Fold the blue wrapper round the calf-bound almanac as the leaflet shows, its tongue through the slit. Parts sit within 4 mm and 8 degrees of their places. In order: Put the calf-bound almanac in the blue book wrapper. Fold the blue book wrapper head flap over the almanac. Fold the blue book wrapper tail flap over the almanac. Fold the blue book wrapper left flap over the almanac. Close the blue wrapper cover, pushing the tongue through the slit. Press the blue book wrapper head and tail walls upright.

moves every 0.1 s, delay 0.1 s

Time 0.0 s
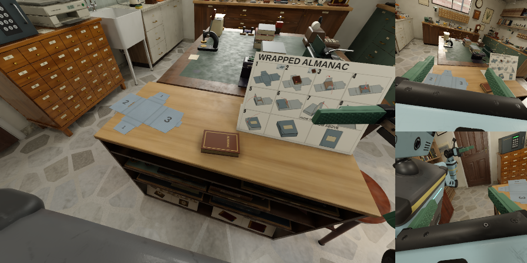C549 R539533270400508505506506600110e607599238 L401515306552508585585499448110e366586243

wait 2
B500502499
B501505498
B502508498
B502510497
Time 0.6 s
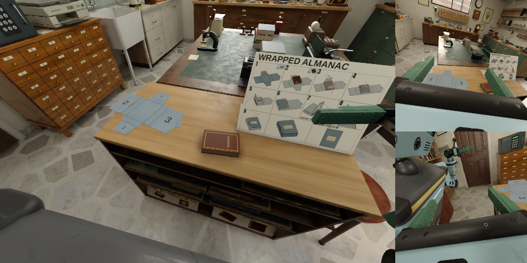C549 R539533270400508505506506600110e607599238 L401515306552507585586499448110e366586242

B502512496
B503514495
B504517494
B504519494
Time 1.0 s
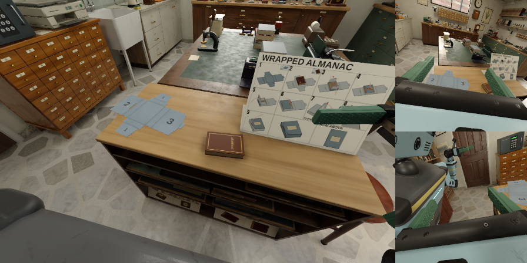C549 R539533270400508505506506600110e608599238 L401515306552507585586499448110e367586242

B504521493
B504523492
B505525492
B506526492
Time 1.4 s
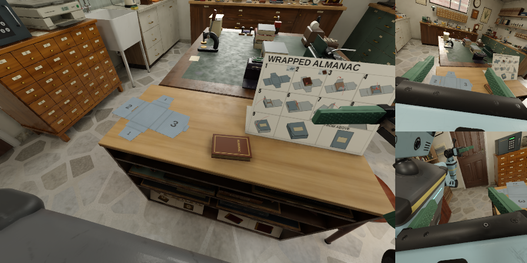C549 R539533270400508505506506600110e608599238 L401515306552508585586499448110e367586242

B506528491
B506530489
B507532489
B507533489
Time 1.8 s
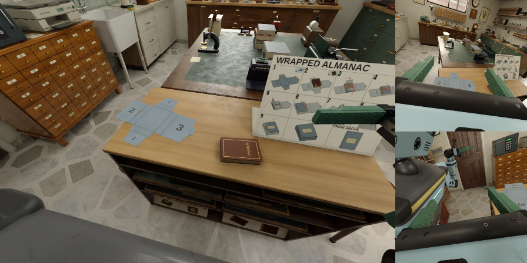C549 R539533270400508505506506600110e608599238 L401515306552508585586499448110e367586241

B507534489
B507536488
B508537488
B508538487
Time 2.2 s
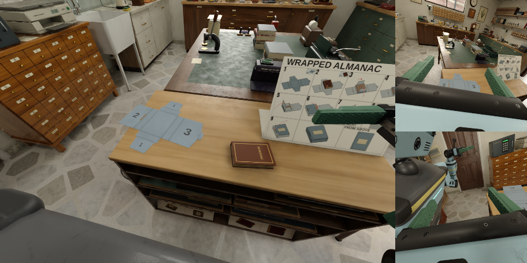C549 R539533270400508505506506600110e608599238 L401515306552508585586499448110e368586241

B508538487
B508539487
B508539487
B509540487
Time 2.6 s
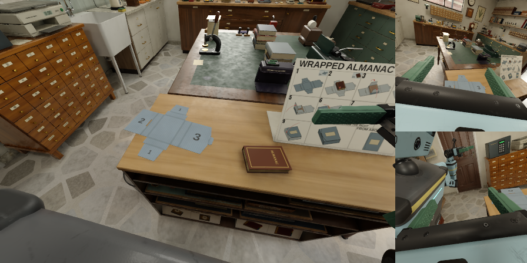C549 R539533270400508505506506600110e609599238 L401515306552508585586499448110e368586241

B509540487
B508540487
B508540486
B508539486
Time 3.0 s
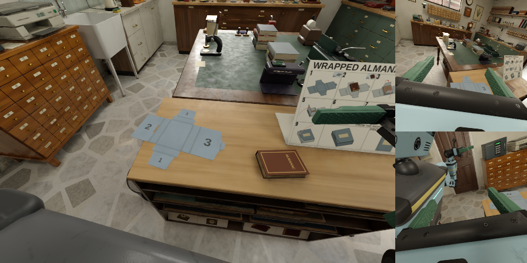C549 R539533270400508505506506600110e609599238 L401515306552508585586499448110e368585241

B508539487
B508539488
B508538487
B508537487
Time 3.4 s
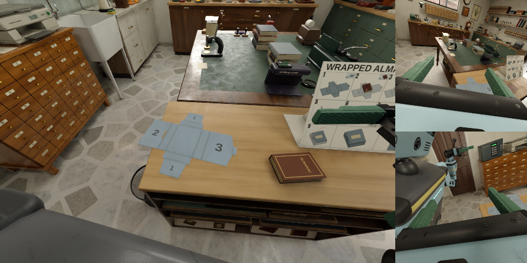C549 R539533270400508505506506600110e609599238 L401515306552508585586499448110e368586241

B508536488
B508535489
B507534489
B507533489
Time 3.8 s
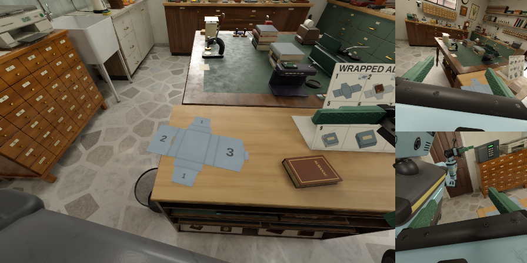C549 R539533270400508505506506600110e609599238 L401515306552508585586499448110e368586241

B506531489
B506530490
B506528491
B506526491
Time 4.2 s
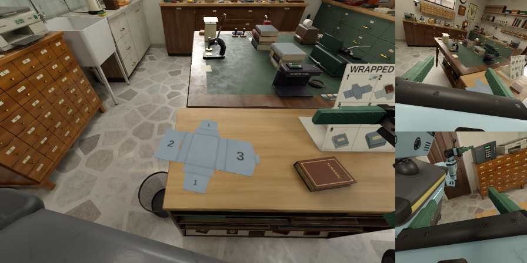C549 R539533270400508505506506600110e608599238 L401515306552508585585499448110e367586242

B505524492
B504522493
B504520493
B504518494
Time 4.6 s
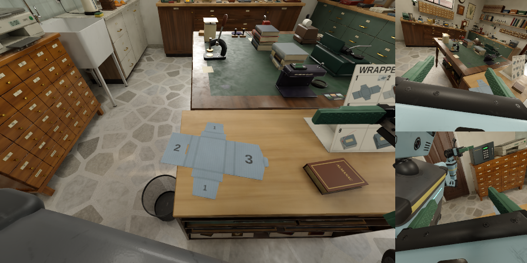C549 R539533270400508505506506600110e608599238 L401515306552508585585499448110e367586242

B503516495
B503514495
B502511496
B502509497
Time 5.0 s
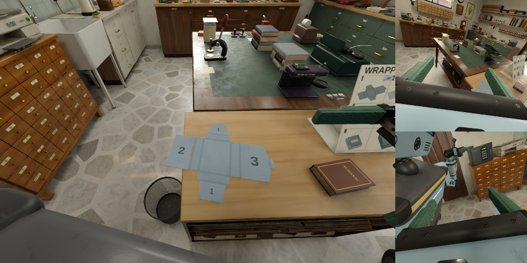C549 R539533270400508505506506600110e608599238 L401515306552507585585499448110e367586242

B501507498
hold
B500502499
hold
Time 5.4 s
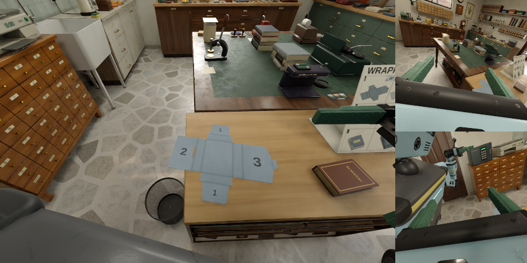C549 R539533270400508505506506600110e607599238 L401515306552507585585499448110e366586243

hold
hold
hold
R502501506498504500500
R504503513496508500500
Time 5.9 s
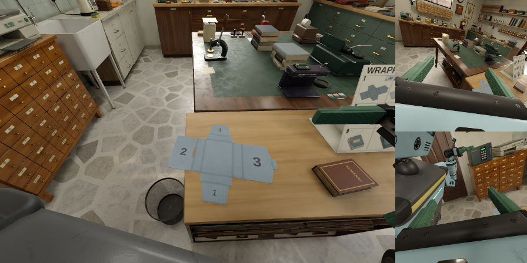C549 R539533270400508505506506600110e607599238 L401515306552507585585499448110e366586243

R506504520493512501500
R507505524491515501500
R507506526491516501500
R507507528491516500500
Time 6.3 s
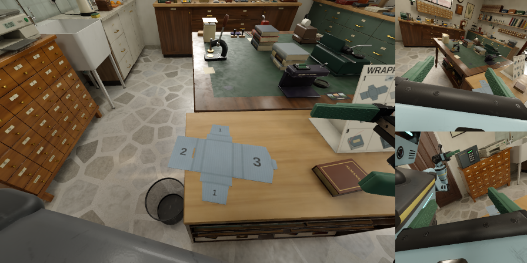C549 R541535278403508521522516596110e610599234 L401515306552507585585499448110e366586243

R507508529491516500500
R507509530491517500500e505496498
R506510530490516499500e504495502
R506510530490516499500e504493504
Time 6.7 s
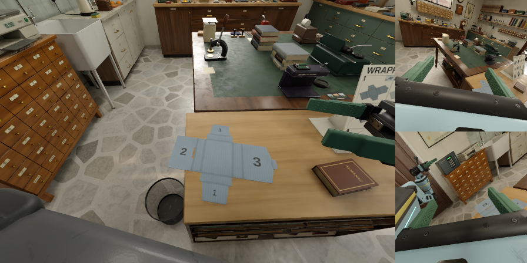C549 R544538290411513543545529585110e613597232 L401515306552508585585499448110e366586243

R508511529491517499500
R511512526492517499500
R515513522492517499500
R518513519492517499500
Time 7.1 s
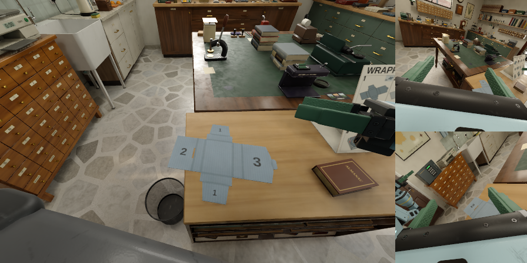C549 R547543303424521561564538566110e615595233 L401515306552508585586499448110e366586243

R520514517493517499500
R521514516493517499500
R521514516493517499500
R521513516493518499500
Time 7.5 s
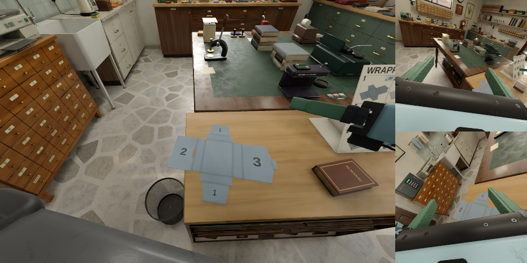C549 R556549311442530576579544543110e617594232 L401515306552508585585499448110e366586243

R521514516493518499500
R521514515493517499500
R520514514493517499500
R520514512492517499500
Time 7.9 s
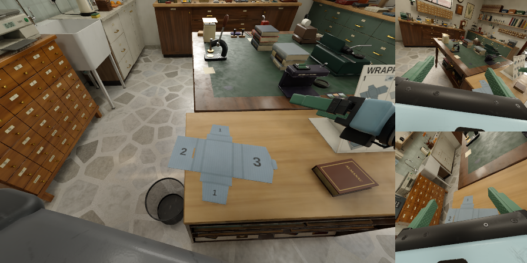C549 R565555318464539585587546516110e617593233 L401515306552508585586499448110e366586243

R518514507492517499500
R516515503492517499500
R514515498492517499500
R513515495492517500500
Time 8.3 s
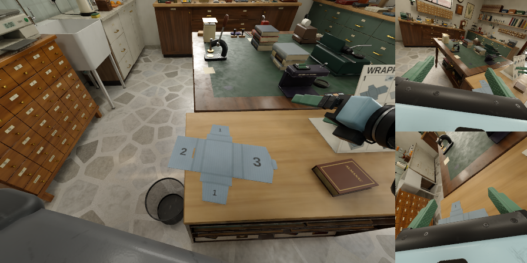C549 R573561321487550586588545488110e615592236 L401515306552508585586499448110e366586243

R513515494492517500500e503492506
R512515494491516500500e511483504
R512515493491516500500e514478504
R513516492491517500500e513478505
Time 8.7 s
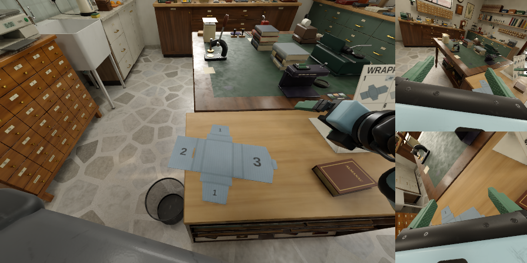C549 R579568319508560580582542461110e617588239 L401515306552507585586499448110e366586243

R513516492491517499500e510479507
R512515492491516499500e508480507
R513516488492516498500e508481505
R513517484492516496500e509480503
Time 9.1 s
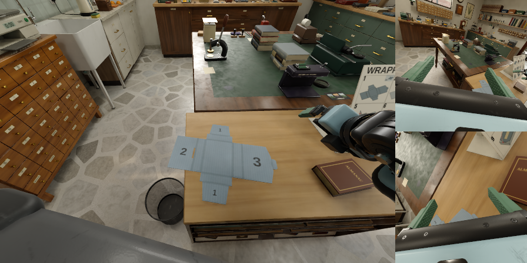C549 R584575315527569567569534436110e622579241 L401515306552507585586499448110e366586243

R512516482493514495500e513471501
R512514480494512494500e517459499
R513515478494511493500e516454499
R514515479494511492500e511453502
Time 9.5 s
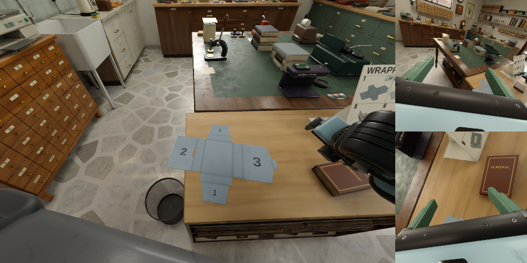C549 R590582308546572552556522420110e627567241 L401515306552507585586499448110e366586243

R516516480494512492500e507453504
R521516484495514491500e501461507
R526517490495515490500e497471509
R529517495496515490500e495478510
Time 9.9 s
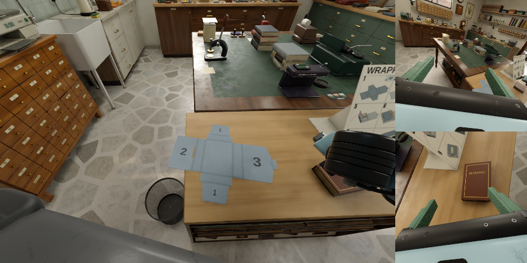C549 R598588300564568537542510410110e631547243 L401515306552507585586499448110e366586243

R531515499497515491500e495483509
R525511500497512493500e496490507
R516507500498508495500e496495506
R507504500499504497500e498497504
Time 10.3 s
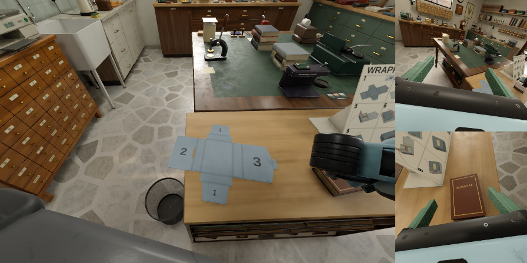C549 R610594298578559519522501403110e628540247 L401515306552508585586499448110e366585243

R502501500
R500500500500500500500
R500499500
R500501500
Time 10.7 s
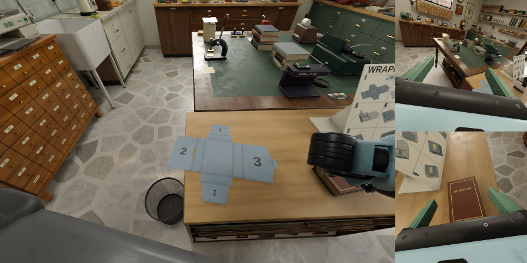C549 R612594298581557515519500402110e628539248 L401514306552508585586499448110e366585243

R504508500e501498499
R508516501e500496500
R512524502e502502498
R514529503500499501500e502510497
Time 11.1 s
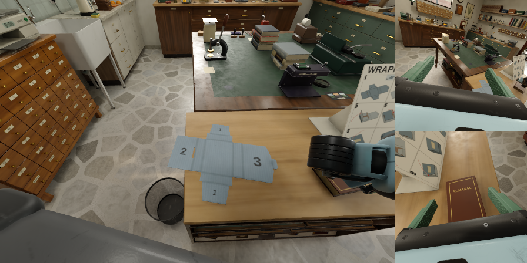C549 R614598299581557515519500402110e628538248 L401515306552507585585499448110e366585243

R513527502e502511497
R510520501
R506513501
R504508501
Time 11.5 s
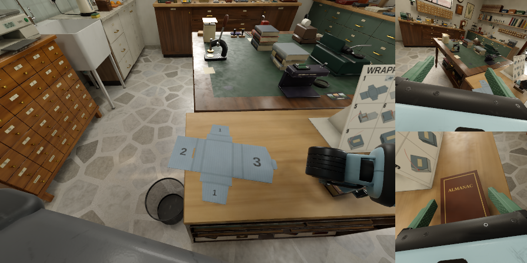C549 R619609300580558516520500402110e628543247 L401515306552508585585499448110e366586243

R502504501
hold
hold
hold
R500500500500500500469
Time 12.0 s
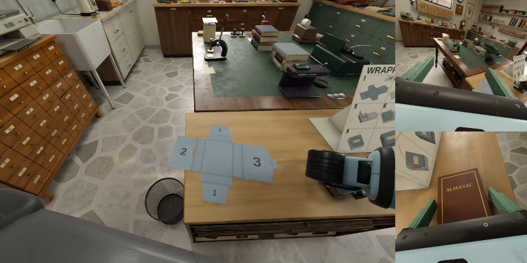C549 R620612300580558516520500402110e628544247 L401515306552507585585499448110e366586243

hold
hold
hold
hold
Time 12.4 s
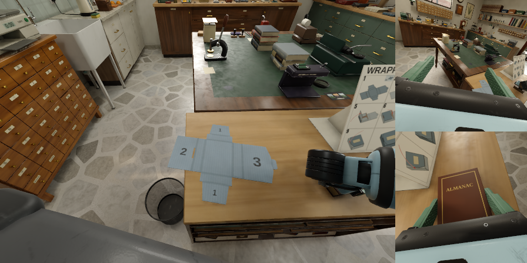C549 R620612300580558516520500402095e628544247 L401515306552507585585499448110e366586243

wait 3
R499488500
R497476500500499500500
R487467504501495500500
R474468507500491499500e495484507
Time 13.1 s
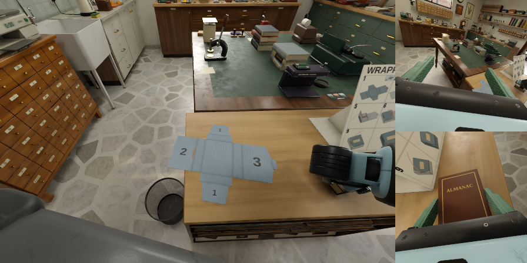C549 R619605300580558517521500402096e629542246 L401515306552508585585499448110e366586243

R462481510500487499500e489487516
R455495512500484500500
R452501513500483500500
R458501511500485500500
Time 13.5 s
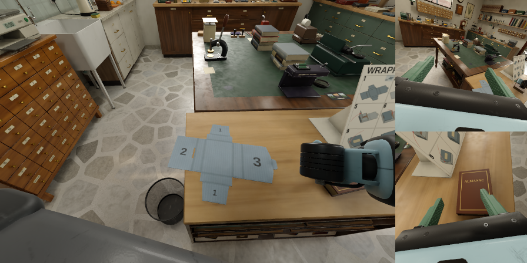C549 R602598305574558534541500409079e625537251 L401515306552508585586499448110e366586243

R477501506500491500500
hold
hold
R508500496500504500531e500495499
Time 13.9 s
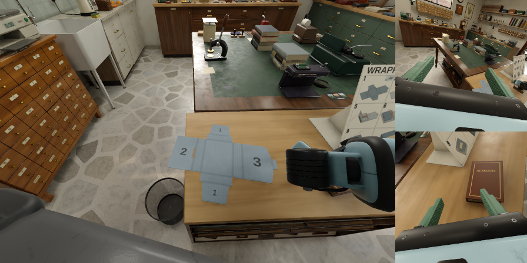C549 R593598307570557542551500414079e621538256 L401515306552508585585499448110e366585243

R516500493500508500500e503489496
R525499489500512500500e507494491
R532500486500516500500e511498487
R534502486500517500500
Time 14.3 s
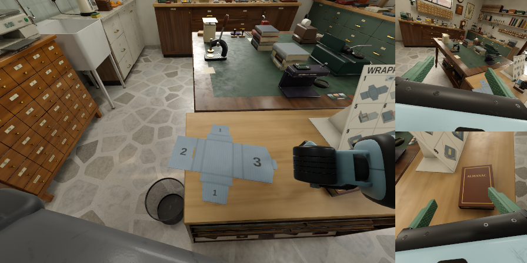C549 R602598303575557532539500408110e622535254 L401515306552508585585499448110e366585243

R533504488500515500500
R527516493499509500500
R522526499500504500500
R515526502500501500500
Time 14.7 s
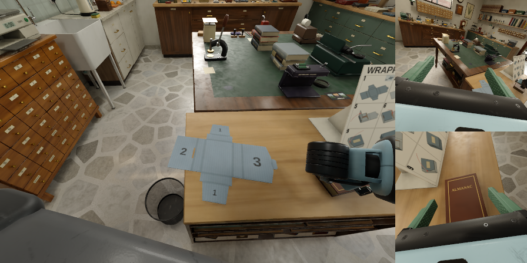C549 R615603299580558517521500402110e627537249 L401515306552507585585499448110e366585243

R510521503
R506514502
R504509501
Re499499501
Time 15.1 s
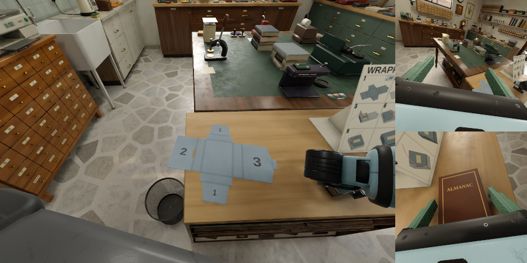C549 R619611300580557517521500402110e627542248 L401515306552508585585499448110e366585243

hold
hold
hold
R500500500500500500469
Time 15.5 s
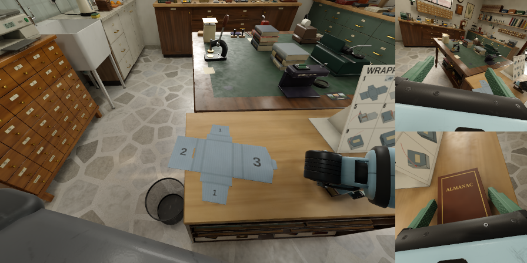C549 R619612300580557517521500402110e627542248 L401515306552508585585499448110e366586243

hold
hold
hold
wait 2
R500488500
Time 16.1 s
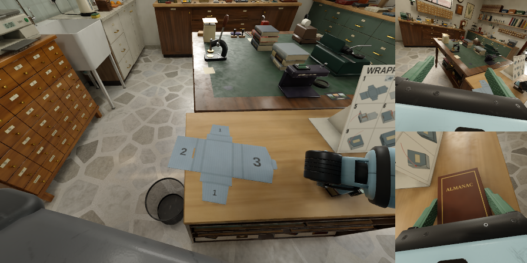C549 R619612300580557517521500402095e627542248 L401515306552508585585499448110e366586243

R498476501500499500500
R487468503500495500500
R474468506500491500500e497483504
R462479510500487500500e489488514
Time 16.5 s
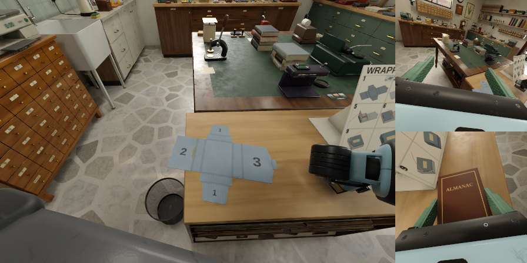C549 R617604301579558520524500403095e628538247 L401515306552508585585499448110e366586243

R456492512500484499500e485494520
R453499513501483499500e481496524
R452502512500483500500
R451500512500483500500
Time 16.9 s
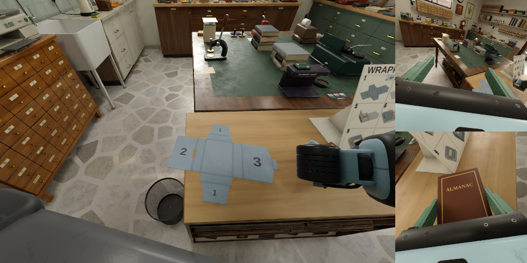C549 R599598305573557537545500411095e622534255 L401515306552508585585499448110e366585242

R451500512500483500500
R451500512500482500500e477497521
R451500511500482500500e475498520
R451500511500483500500e475499519
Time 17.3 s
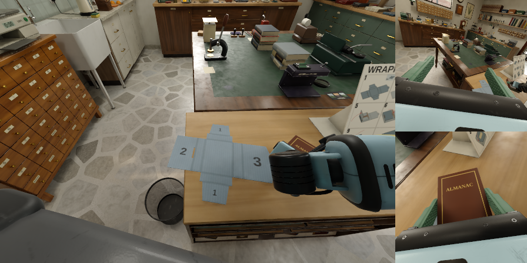C549 R577598311561557555567500426095e612534264 L401514306552508585586499448110e366585243

R451501511500483501500e476499517
R451501511500482501500e476499515
R451500511501482500500e474498515
R450502511501483500500e473499515
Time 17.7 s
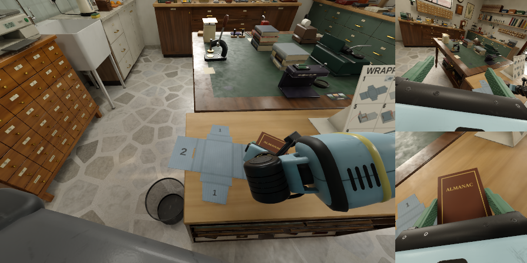C549 R556600316544558569584500446095e601535272 L401516306552508585586499448110e366586243

R450504510500483500500
R450506510500483500500
R453512509500483500500e476508510
R462511508500486500500e479504508
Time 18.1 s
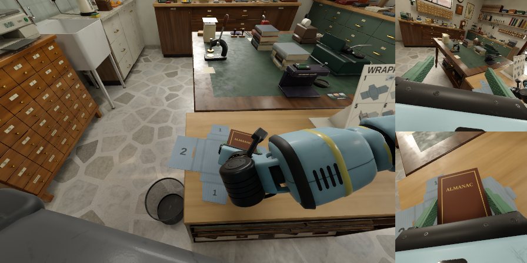C549 R534601320525557578595500469095e589535278 L401515306552508585586499448110e366585243

R474508505500491500500
R487504502500495501500
hold
R501500499500500500500
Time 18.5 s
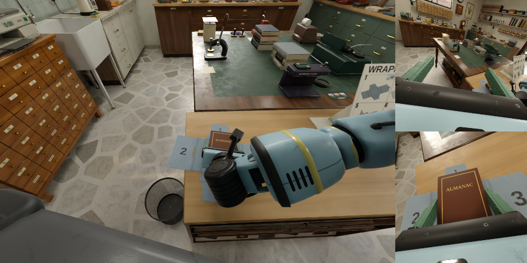C549 R522604322513558581599500484095e583537280 L401514306552508585586499448110e366585243

hold
hold
R497507499
R495513499
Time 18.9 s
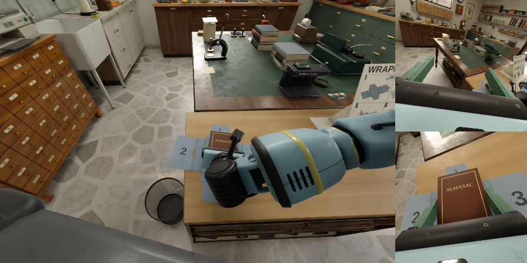C549 R522604322513558581599500484095e583537280 L401514306552507585585499448110e366585243

R496513499
R499510500
R500507500500499500500
R500504500
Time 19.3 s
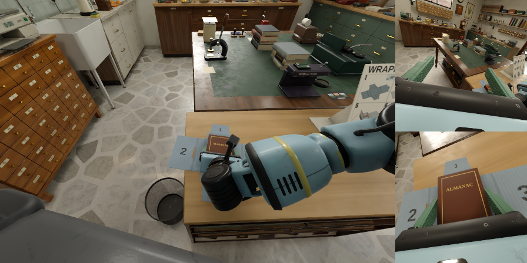C549 R520609322513558581599500484095e581541281 L401514306552508585585499448110e366585243

R500502500
hold
hold
R500501499500500500515
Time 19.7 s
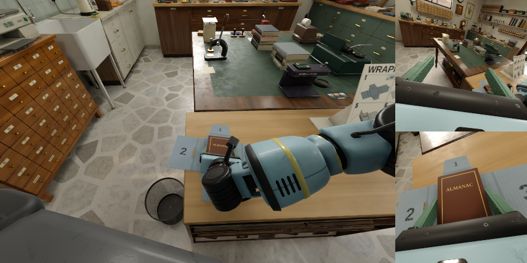C549 R520611322513558581599500485095e581542281 L401514306552507585585499448110e366585243

hold
hold
hold
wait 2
R500495500
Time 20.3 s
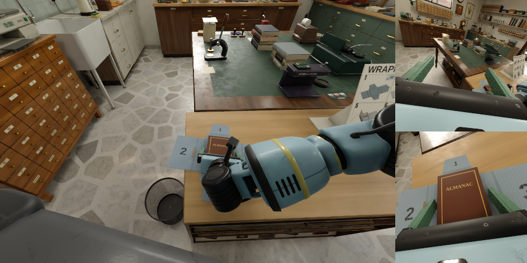C549 R520611322513558581599500485110e581542281 L401514306552507585585499448110e366585243

R499487499e501490499
R499478494e500482499
R498471488
R498476487
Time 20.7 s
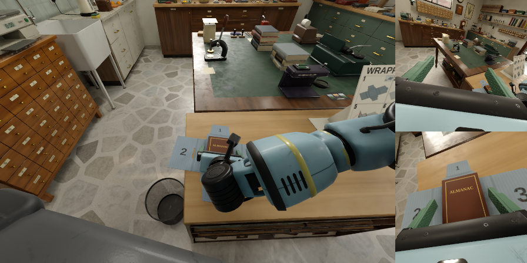C549 R520605320512558581599500485110e581538281 L401515306552508585585499448110e366585242

R499487494
hold
hold
hold
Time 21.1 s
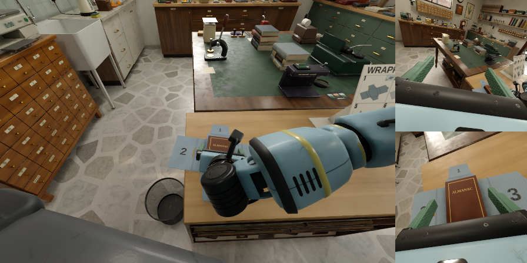C549 R519600318513558581599500485110e582535280 L401515306552508585585499448110e366585243

R497500495497498499460 L508509503499503502460
R493500490493495498460 L518519507498506505460
R490499486490492496460 L527528511497509508460
R489499483487491495460 L533534514497512509460
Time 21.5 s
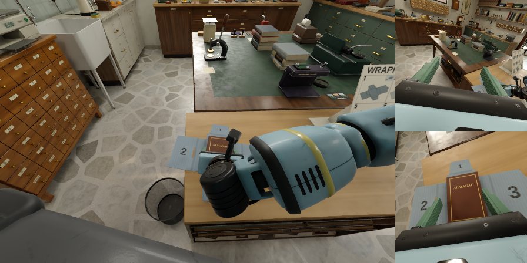C549 R517600315510563577599497490079e582534280 L406520308556512582582503443082e367587242

R487499480485490495460e497487499 L535538514497513509460
R487499479485490495460e496488500 L535539514496513510460
R487500479485490495460e497491500 L535538513496513511460
R488500478485490496472e497493500 L534539513497513511469
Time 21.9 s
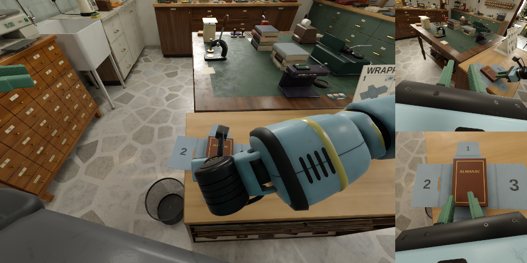C549 R512600306505577563599488506021e581529280 L422537315568525568568510428024e369590241

R489500477485490497500e498493499 L533540513497513510500e497495505
R489502476485490497500 L532541513496513510500e494492510
R489502475484490497500 L531540513496513511500
R490500475484490498500 L531538513496513511500
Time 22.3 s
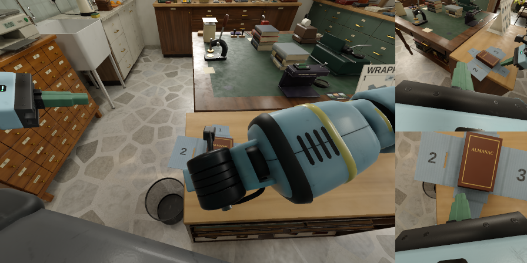C549 R507600296502590545596486524000e579526280 L437555320576540552550515415000e367587243

R493502475485490498500 L533535512495513509500
R496502476486490499500 L534531512493512507500e500481531
R503501475488490500500 L534526511492510506500e509489537
R511500475490489500500 L536520510491509505500e516497540
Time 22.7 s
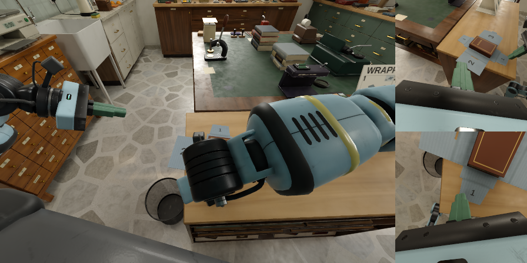C549 R505601285499597524591491541000e579528280 L452570325578553533531512406000e365578253

R518500474491487501500 L539517509490509504500e526506543
R525501471491486502500 L543516509489510503500e537513546
R529501470491485503500 L546515510489511503500
R530500470491484503500e538504482 L546515512491511504500
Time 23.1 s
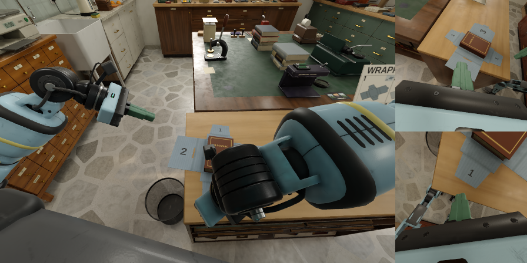C549 R514600273494599509581499559000e590529277 L470577329578561511515499401000e376580272

R526500474493484504500e534503481 L545515516494510505500
R518500483496483505500 L542515521498508507500
R508500493499484507500 L540516525501506508500
R498500504503485509500 L539516527503506509500
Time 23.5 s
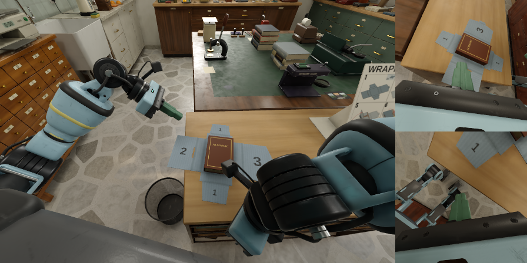C549 R523600263486599499563510577000e605530269 L489583337573568496501492400000e397582290

R491500512506486510500 L538517529504506510500
R488499515507487510500 L537517530504505510500
R487499515507487510500 L537517530504504510500
R488500514508486510500 L537517530504504510500
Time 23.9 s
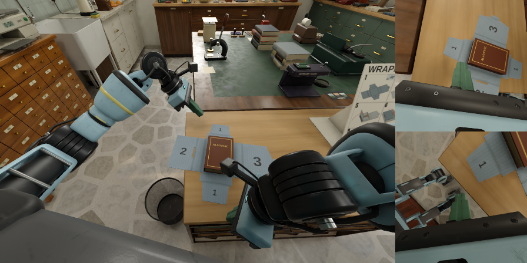C549 R519600268472596502543511589000e611535265 L506591349562578492493496400000e418577301

R489502513509487509500e504506496 L535519528504504510500
R490505512508488507500e502507498 L531521526503504509500
R490508511507489506500e502511499 L526523523503503507500
R493517508506491505500e500517499 L518526516502501505500
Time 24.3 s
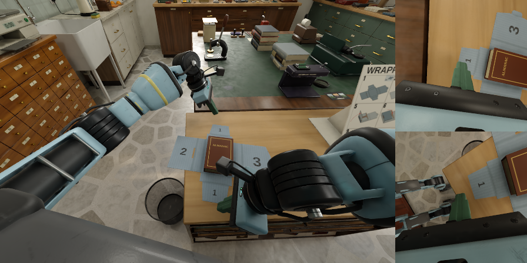C549 R514602274460591506524504597000e613539264 L520600360549587492486499401000e441567307

R495523506504494504500e501518499 L511526510502500503500
R497519503502497502500 L505520506
R499513501 L502514503501500501500
R500506500
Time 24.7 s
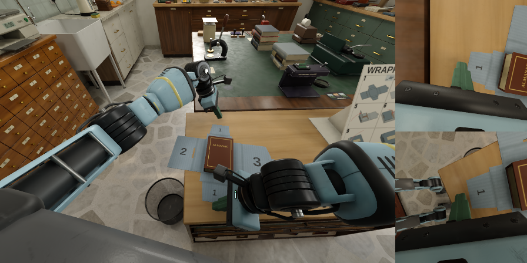C549 R513610276455589507516500599000e613546264 L525610364545589493485500401000e454564306

hold
hold
L499501500
hold
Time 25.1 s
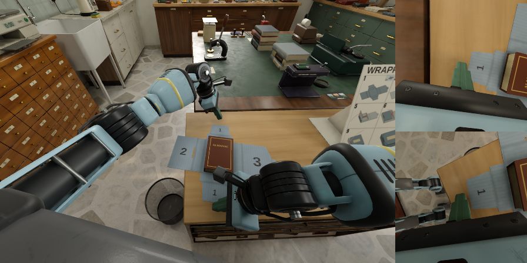C549 R513611276455589508516500599000e613547264 L525611364544589493485500401000e454564306

R500503502500499500500 L501505497
R501506503 L501509494499500499500
R500507502 L501510496
R500507501 L500508499
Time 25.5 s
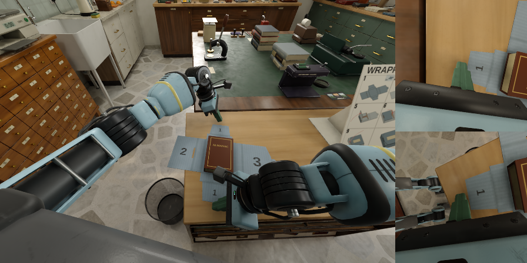C549 R513613276455589507515500599000e613548264 L525613363545589493485500401000e453566305

R500507500 L501507499
R500506500 L500507500
R500504500 L500504500
R500503500 L500505500
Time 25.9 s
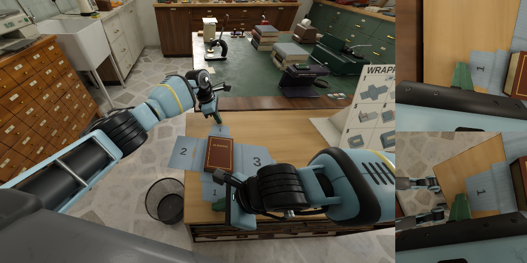C549 R513615277455589507515499599000e612550264 L525616363545589493485500401000e454567305

R500504500499500500500
hold
hold
R500502502 L500503498
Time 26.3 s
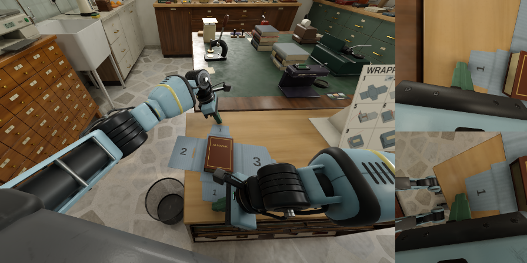C549 R513615277455589507515500599000e613550264 L525616363546589493485500401000e454567305

R501500504 L500502496
R501500506 L499502494
R500499505 L499502494
R500497503 L500500496
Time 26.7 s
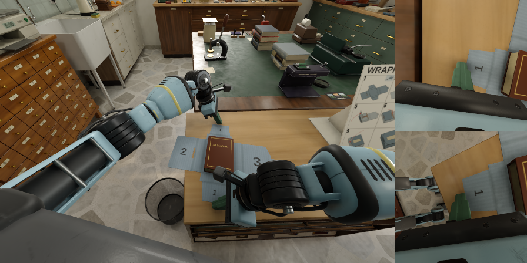C549 R513615278455589506515500599000e613550264 L525615361546589493485500401000e452569305

R500495502 L500497497
R501493502 L500494497
R501493502501500500500 L500493498
R500498500 L501498501
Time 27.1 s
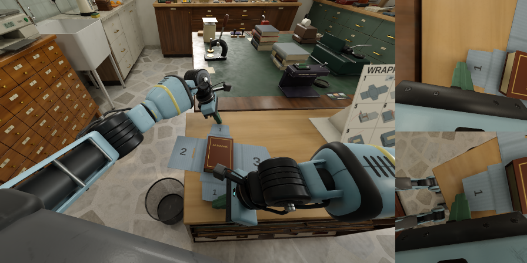C549 R513613278455589506515501599000e613549264 L525614361545589493485500401000e450569305

R499503498 L501504503
R499506497 L501505503
R500505499 L500504501
R501503502 L500502498
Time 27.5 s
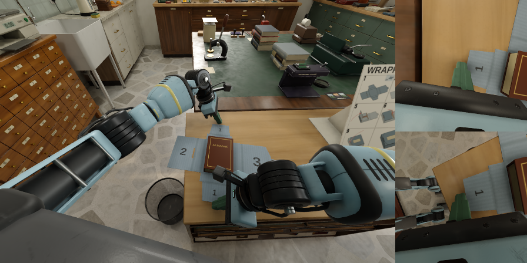C549 R513614277455589507515500599000e612549264 L525615362545589492485499401000e452568305

R501500504 L499501496
R500497503 L499497497
R500493503 L500494498
R501491504 L500492497
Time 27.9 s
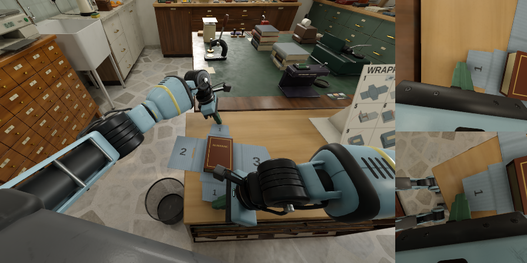C549 R513614278455589506515501599000e613550264 L525615361545589493485500401000e451569305

R501491504e501491500 L500491496
R501490505 L500491495
R501489506 L500491494
R501490508 L499491493
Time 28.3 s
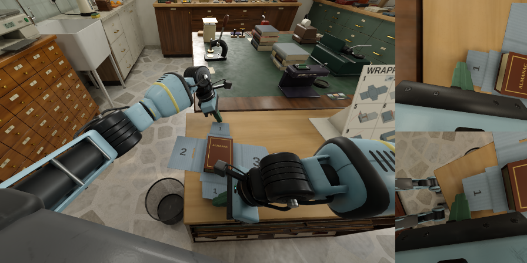C549 R513610279455589506514501599000e613547264 L525611360545589493485500401000e449568306

R501491510 L499492491
R502491512501500502500 L499493489499500499500
R502491514502500504500 L498493488499500497500
R503493516502501505500 L498495485498501495500
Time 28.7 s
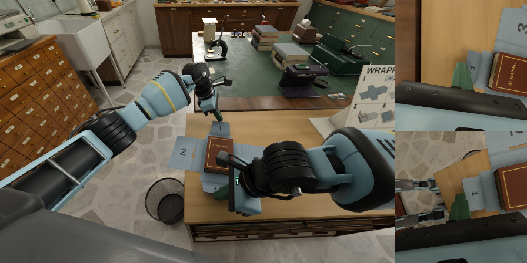C549 R514606282453588506514501599000e614544264 L524606357547588494485501401000e446569306

R504496518502501506500 L497497484498501494500
R505498517502500507500 L495499485498500493500
R506498516502500507500 L493499485498500493500
R507502515501500507500e510506490 L493502485498500493500
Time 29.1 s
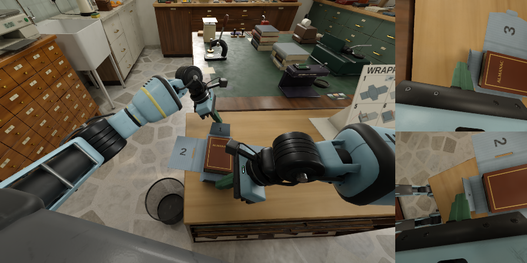C549 R515604289445583508514500599000e617546260 L522605350555583492485500401000e437574304

R507505513501500507500 L493505487499500493500
R507509509 L494509492
R506512504 L495512497
R504514498 L496515501499501500500
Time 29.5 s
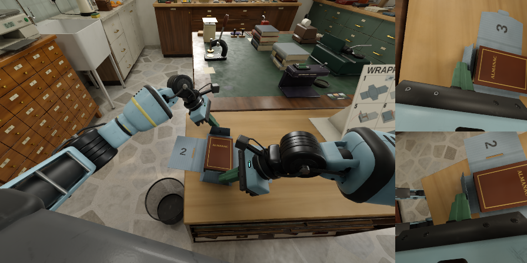C549 R518606293439579509514500599000e621549256 L520607346561579491485500401000e430581301

R504515495 L496516505
R502515494 L498515506
R500512495 L500513505
R499508497 L500508503
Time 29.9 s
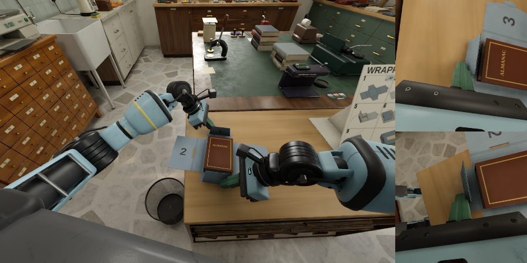C549 R519612291439579509514500599000e621553255 L519614348561579490484499401000e430583300

R500504500 L500504500
R500502503 L500502498
R500501503 L500501497
R500500503 L500500498
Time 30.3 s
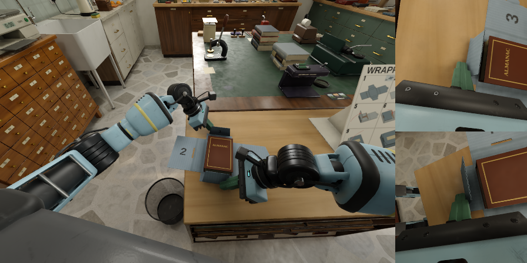C549 R519614291439579509514500599000e621554255 L519615348561579490484500401000e430583300

L500500498
hold
hold
R500499501 L500499498
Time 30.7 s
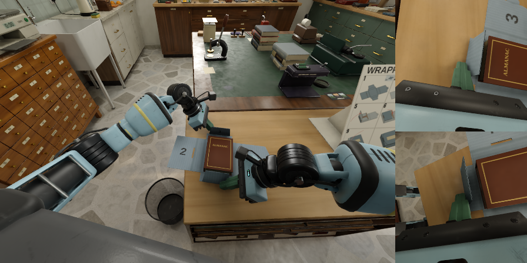C549 R519614291439579508514501599000e621554255 L518615348561579491485500401000e430583300

R500498501 L499497498
R500496502 L499495498
R500493503 L499494498
R500491504 L500492497
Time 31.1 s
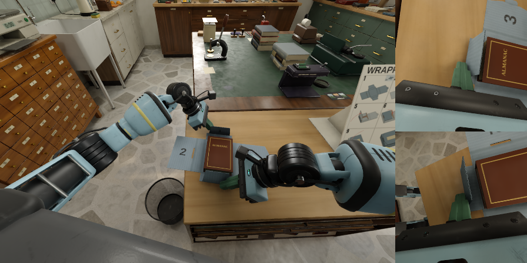C549 R519613291439579508514501599000e621554255 L518614347561579490485500401000e429583300

R500491505 L500491496
R501491506e500493501 L500491494
R501491508e499494502 L499492493
R501492509e499495502 L499493492
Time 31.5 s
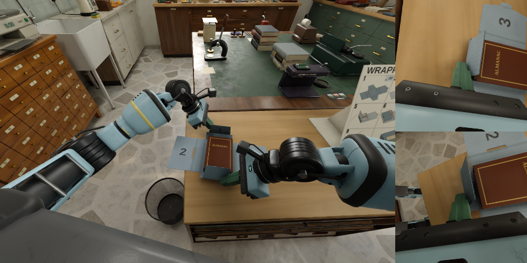C549 R520610293439579508514501599000e621552255 L518610346561579490485500401000e428582300

R501494510e499496502 L499494491e496505497
R501495510e499497502 L499495491
R501497509e499499502 L499497491
R501498508e500499501 L499498493
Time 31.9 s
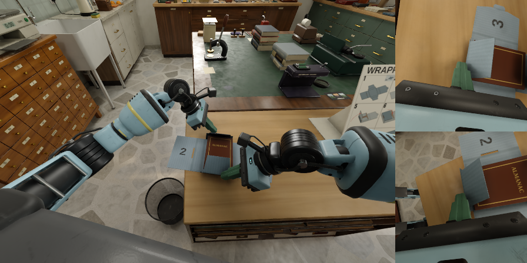C549 R520607297439579508514500599000e621550256 L517608342561579490485500401000e426584299

R501499506e499500501 L499499494
R501498504e499498501 L499498496
R500497503 L500497497
R501497505 L499497495
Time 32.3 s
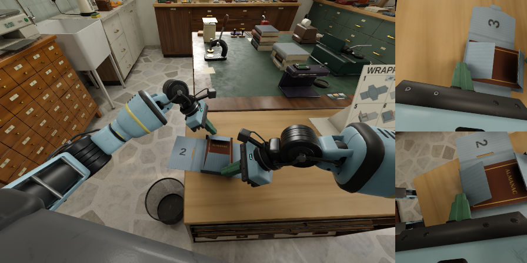C549 R520606299439579509514500599000e620550257 L517607340561579490485500401000e425584299

R501498509 L499497492
R502499511 L498499489
R502500512 L498501488
R502501512 L498502488
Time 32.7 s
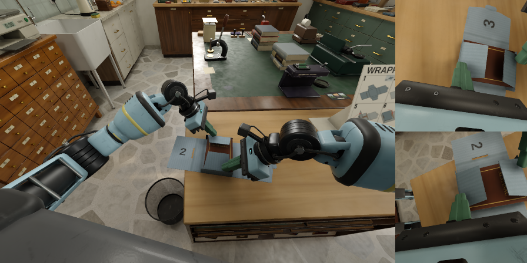C549 R521605303439579509514500599000e619549258 L516606336561579490485500401000e423585298

R501502511 L498502489
R501503510 L499503490
R501504508 L499504492
R501503505 L499503496
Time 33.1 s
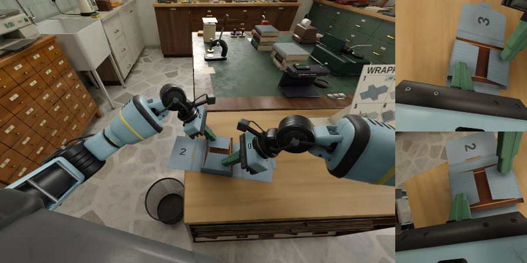C549 R521606307439579508514500599000e618550259 L516607331561579490485500401000e421587296

hold
L500501499
hold
R501500502501500501540
R503499509501500505540 L500501500
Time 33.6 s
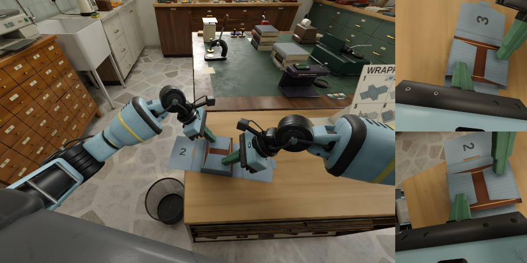C549 R522607308439579508514500599000e617551260 L516607331561578490485500401000e420587296

R505499517502500509540
R505499519502500511537
R505498518502500512500
R503498515502500511500
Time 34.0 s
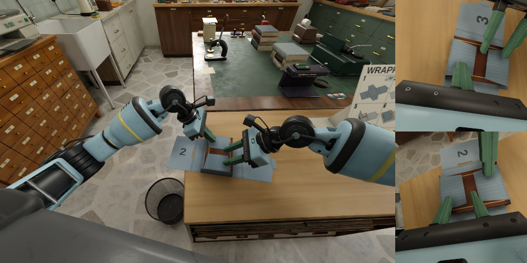C549 R523606314431571510514500599048e618556258 L516607331561578490485500401000e420587296

R502500511502501509500 L500499500500499500500
R501501506501501508500 L497491500500497500500
R501503502501500507500 L494483499500494501500
R501507500501500504500 L488484498500490501500
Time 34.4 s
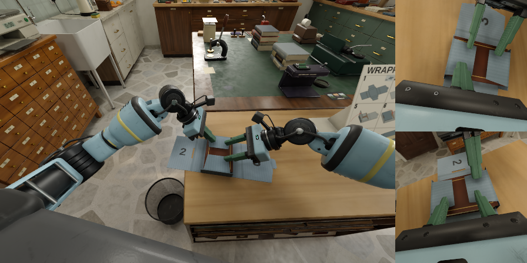C549 R524606319421560512515500599056e618563255 L515606330561578491487499401000e419587296

R500510500 L483492497500485502500
R500511499 L481497496499483502500
L481498497499483502500
L481499498499483502500
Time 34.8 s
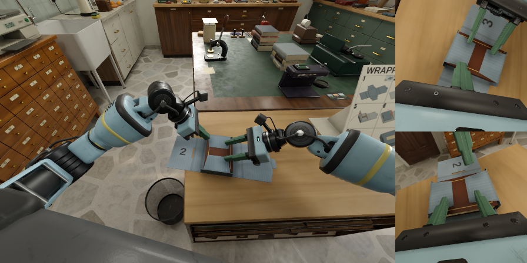C549 R524607319418556513515499599056e619566254 L509601329560580504507499400000e412586295

L481498497499483502500
L480499496499483502500
L480499497499483502500
L480499497499483502500
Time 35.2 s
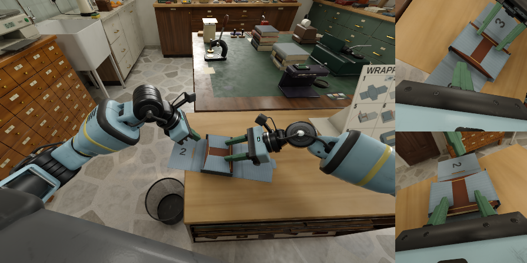C549 R524607319418555513515500599056e619567254 L500600328555582518533499405000e405587291

L481499497499483503500
L482501496499483502500
L483503494499483502500
L484505493498482502500
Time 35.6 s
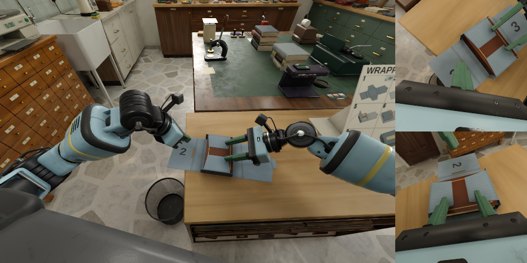C549 R524607319418555513515500599056e619567254 L491600326546584530556499417000e400587288

L485506493498482502500
L485506493498483502500
L484505493498483501500
L484506492497483501500
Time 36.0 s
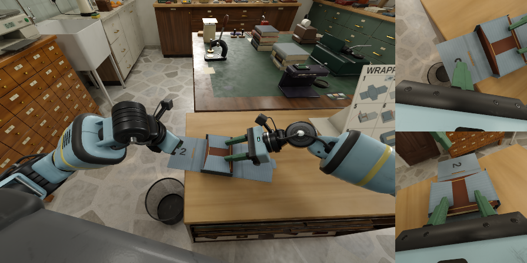C549 R524607319418555513515500599056e619567254 L484602322534585539576499435000e398589285

L484506492497483501500e497500498
Re499497503 L485506492498483502500e494494501
L484506493498483502500e494491503
L484505492498483501500e494491502
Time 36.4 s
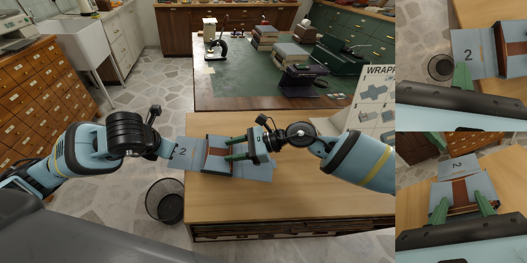C549 R524607319418555513515500599056e619566254 L477604318522587543590498457000e396589284

L485507492498483501500e494491503
L488512493498487501500e494492501
L492517496498491501500e493494500
L496516498499495501500e494495500
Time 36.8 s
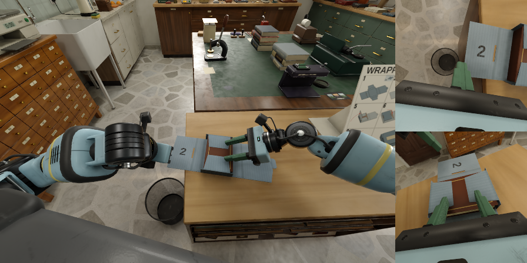C549 R524607319418555513515500599056e619566254 L471608315510589545598499480000e393585285

L498511500e496496500
L500506501e497497500
hold
hold
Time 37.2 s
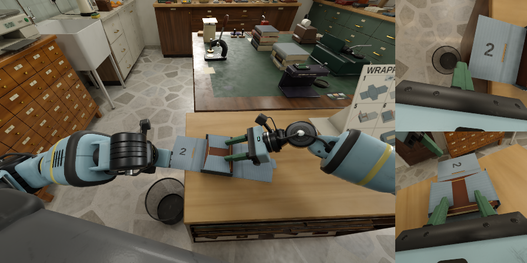C549 R524607319418555513515500599056e619566254 L470613314507589545599500484000e391584285

hold
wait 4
L503505502500499500500
L506509503500498500500
L505510502
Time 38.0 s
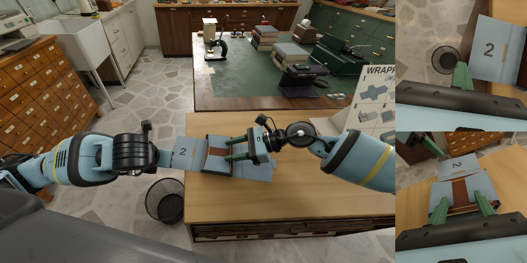C549 R524607319418555513515500599056e619566254 L471614315507589545599500485000e391584285

L503509501
L504506500
L504502500
L503496500
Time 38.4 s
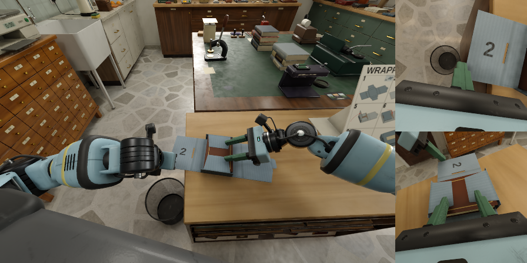C549 R524607319418555513515500599056e619566254 L472617315507589545599500486000e393586285

L502492500e502492507
L503489500e501488509
L504488500e502489509
L505488500e504489509
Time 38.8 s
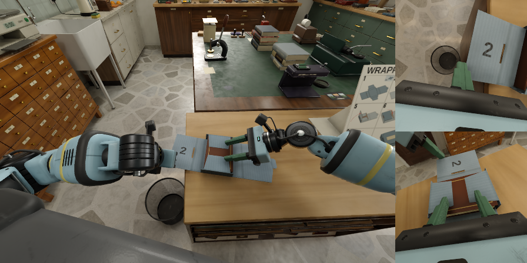C549 R524607319418555513515500599056e619566254 L473613314506589545599500486000e394584287

L505488500e505489510
L507487499e506488511
L509486499e508484513
L511486499e510483514
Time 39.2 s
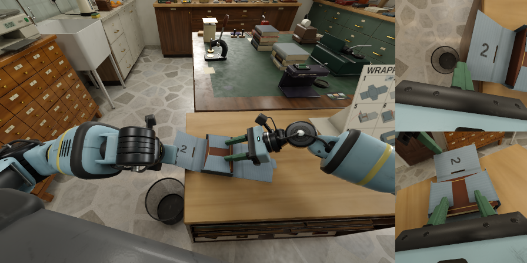C549 R524607319418555513515500599056e619566254 L474608314506589545599500486000e396579291

L513486499e511482515
L515487499501500499500e514482515
L517488498502500499500e516482515
L520490498504500499500e519484515
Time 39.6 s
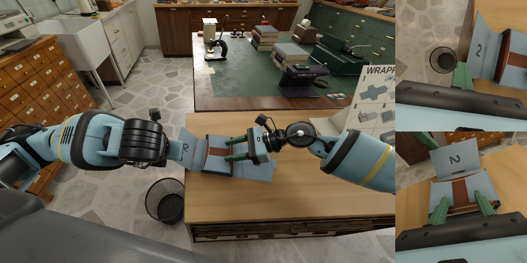C549 R524607319418555513515500599056e619566254 L479601314506588546599500486000e400571298

L521492498506500499500e521485514
L522495497507500499500e522485514
L522498497507500499500e525488512
L523502497507500498500e526490510
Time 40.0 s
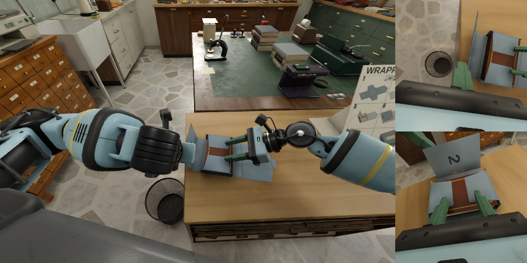C549 R524607319418555513515500599056e619566254 L488598312508584554599500486000e409564304

L522506497507500499500e524490510
L515511498e518490507
L507514500e507490504
L499521501e498494501
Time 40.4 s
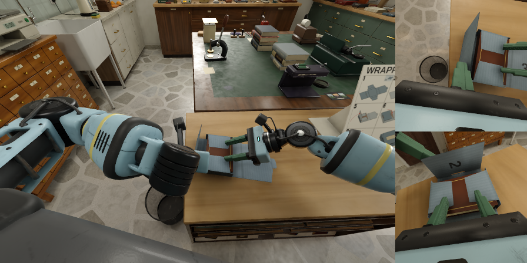C549 R524607319418555513515500599056e619566254 L496600311508579561599500486000e420560308

L494524502e491501499
L493523502
L494520501
L496516501
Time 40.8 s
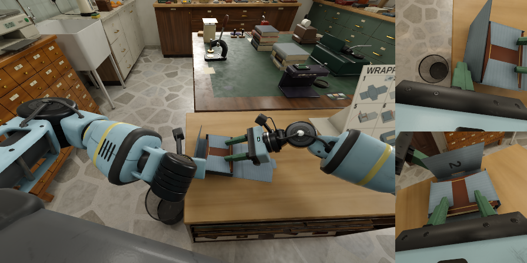C549 R524607319418555513515500599056e619566254 L494610311508579561599500486000e418560308

L497513502
L500508501
L503504500
hold
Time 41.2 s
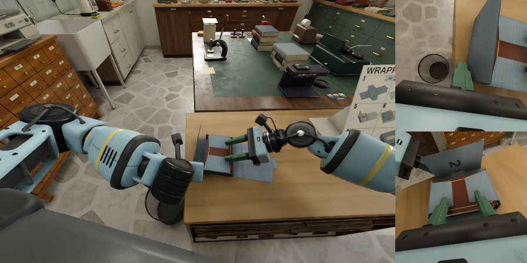C549 R524607319418555513515500599056e619566254 L493615311508579561599500486000e416563306

hold
L502499501
L502498501
L503495500
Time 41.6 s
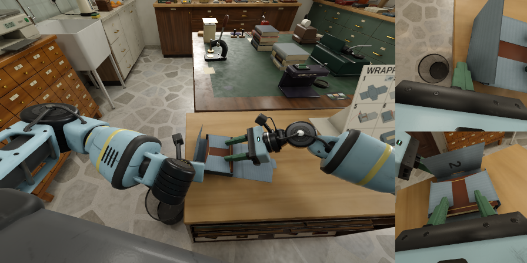C549 R524607319418555513515500599056e619566254 L493615311508579561599501486000e417563306

L503493500
L504492500
L505491500
L507491500
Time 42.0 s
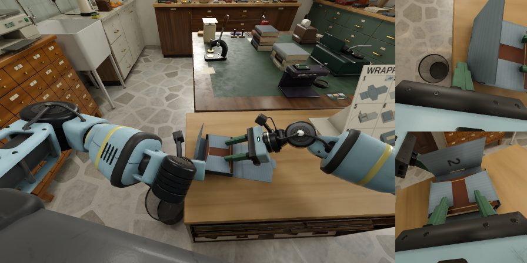C549 R524607319418555513515500599056e619566254 L494612311508579561599501486000e418562307

L509491499e508493504
L510492499e509490505
L510494499e511490504
L510496499e511490504
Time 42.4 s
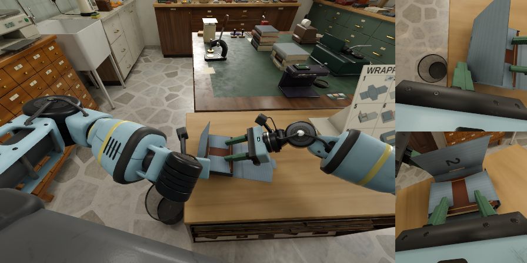C549 R524607319418555513515500599056e619566254 L497608311508579561599500486000e421559308

L510497499e511491504
L508498500e509495502
L507499500e507499501
L504498499e504499501
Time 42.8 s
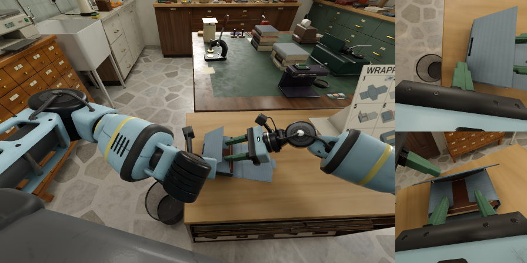C549 R524607319418555513515500599056e619566254 L501607310508579561599500486000e426556310

L502498497e503498501
L503497497e505496501
L504498497e506492502
L503499497e506491502
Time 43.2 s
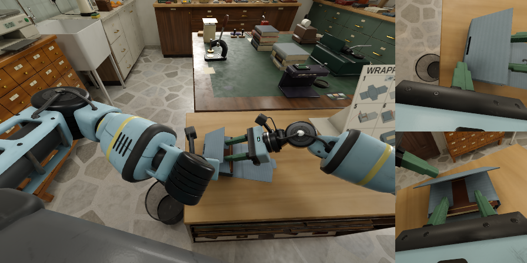C549 R524607319418555513515500599056e619566254 L502606309508579561599500486000e428555310

L502501498e504491502
L502503498
L501504498
hold
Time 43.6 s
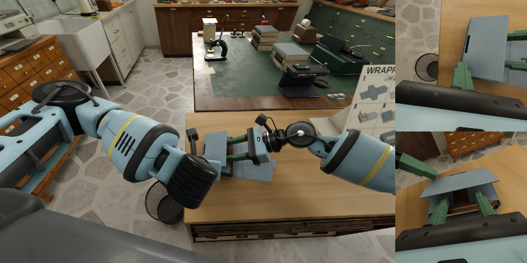C549 R524607319418555513515500599056e619566254 L503606308508579561599500486000e430551311

hold
hold
R504504498499499498460 L500504500
R510499497499500497460 L500506500
R519497497500502497460 L500508500
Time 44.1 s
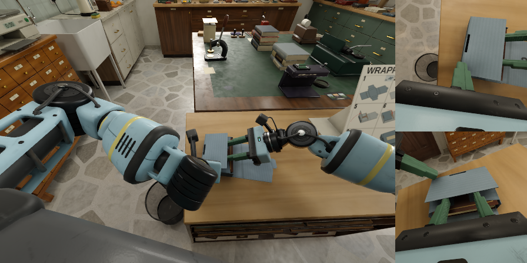C549 R525607319418556512514500599043e619566254 L503606308509579561599500486000e431552311

R524496498500504498464 L499509500
R523497499498510496500 L499511500
R520499500496515495500 L498512500
R518499500496516495500
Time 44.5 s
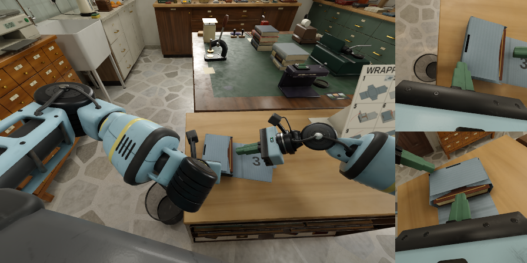C549 R535605318423560520526501597000e624562249 L503607308509578562599499486000e431553311

R518500500496516494500
R518500500496517494500
R518500500496517494500
R518500499496517495500
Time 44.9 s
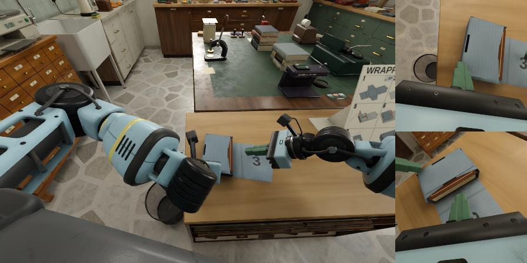C549 R543605318435568534549503587000e630554244 L503607308509578562599499486000e431553311

R518500499496517495500e506484493
R518500499496517494500e504487495
R518500500496517494500
R518501499496517495500
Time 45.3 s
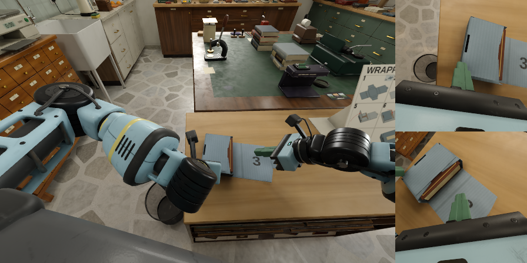C549 R551605317452575546570501571000e632547241 L503606308509578562599499486000e431553311

R518501499496517496500
R517501499495518497500
R515503498495518498500
R514504498495517499500
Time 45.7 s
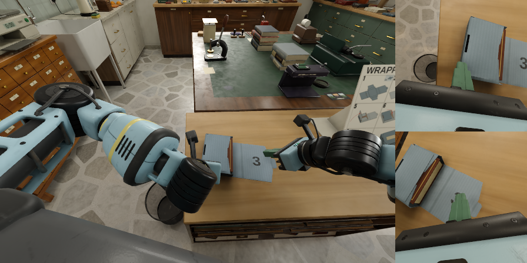C549 R559605316469580551586501550000e633547239 L503606308509578562599499486000e431553311

R514504498495517499500
R514504497495518499500e499498502
R514504497496518499500
R514504497496517499500
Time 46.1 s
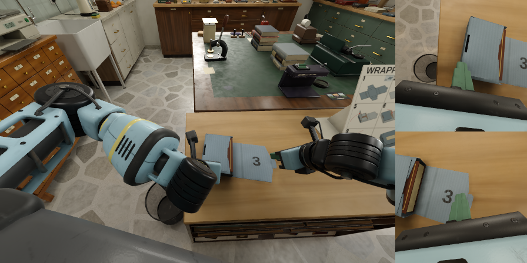C549 R565606315484584552597502526000e633548239 L503607308509578562599499486000e431553311

R513504497495517499500
R514503497495518499500
R514504497495517498500
R511508497496514499500
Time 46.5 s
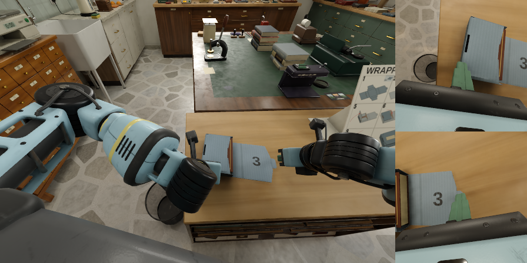C549 R571608313499587549600502499000e633548240 L503607308509578562599499486000e431553311

R508511498497510499500
R505512499498506499500e498502504
R502511501499503500500e498502503
Re499502501
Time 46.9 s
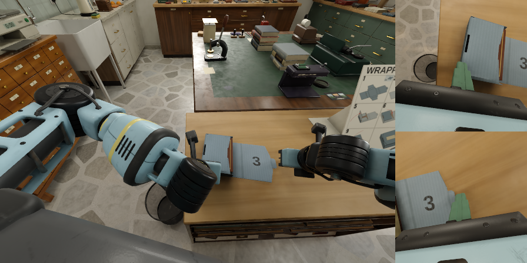C549 R574612312506589545599500486000e631549242 L503606308509578562599499486000e431552311

R500502501
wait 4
R500501501
R500501502
hold
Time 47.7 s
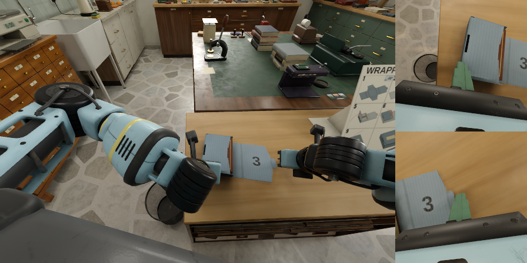C549 R574613312506589545599500485000e631550242 L503607308509578562599499486000e431553311

hold
hold
R499504502500499500500
R498508503
R497508502500499500500
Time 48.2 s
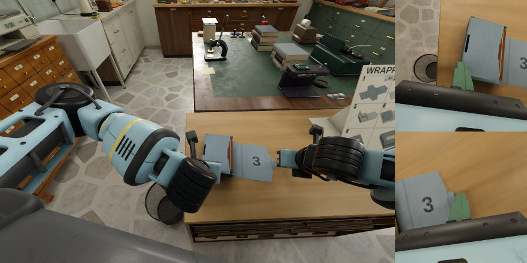C549 R574614313506589546599500486000e631550242 L503607308509578562599499486000e431553311

R497506501
R497504501
R496503502
R496502501
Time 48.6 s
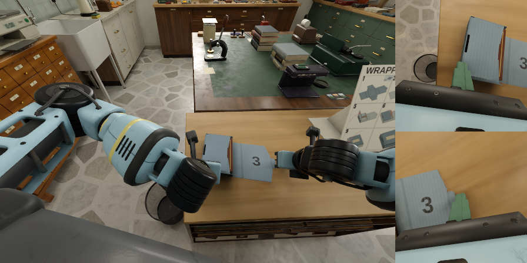C549 R573615313506589546599500487000e630551243 L503607308509578562599499486000e430553311

R497501501
R498499501
R499497501
R499496502
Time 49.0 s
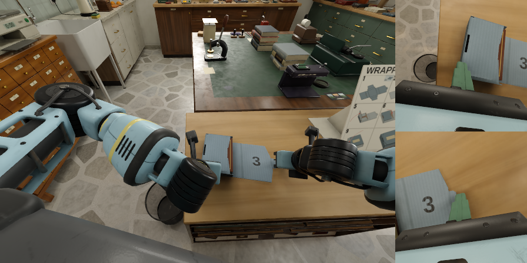C549 R572615313506589545599500487000e630551243 L503607308509578562599499486000e431553311

R498497502
R497497502
R497497501
R496498501
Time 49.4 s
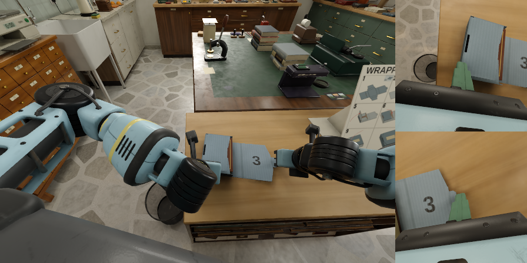C549 R572613313506589546599500486000e630551244 L503607308509578562599499486000e430553311

R494498501
R492499501
R491501501
R490504502
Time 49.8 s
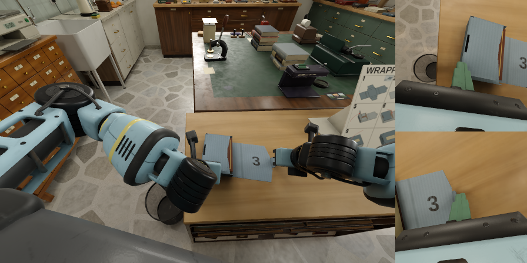C549 R570612313506589546599500486000e629551245 L503607308509578562599499486000e431553311

R489507502e494501509
R491507502
R493507502
R495505502
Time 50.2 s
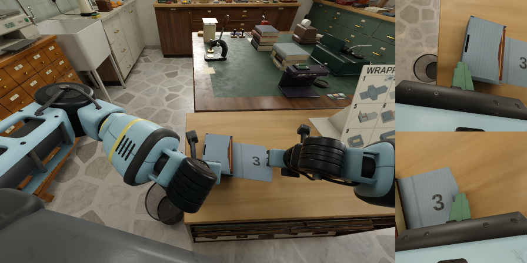C549 R566615314506589546599500487000e627551248 L503607308509578562599499486000e431553311

R497502501
R498495500499502501500
R500488497499504501500
R503488487500508500500
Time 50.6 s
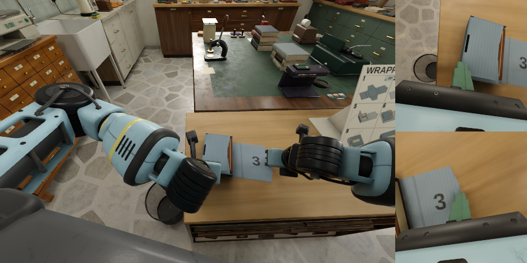C549 R566613313507589545599501485000e627551249 L503607308509578562599499486000e431553311

R504494475500512500500
R504501473500513500500
R503506478500511500500e500502498
R501508486499508500500
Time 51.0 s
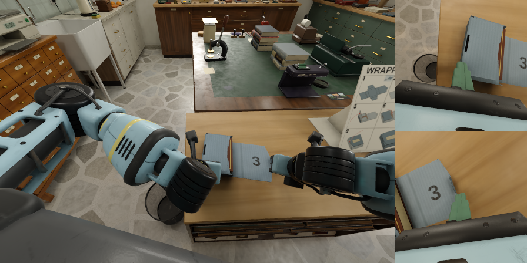C549 R567611303514589544595501468000e628551246 L503607308509578562599499486000e431553311

R500507493499505500500
R499505497
hold
hold
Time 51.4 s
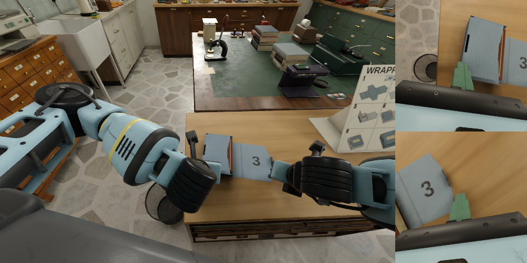C549 R567613300516589543593501463000e628552247 L503607308509578562599499486000e431553311

R498503502
R496506503
R496507502
R497506501
R496504501
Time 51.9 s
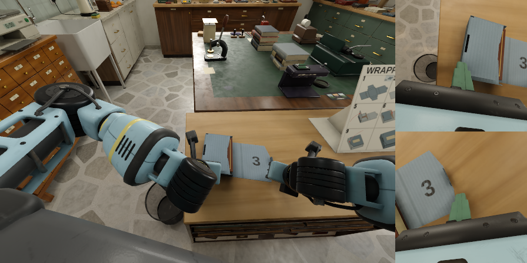C549 R566615301516589543593501463000e627553248 L503607308509578562599499486000e431553311

R494504502
R495502502
R496499501
R497495501
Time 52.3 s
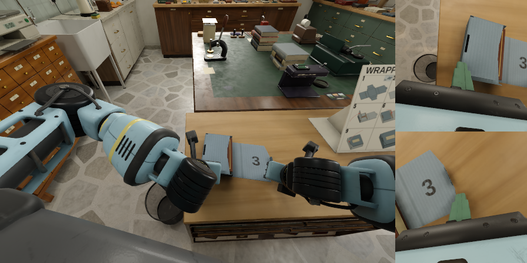C549 R565615301517589543593500462000e626554249 L503607308509578562599499486000e430553311

R498492501
R501498501
R504505501
R504508501500500500500
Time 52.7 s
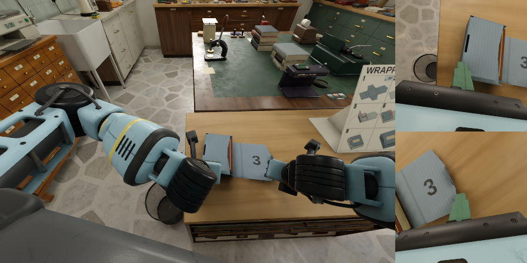C549 R565613301517589542593500463000e626553249 L503607308510578562599499486000e431553311

R501506501
R497503501
R495502501
R495499501
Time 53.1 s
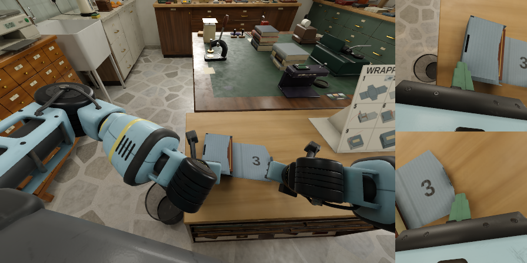C549 R566615301517589543593500462000e627554248 L503607308509578562599499486000e431553311

R496495502
R497490502500499501500
R497487502
R495486501e499491503
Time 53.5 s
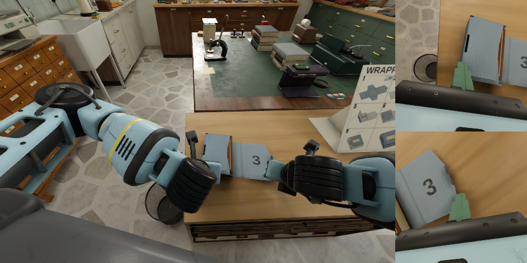C549 R564613301517589543593500463000e626553249 L503607308509578562599499486000e430553311

R494485502500498500500e499489504
R492485502500497500500
R490485502500497501500
R487485503500496501500
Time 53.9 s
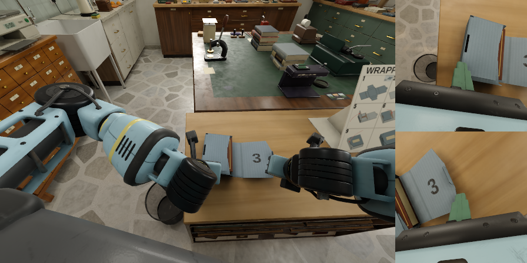C549 R563607301517589543594500465000e626549251 L503607308509578562599499486000e430553311

R486486503500495500500
R483487503501494500500
R480488504503493500500
R477490504504493500500
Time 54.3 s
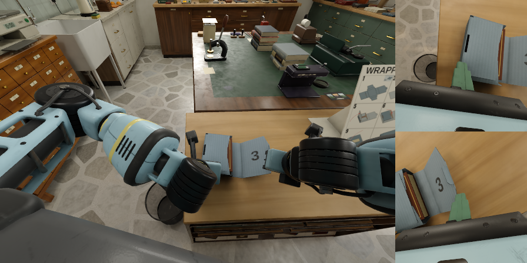C549 R558600302514588545595499470000e623547254 L503607308509578562599499486000e430553311

R474493504506492500500e488496514
R472499504506491499500
R473500505507491499500
R474504505507494499500
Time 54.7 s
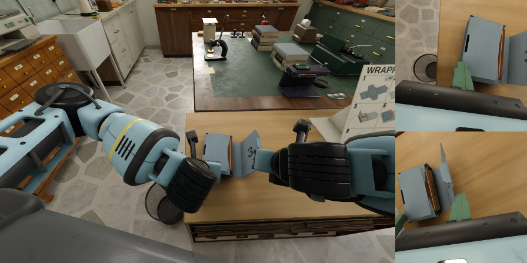C549 R548596303510584554598500481000e618545260 L503606307510578562599499486000e431553311

R477508504506497499500
R485515503504499500500
R494520502e495511503
R502525501e500511498
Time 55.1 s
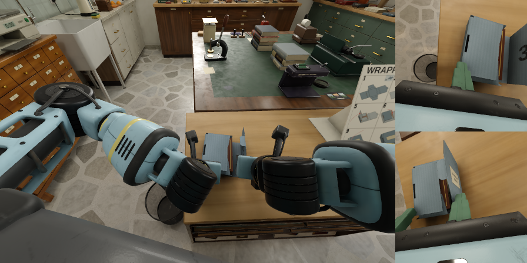C549 R539599304508578561599500487000e611549266 L503606308510578562599499486000e431553311

R506525500e503512495
R507524499
R507520500
R505516501
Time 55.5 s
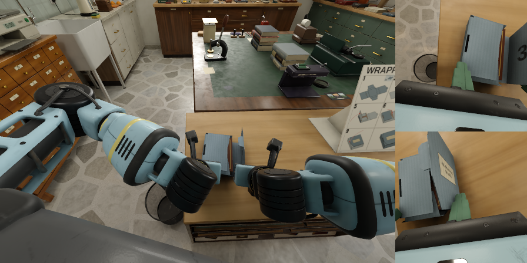C549 R540609304508578561599500487000e612554264 L503606308509578562599499486000e431553311

R503513501
R500508501
R497503501
hold
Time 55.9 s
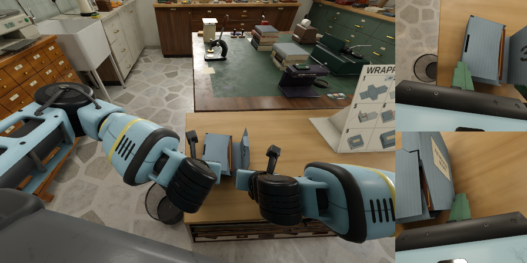C549 R542614304508578561599500487000e613558263 L503606308509578562599499486000e431553311

hold
hold
R498500502500496500500
R497498502500491500500 L497513501
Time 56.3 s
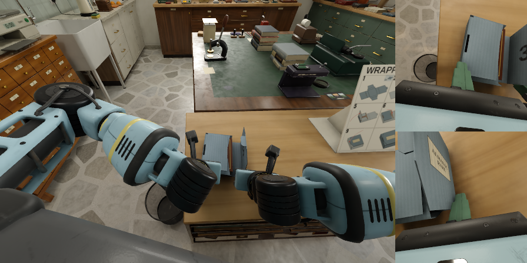C549 R541614304508578562599500487000e612558263 L503606308509578562599499486000e431553311

R498495502500487500500e512488492
R497492502500484500500e514485490
R496491503500482500500e514485489
R494491503500481500500e513486489
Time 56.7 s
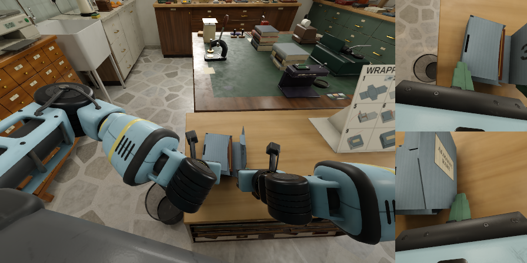C549 R540613305497578562600500505000e617554260 L503607308510578562599499486000e430553311

R492491503500481500500e510487491
R491491503500482501500e508487492
R490493503500482501500e506488494
R489494503500482500500
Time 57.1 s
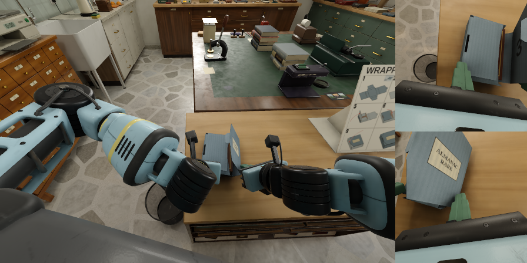C549 R537608306480579558595500533000e621548256 L503607308510578562599499486000e430553311

R488496503500482500500
R489497503500481500500
R490499502500481500500e500487500
R492500503500482500500e499486501
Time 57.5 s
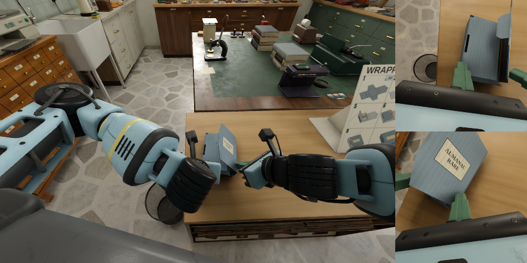C549 R532606306464579550582500558000e623543255 L503606308510578562599499486000e430553311

R494499505500483500500e499487501
R496498508501484500500e496486503
R495497512501485500500e492484507
R494497515500487500500e489485510
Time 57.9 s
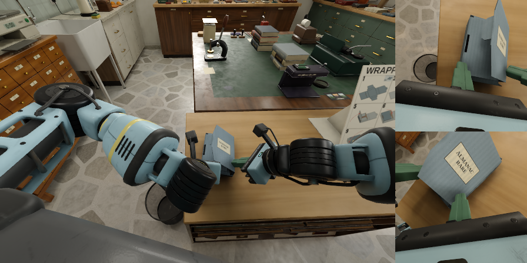C549 R530605308452579539564500577000e622537256 L503607308510578562599499486000e430553311

R493497518500493500500e490491510
R491498519e488496512
R490499518
R489499518500500500500
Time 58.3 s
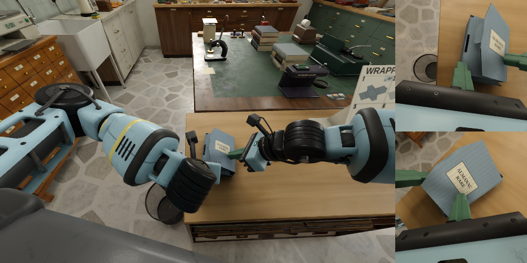C549 R526604314448579533554500584000e617532260 L503607308510578562599499486000e430553311

R489500515
R490501511
R494500506
hold
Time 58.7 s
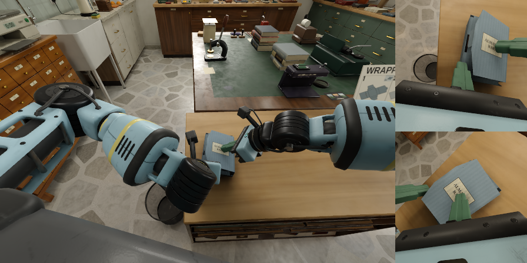C549 R522604320448579533554500584000e612532265 L503607308510578562599499486000e430553311

hold
hold
R501503501
R501505501
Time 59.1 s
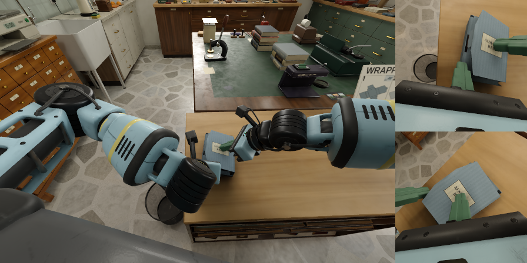C549 R521603320448579533554500584000e611532265 L503607308510578562599499486000e430553311

R501505502
R500503502
R499503501
R498503501
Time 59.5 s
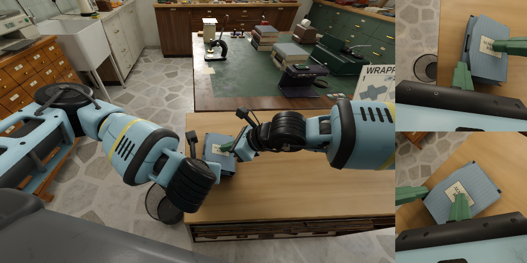C549 R521605321448579533554500584000e612533265 L503607308510578562599499486000e430553311

R497502501
R496502502
R495502502
R495502502
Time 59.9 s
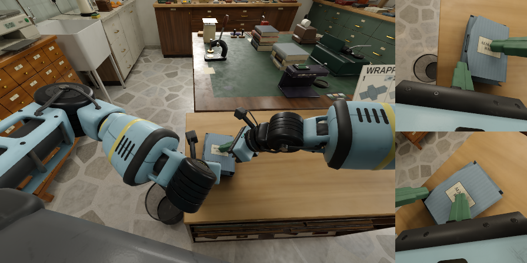C549 R520605321448579533554500584000e611534266 L503607308510578562599499486000e430553311

R497503501
R498504501
R498505501
R499505501
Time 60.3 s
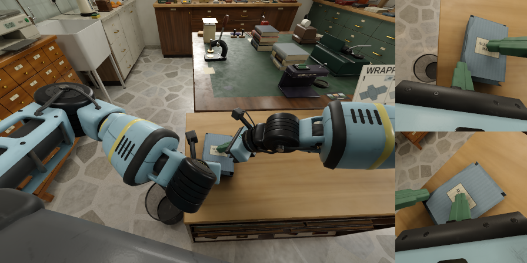C549 R519606321448579533554500584000e610534267 L503607308510578562599499486000e430553311

hold
hold
R500496504500498500500e499493500 L498506501498500501500
R501489509500497500500 L499501500
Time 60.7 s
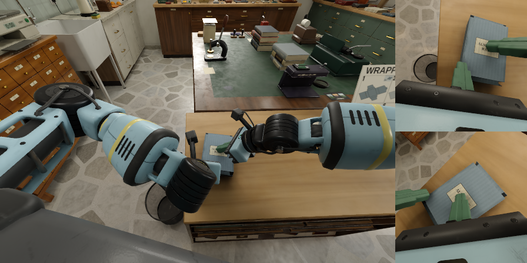C549 R519606321448578533553500585000e609535267 L503607308510578562599499486000e430553311

R501488520501493500500e497503503 L501498494499500500500e507493501
R501494528500488500500e495523506 L503495487e514488502
R502497534500485500500e489530510 L505496482e520487501
R502498538500483500500 L507501479499499501500e525487501
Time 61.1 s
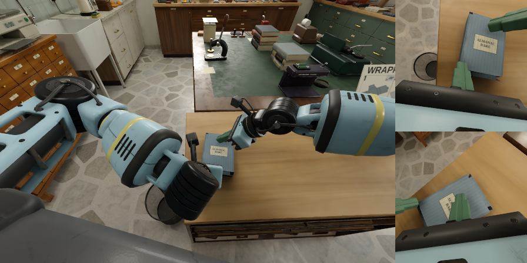C549 R519602330444579526542500591000e608537268 L504605303510578562599499486000e433549311

R501503538501483500500 L510507480e530491499
R498512534501483500500 L514514487499500501500e529493498
R497518524501486500500 L515516493e525495497
R498521509501492500500 L512513496
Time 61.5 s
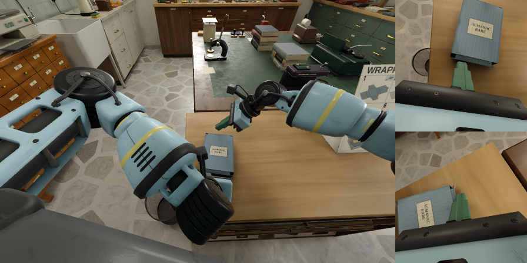C549 R518605345439578510517500599000e596549275 L509609296508579561599500486000e445545310

R499516497 L508508501
R499508489 L504504508
R498502486 L502501512
R499501488 L502500512
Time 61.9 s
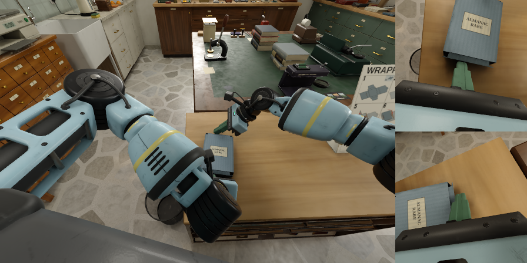C549 R518610343438578508513499599000e593553276 L512612298508579561599500486000e449546310

R499501491 L502500509
R500500495 L501500506
hold
hold
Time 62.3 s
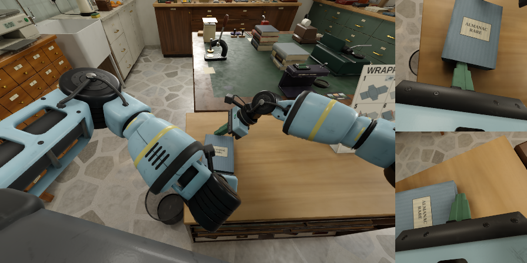C549 R518610341439578510514499599000e597553274 L512612301509579560599500486000e447545310

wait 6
R498500498 L500500502
R499500501 L499500499
R500496507 L499497493
R501490516 L498491484e508496499
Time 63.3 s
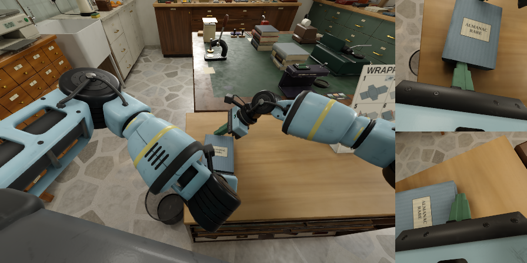C549 R518610341438578509513499599000e596553274 L512612300508579561599500486000e447545310

R502483518 L497483482e508490499
R502475513 L498475486e507478499
R501475508 L499476492e507470498
R500488503 L500488496e505482498
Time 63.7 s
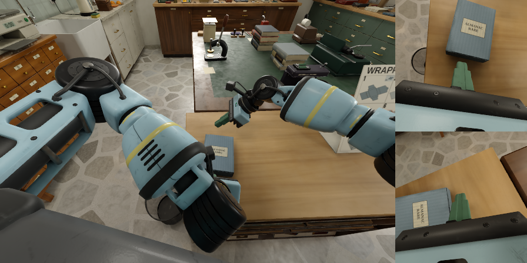C549 R518602347438578509513499599000e592550277 L511603294509579561599500486000e450540310

R500498501 L500497499e502495499
hold
hold
R509496495500502501540 L492497509500503500540
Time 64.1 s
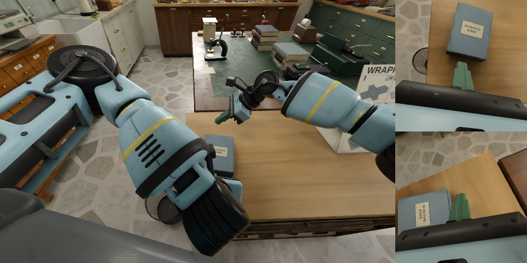C549 R518600348438578508513499599000e591548277 L511602293508579561599500486000e451535309

R519492491500504503540 L482494519500506500540
R529488488501506505540 L473490528500508500540
R535486484502508506540 L468488534500510500540
R539484483502508506540 L465487537500512500540e424483490
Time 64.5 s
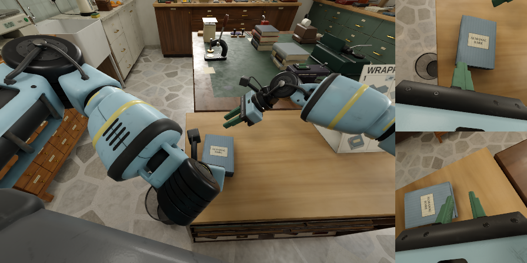C549 R528596344435575514520499598040e601548272 L503598303514579560597500477000e437532310

R539484482501508507540 L465487537500512499540e424484482
R538485482501508507540 L465487537500511499540e428490476
R537487483501508506534 L466488535500511500540e436495472
R529487488501506505500e523498472 L473489528501509500540
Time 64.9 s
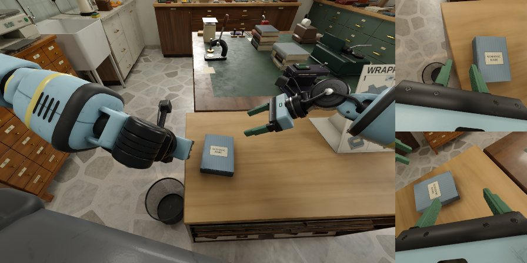C549 R545589336431568525533499594098e620547258 L487593319525579556592499460045e404526303

R520493491500504504500e515498480 L481493519500506500540
R510495496 L491496511500503500540
R504500498 L497500504500501500529
R501500500500500500500
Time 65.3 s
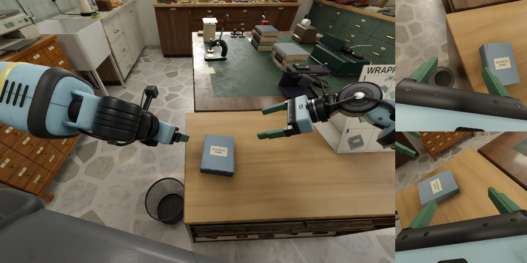C549 R552586333429565529538500593110e627546249 L480590326529579554588499453102e390525295

hold
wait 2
L500501499
hold
hold
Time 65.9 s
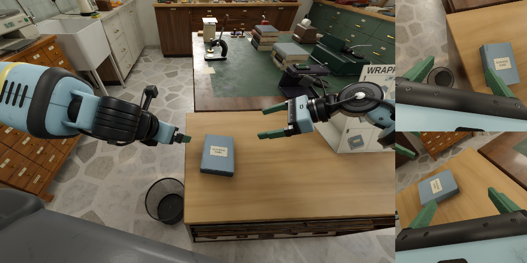C549 R552586333429565529538500593110e627546249 L480590326529579554588499453110e389525295

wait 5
R500500499
hold
R500500500
hold
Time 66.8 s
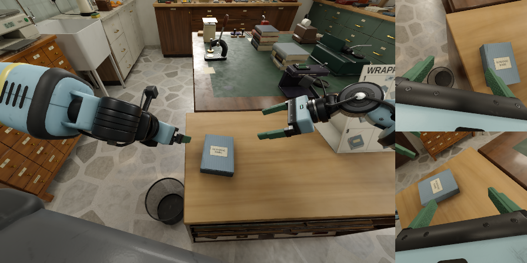C549 R552586333429565529538500593110e627546249 L480590326529579554588500453110e390525295

hold
hold
hold
hold
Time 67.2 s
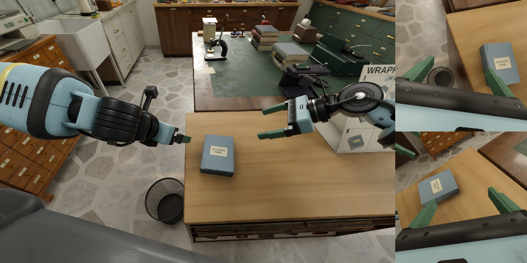C549 R552586333429565529538500593110e627546249 L480590326529579554588500453110e390525295

done
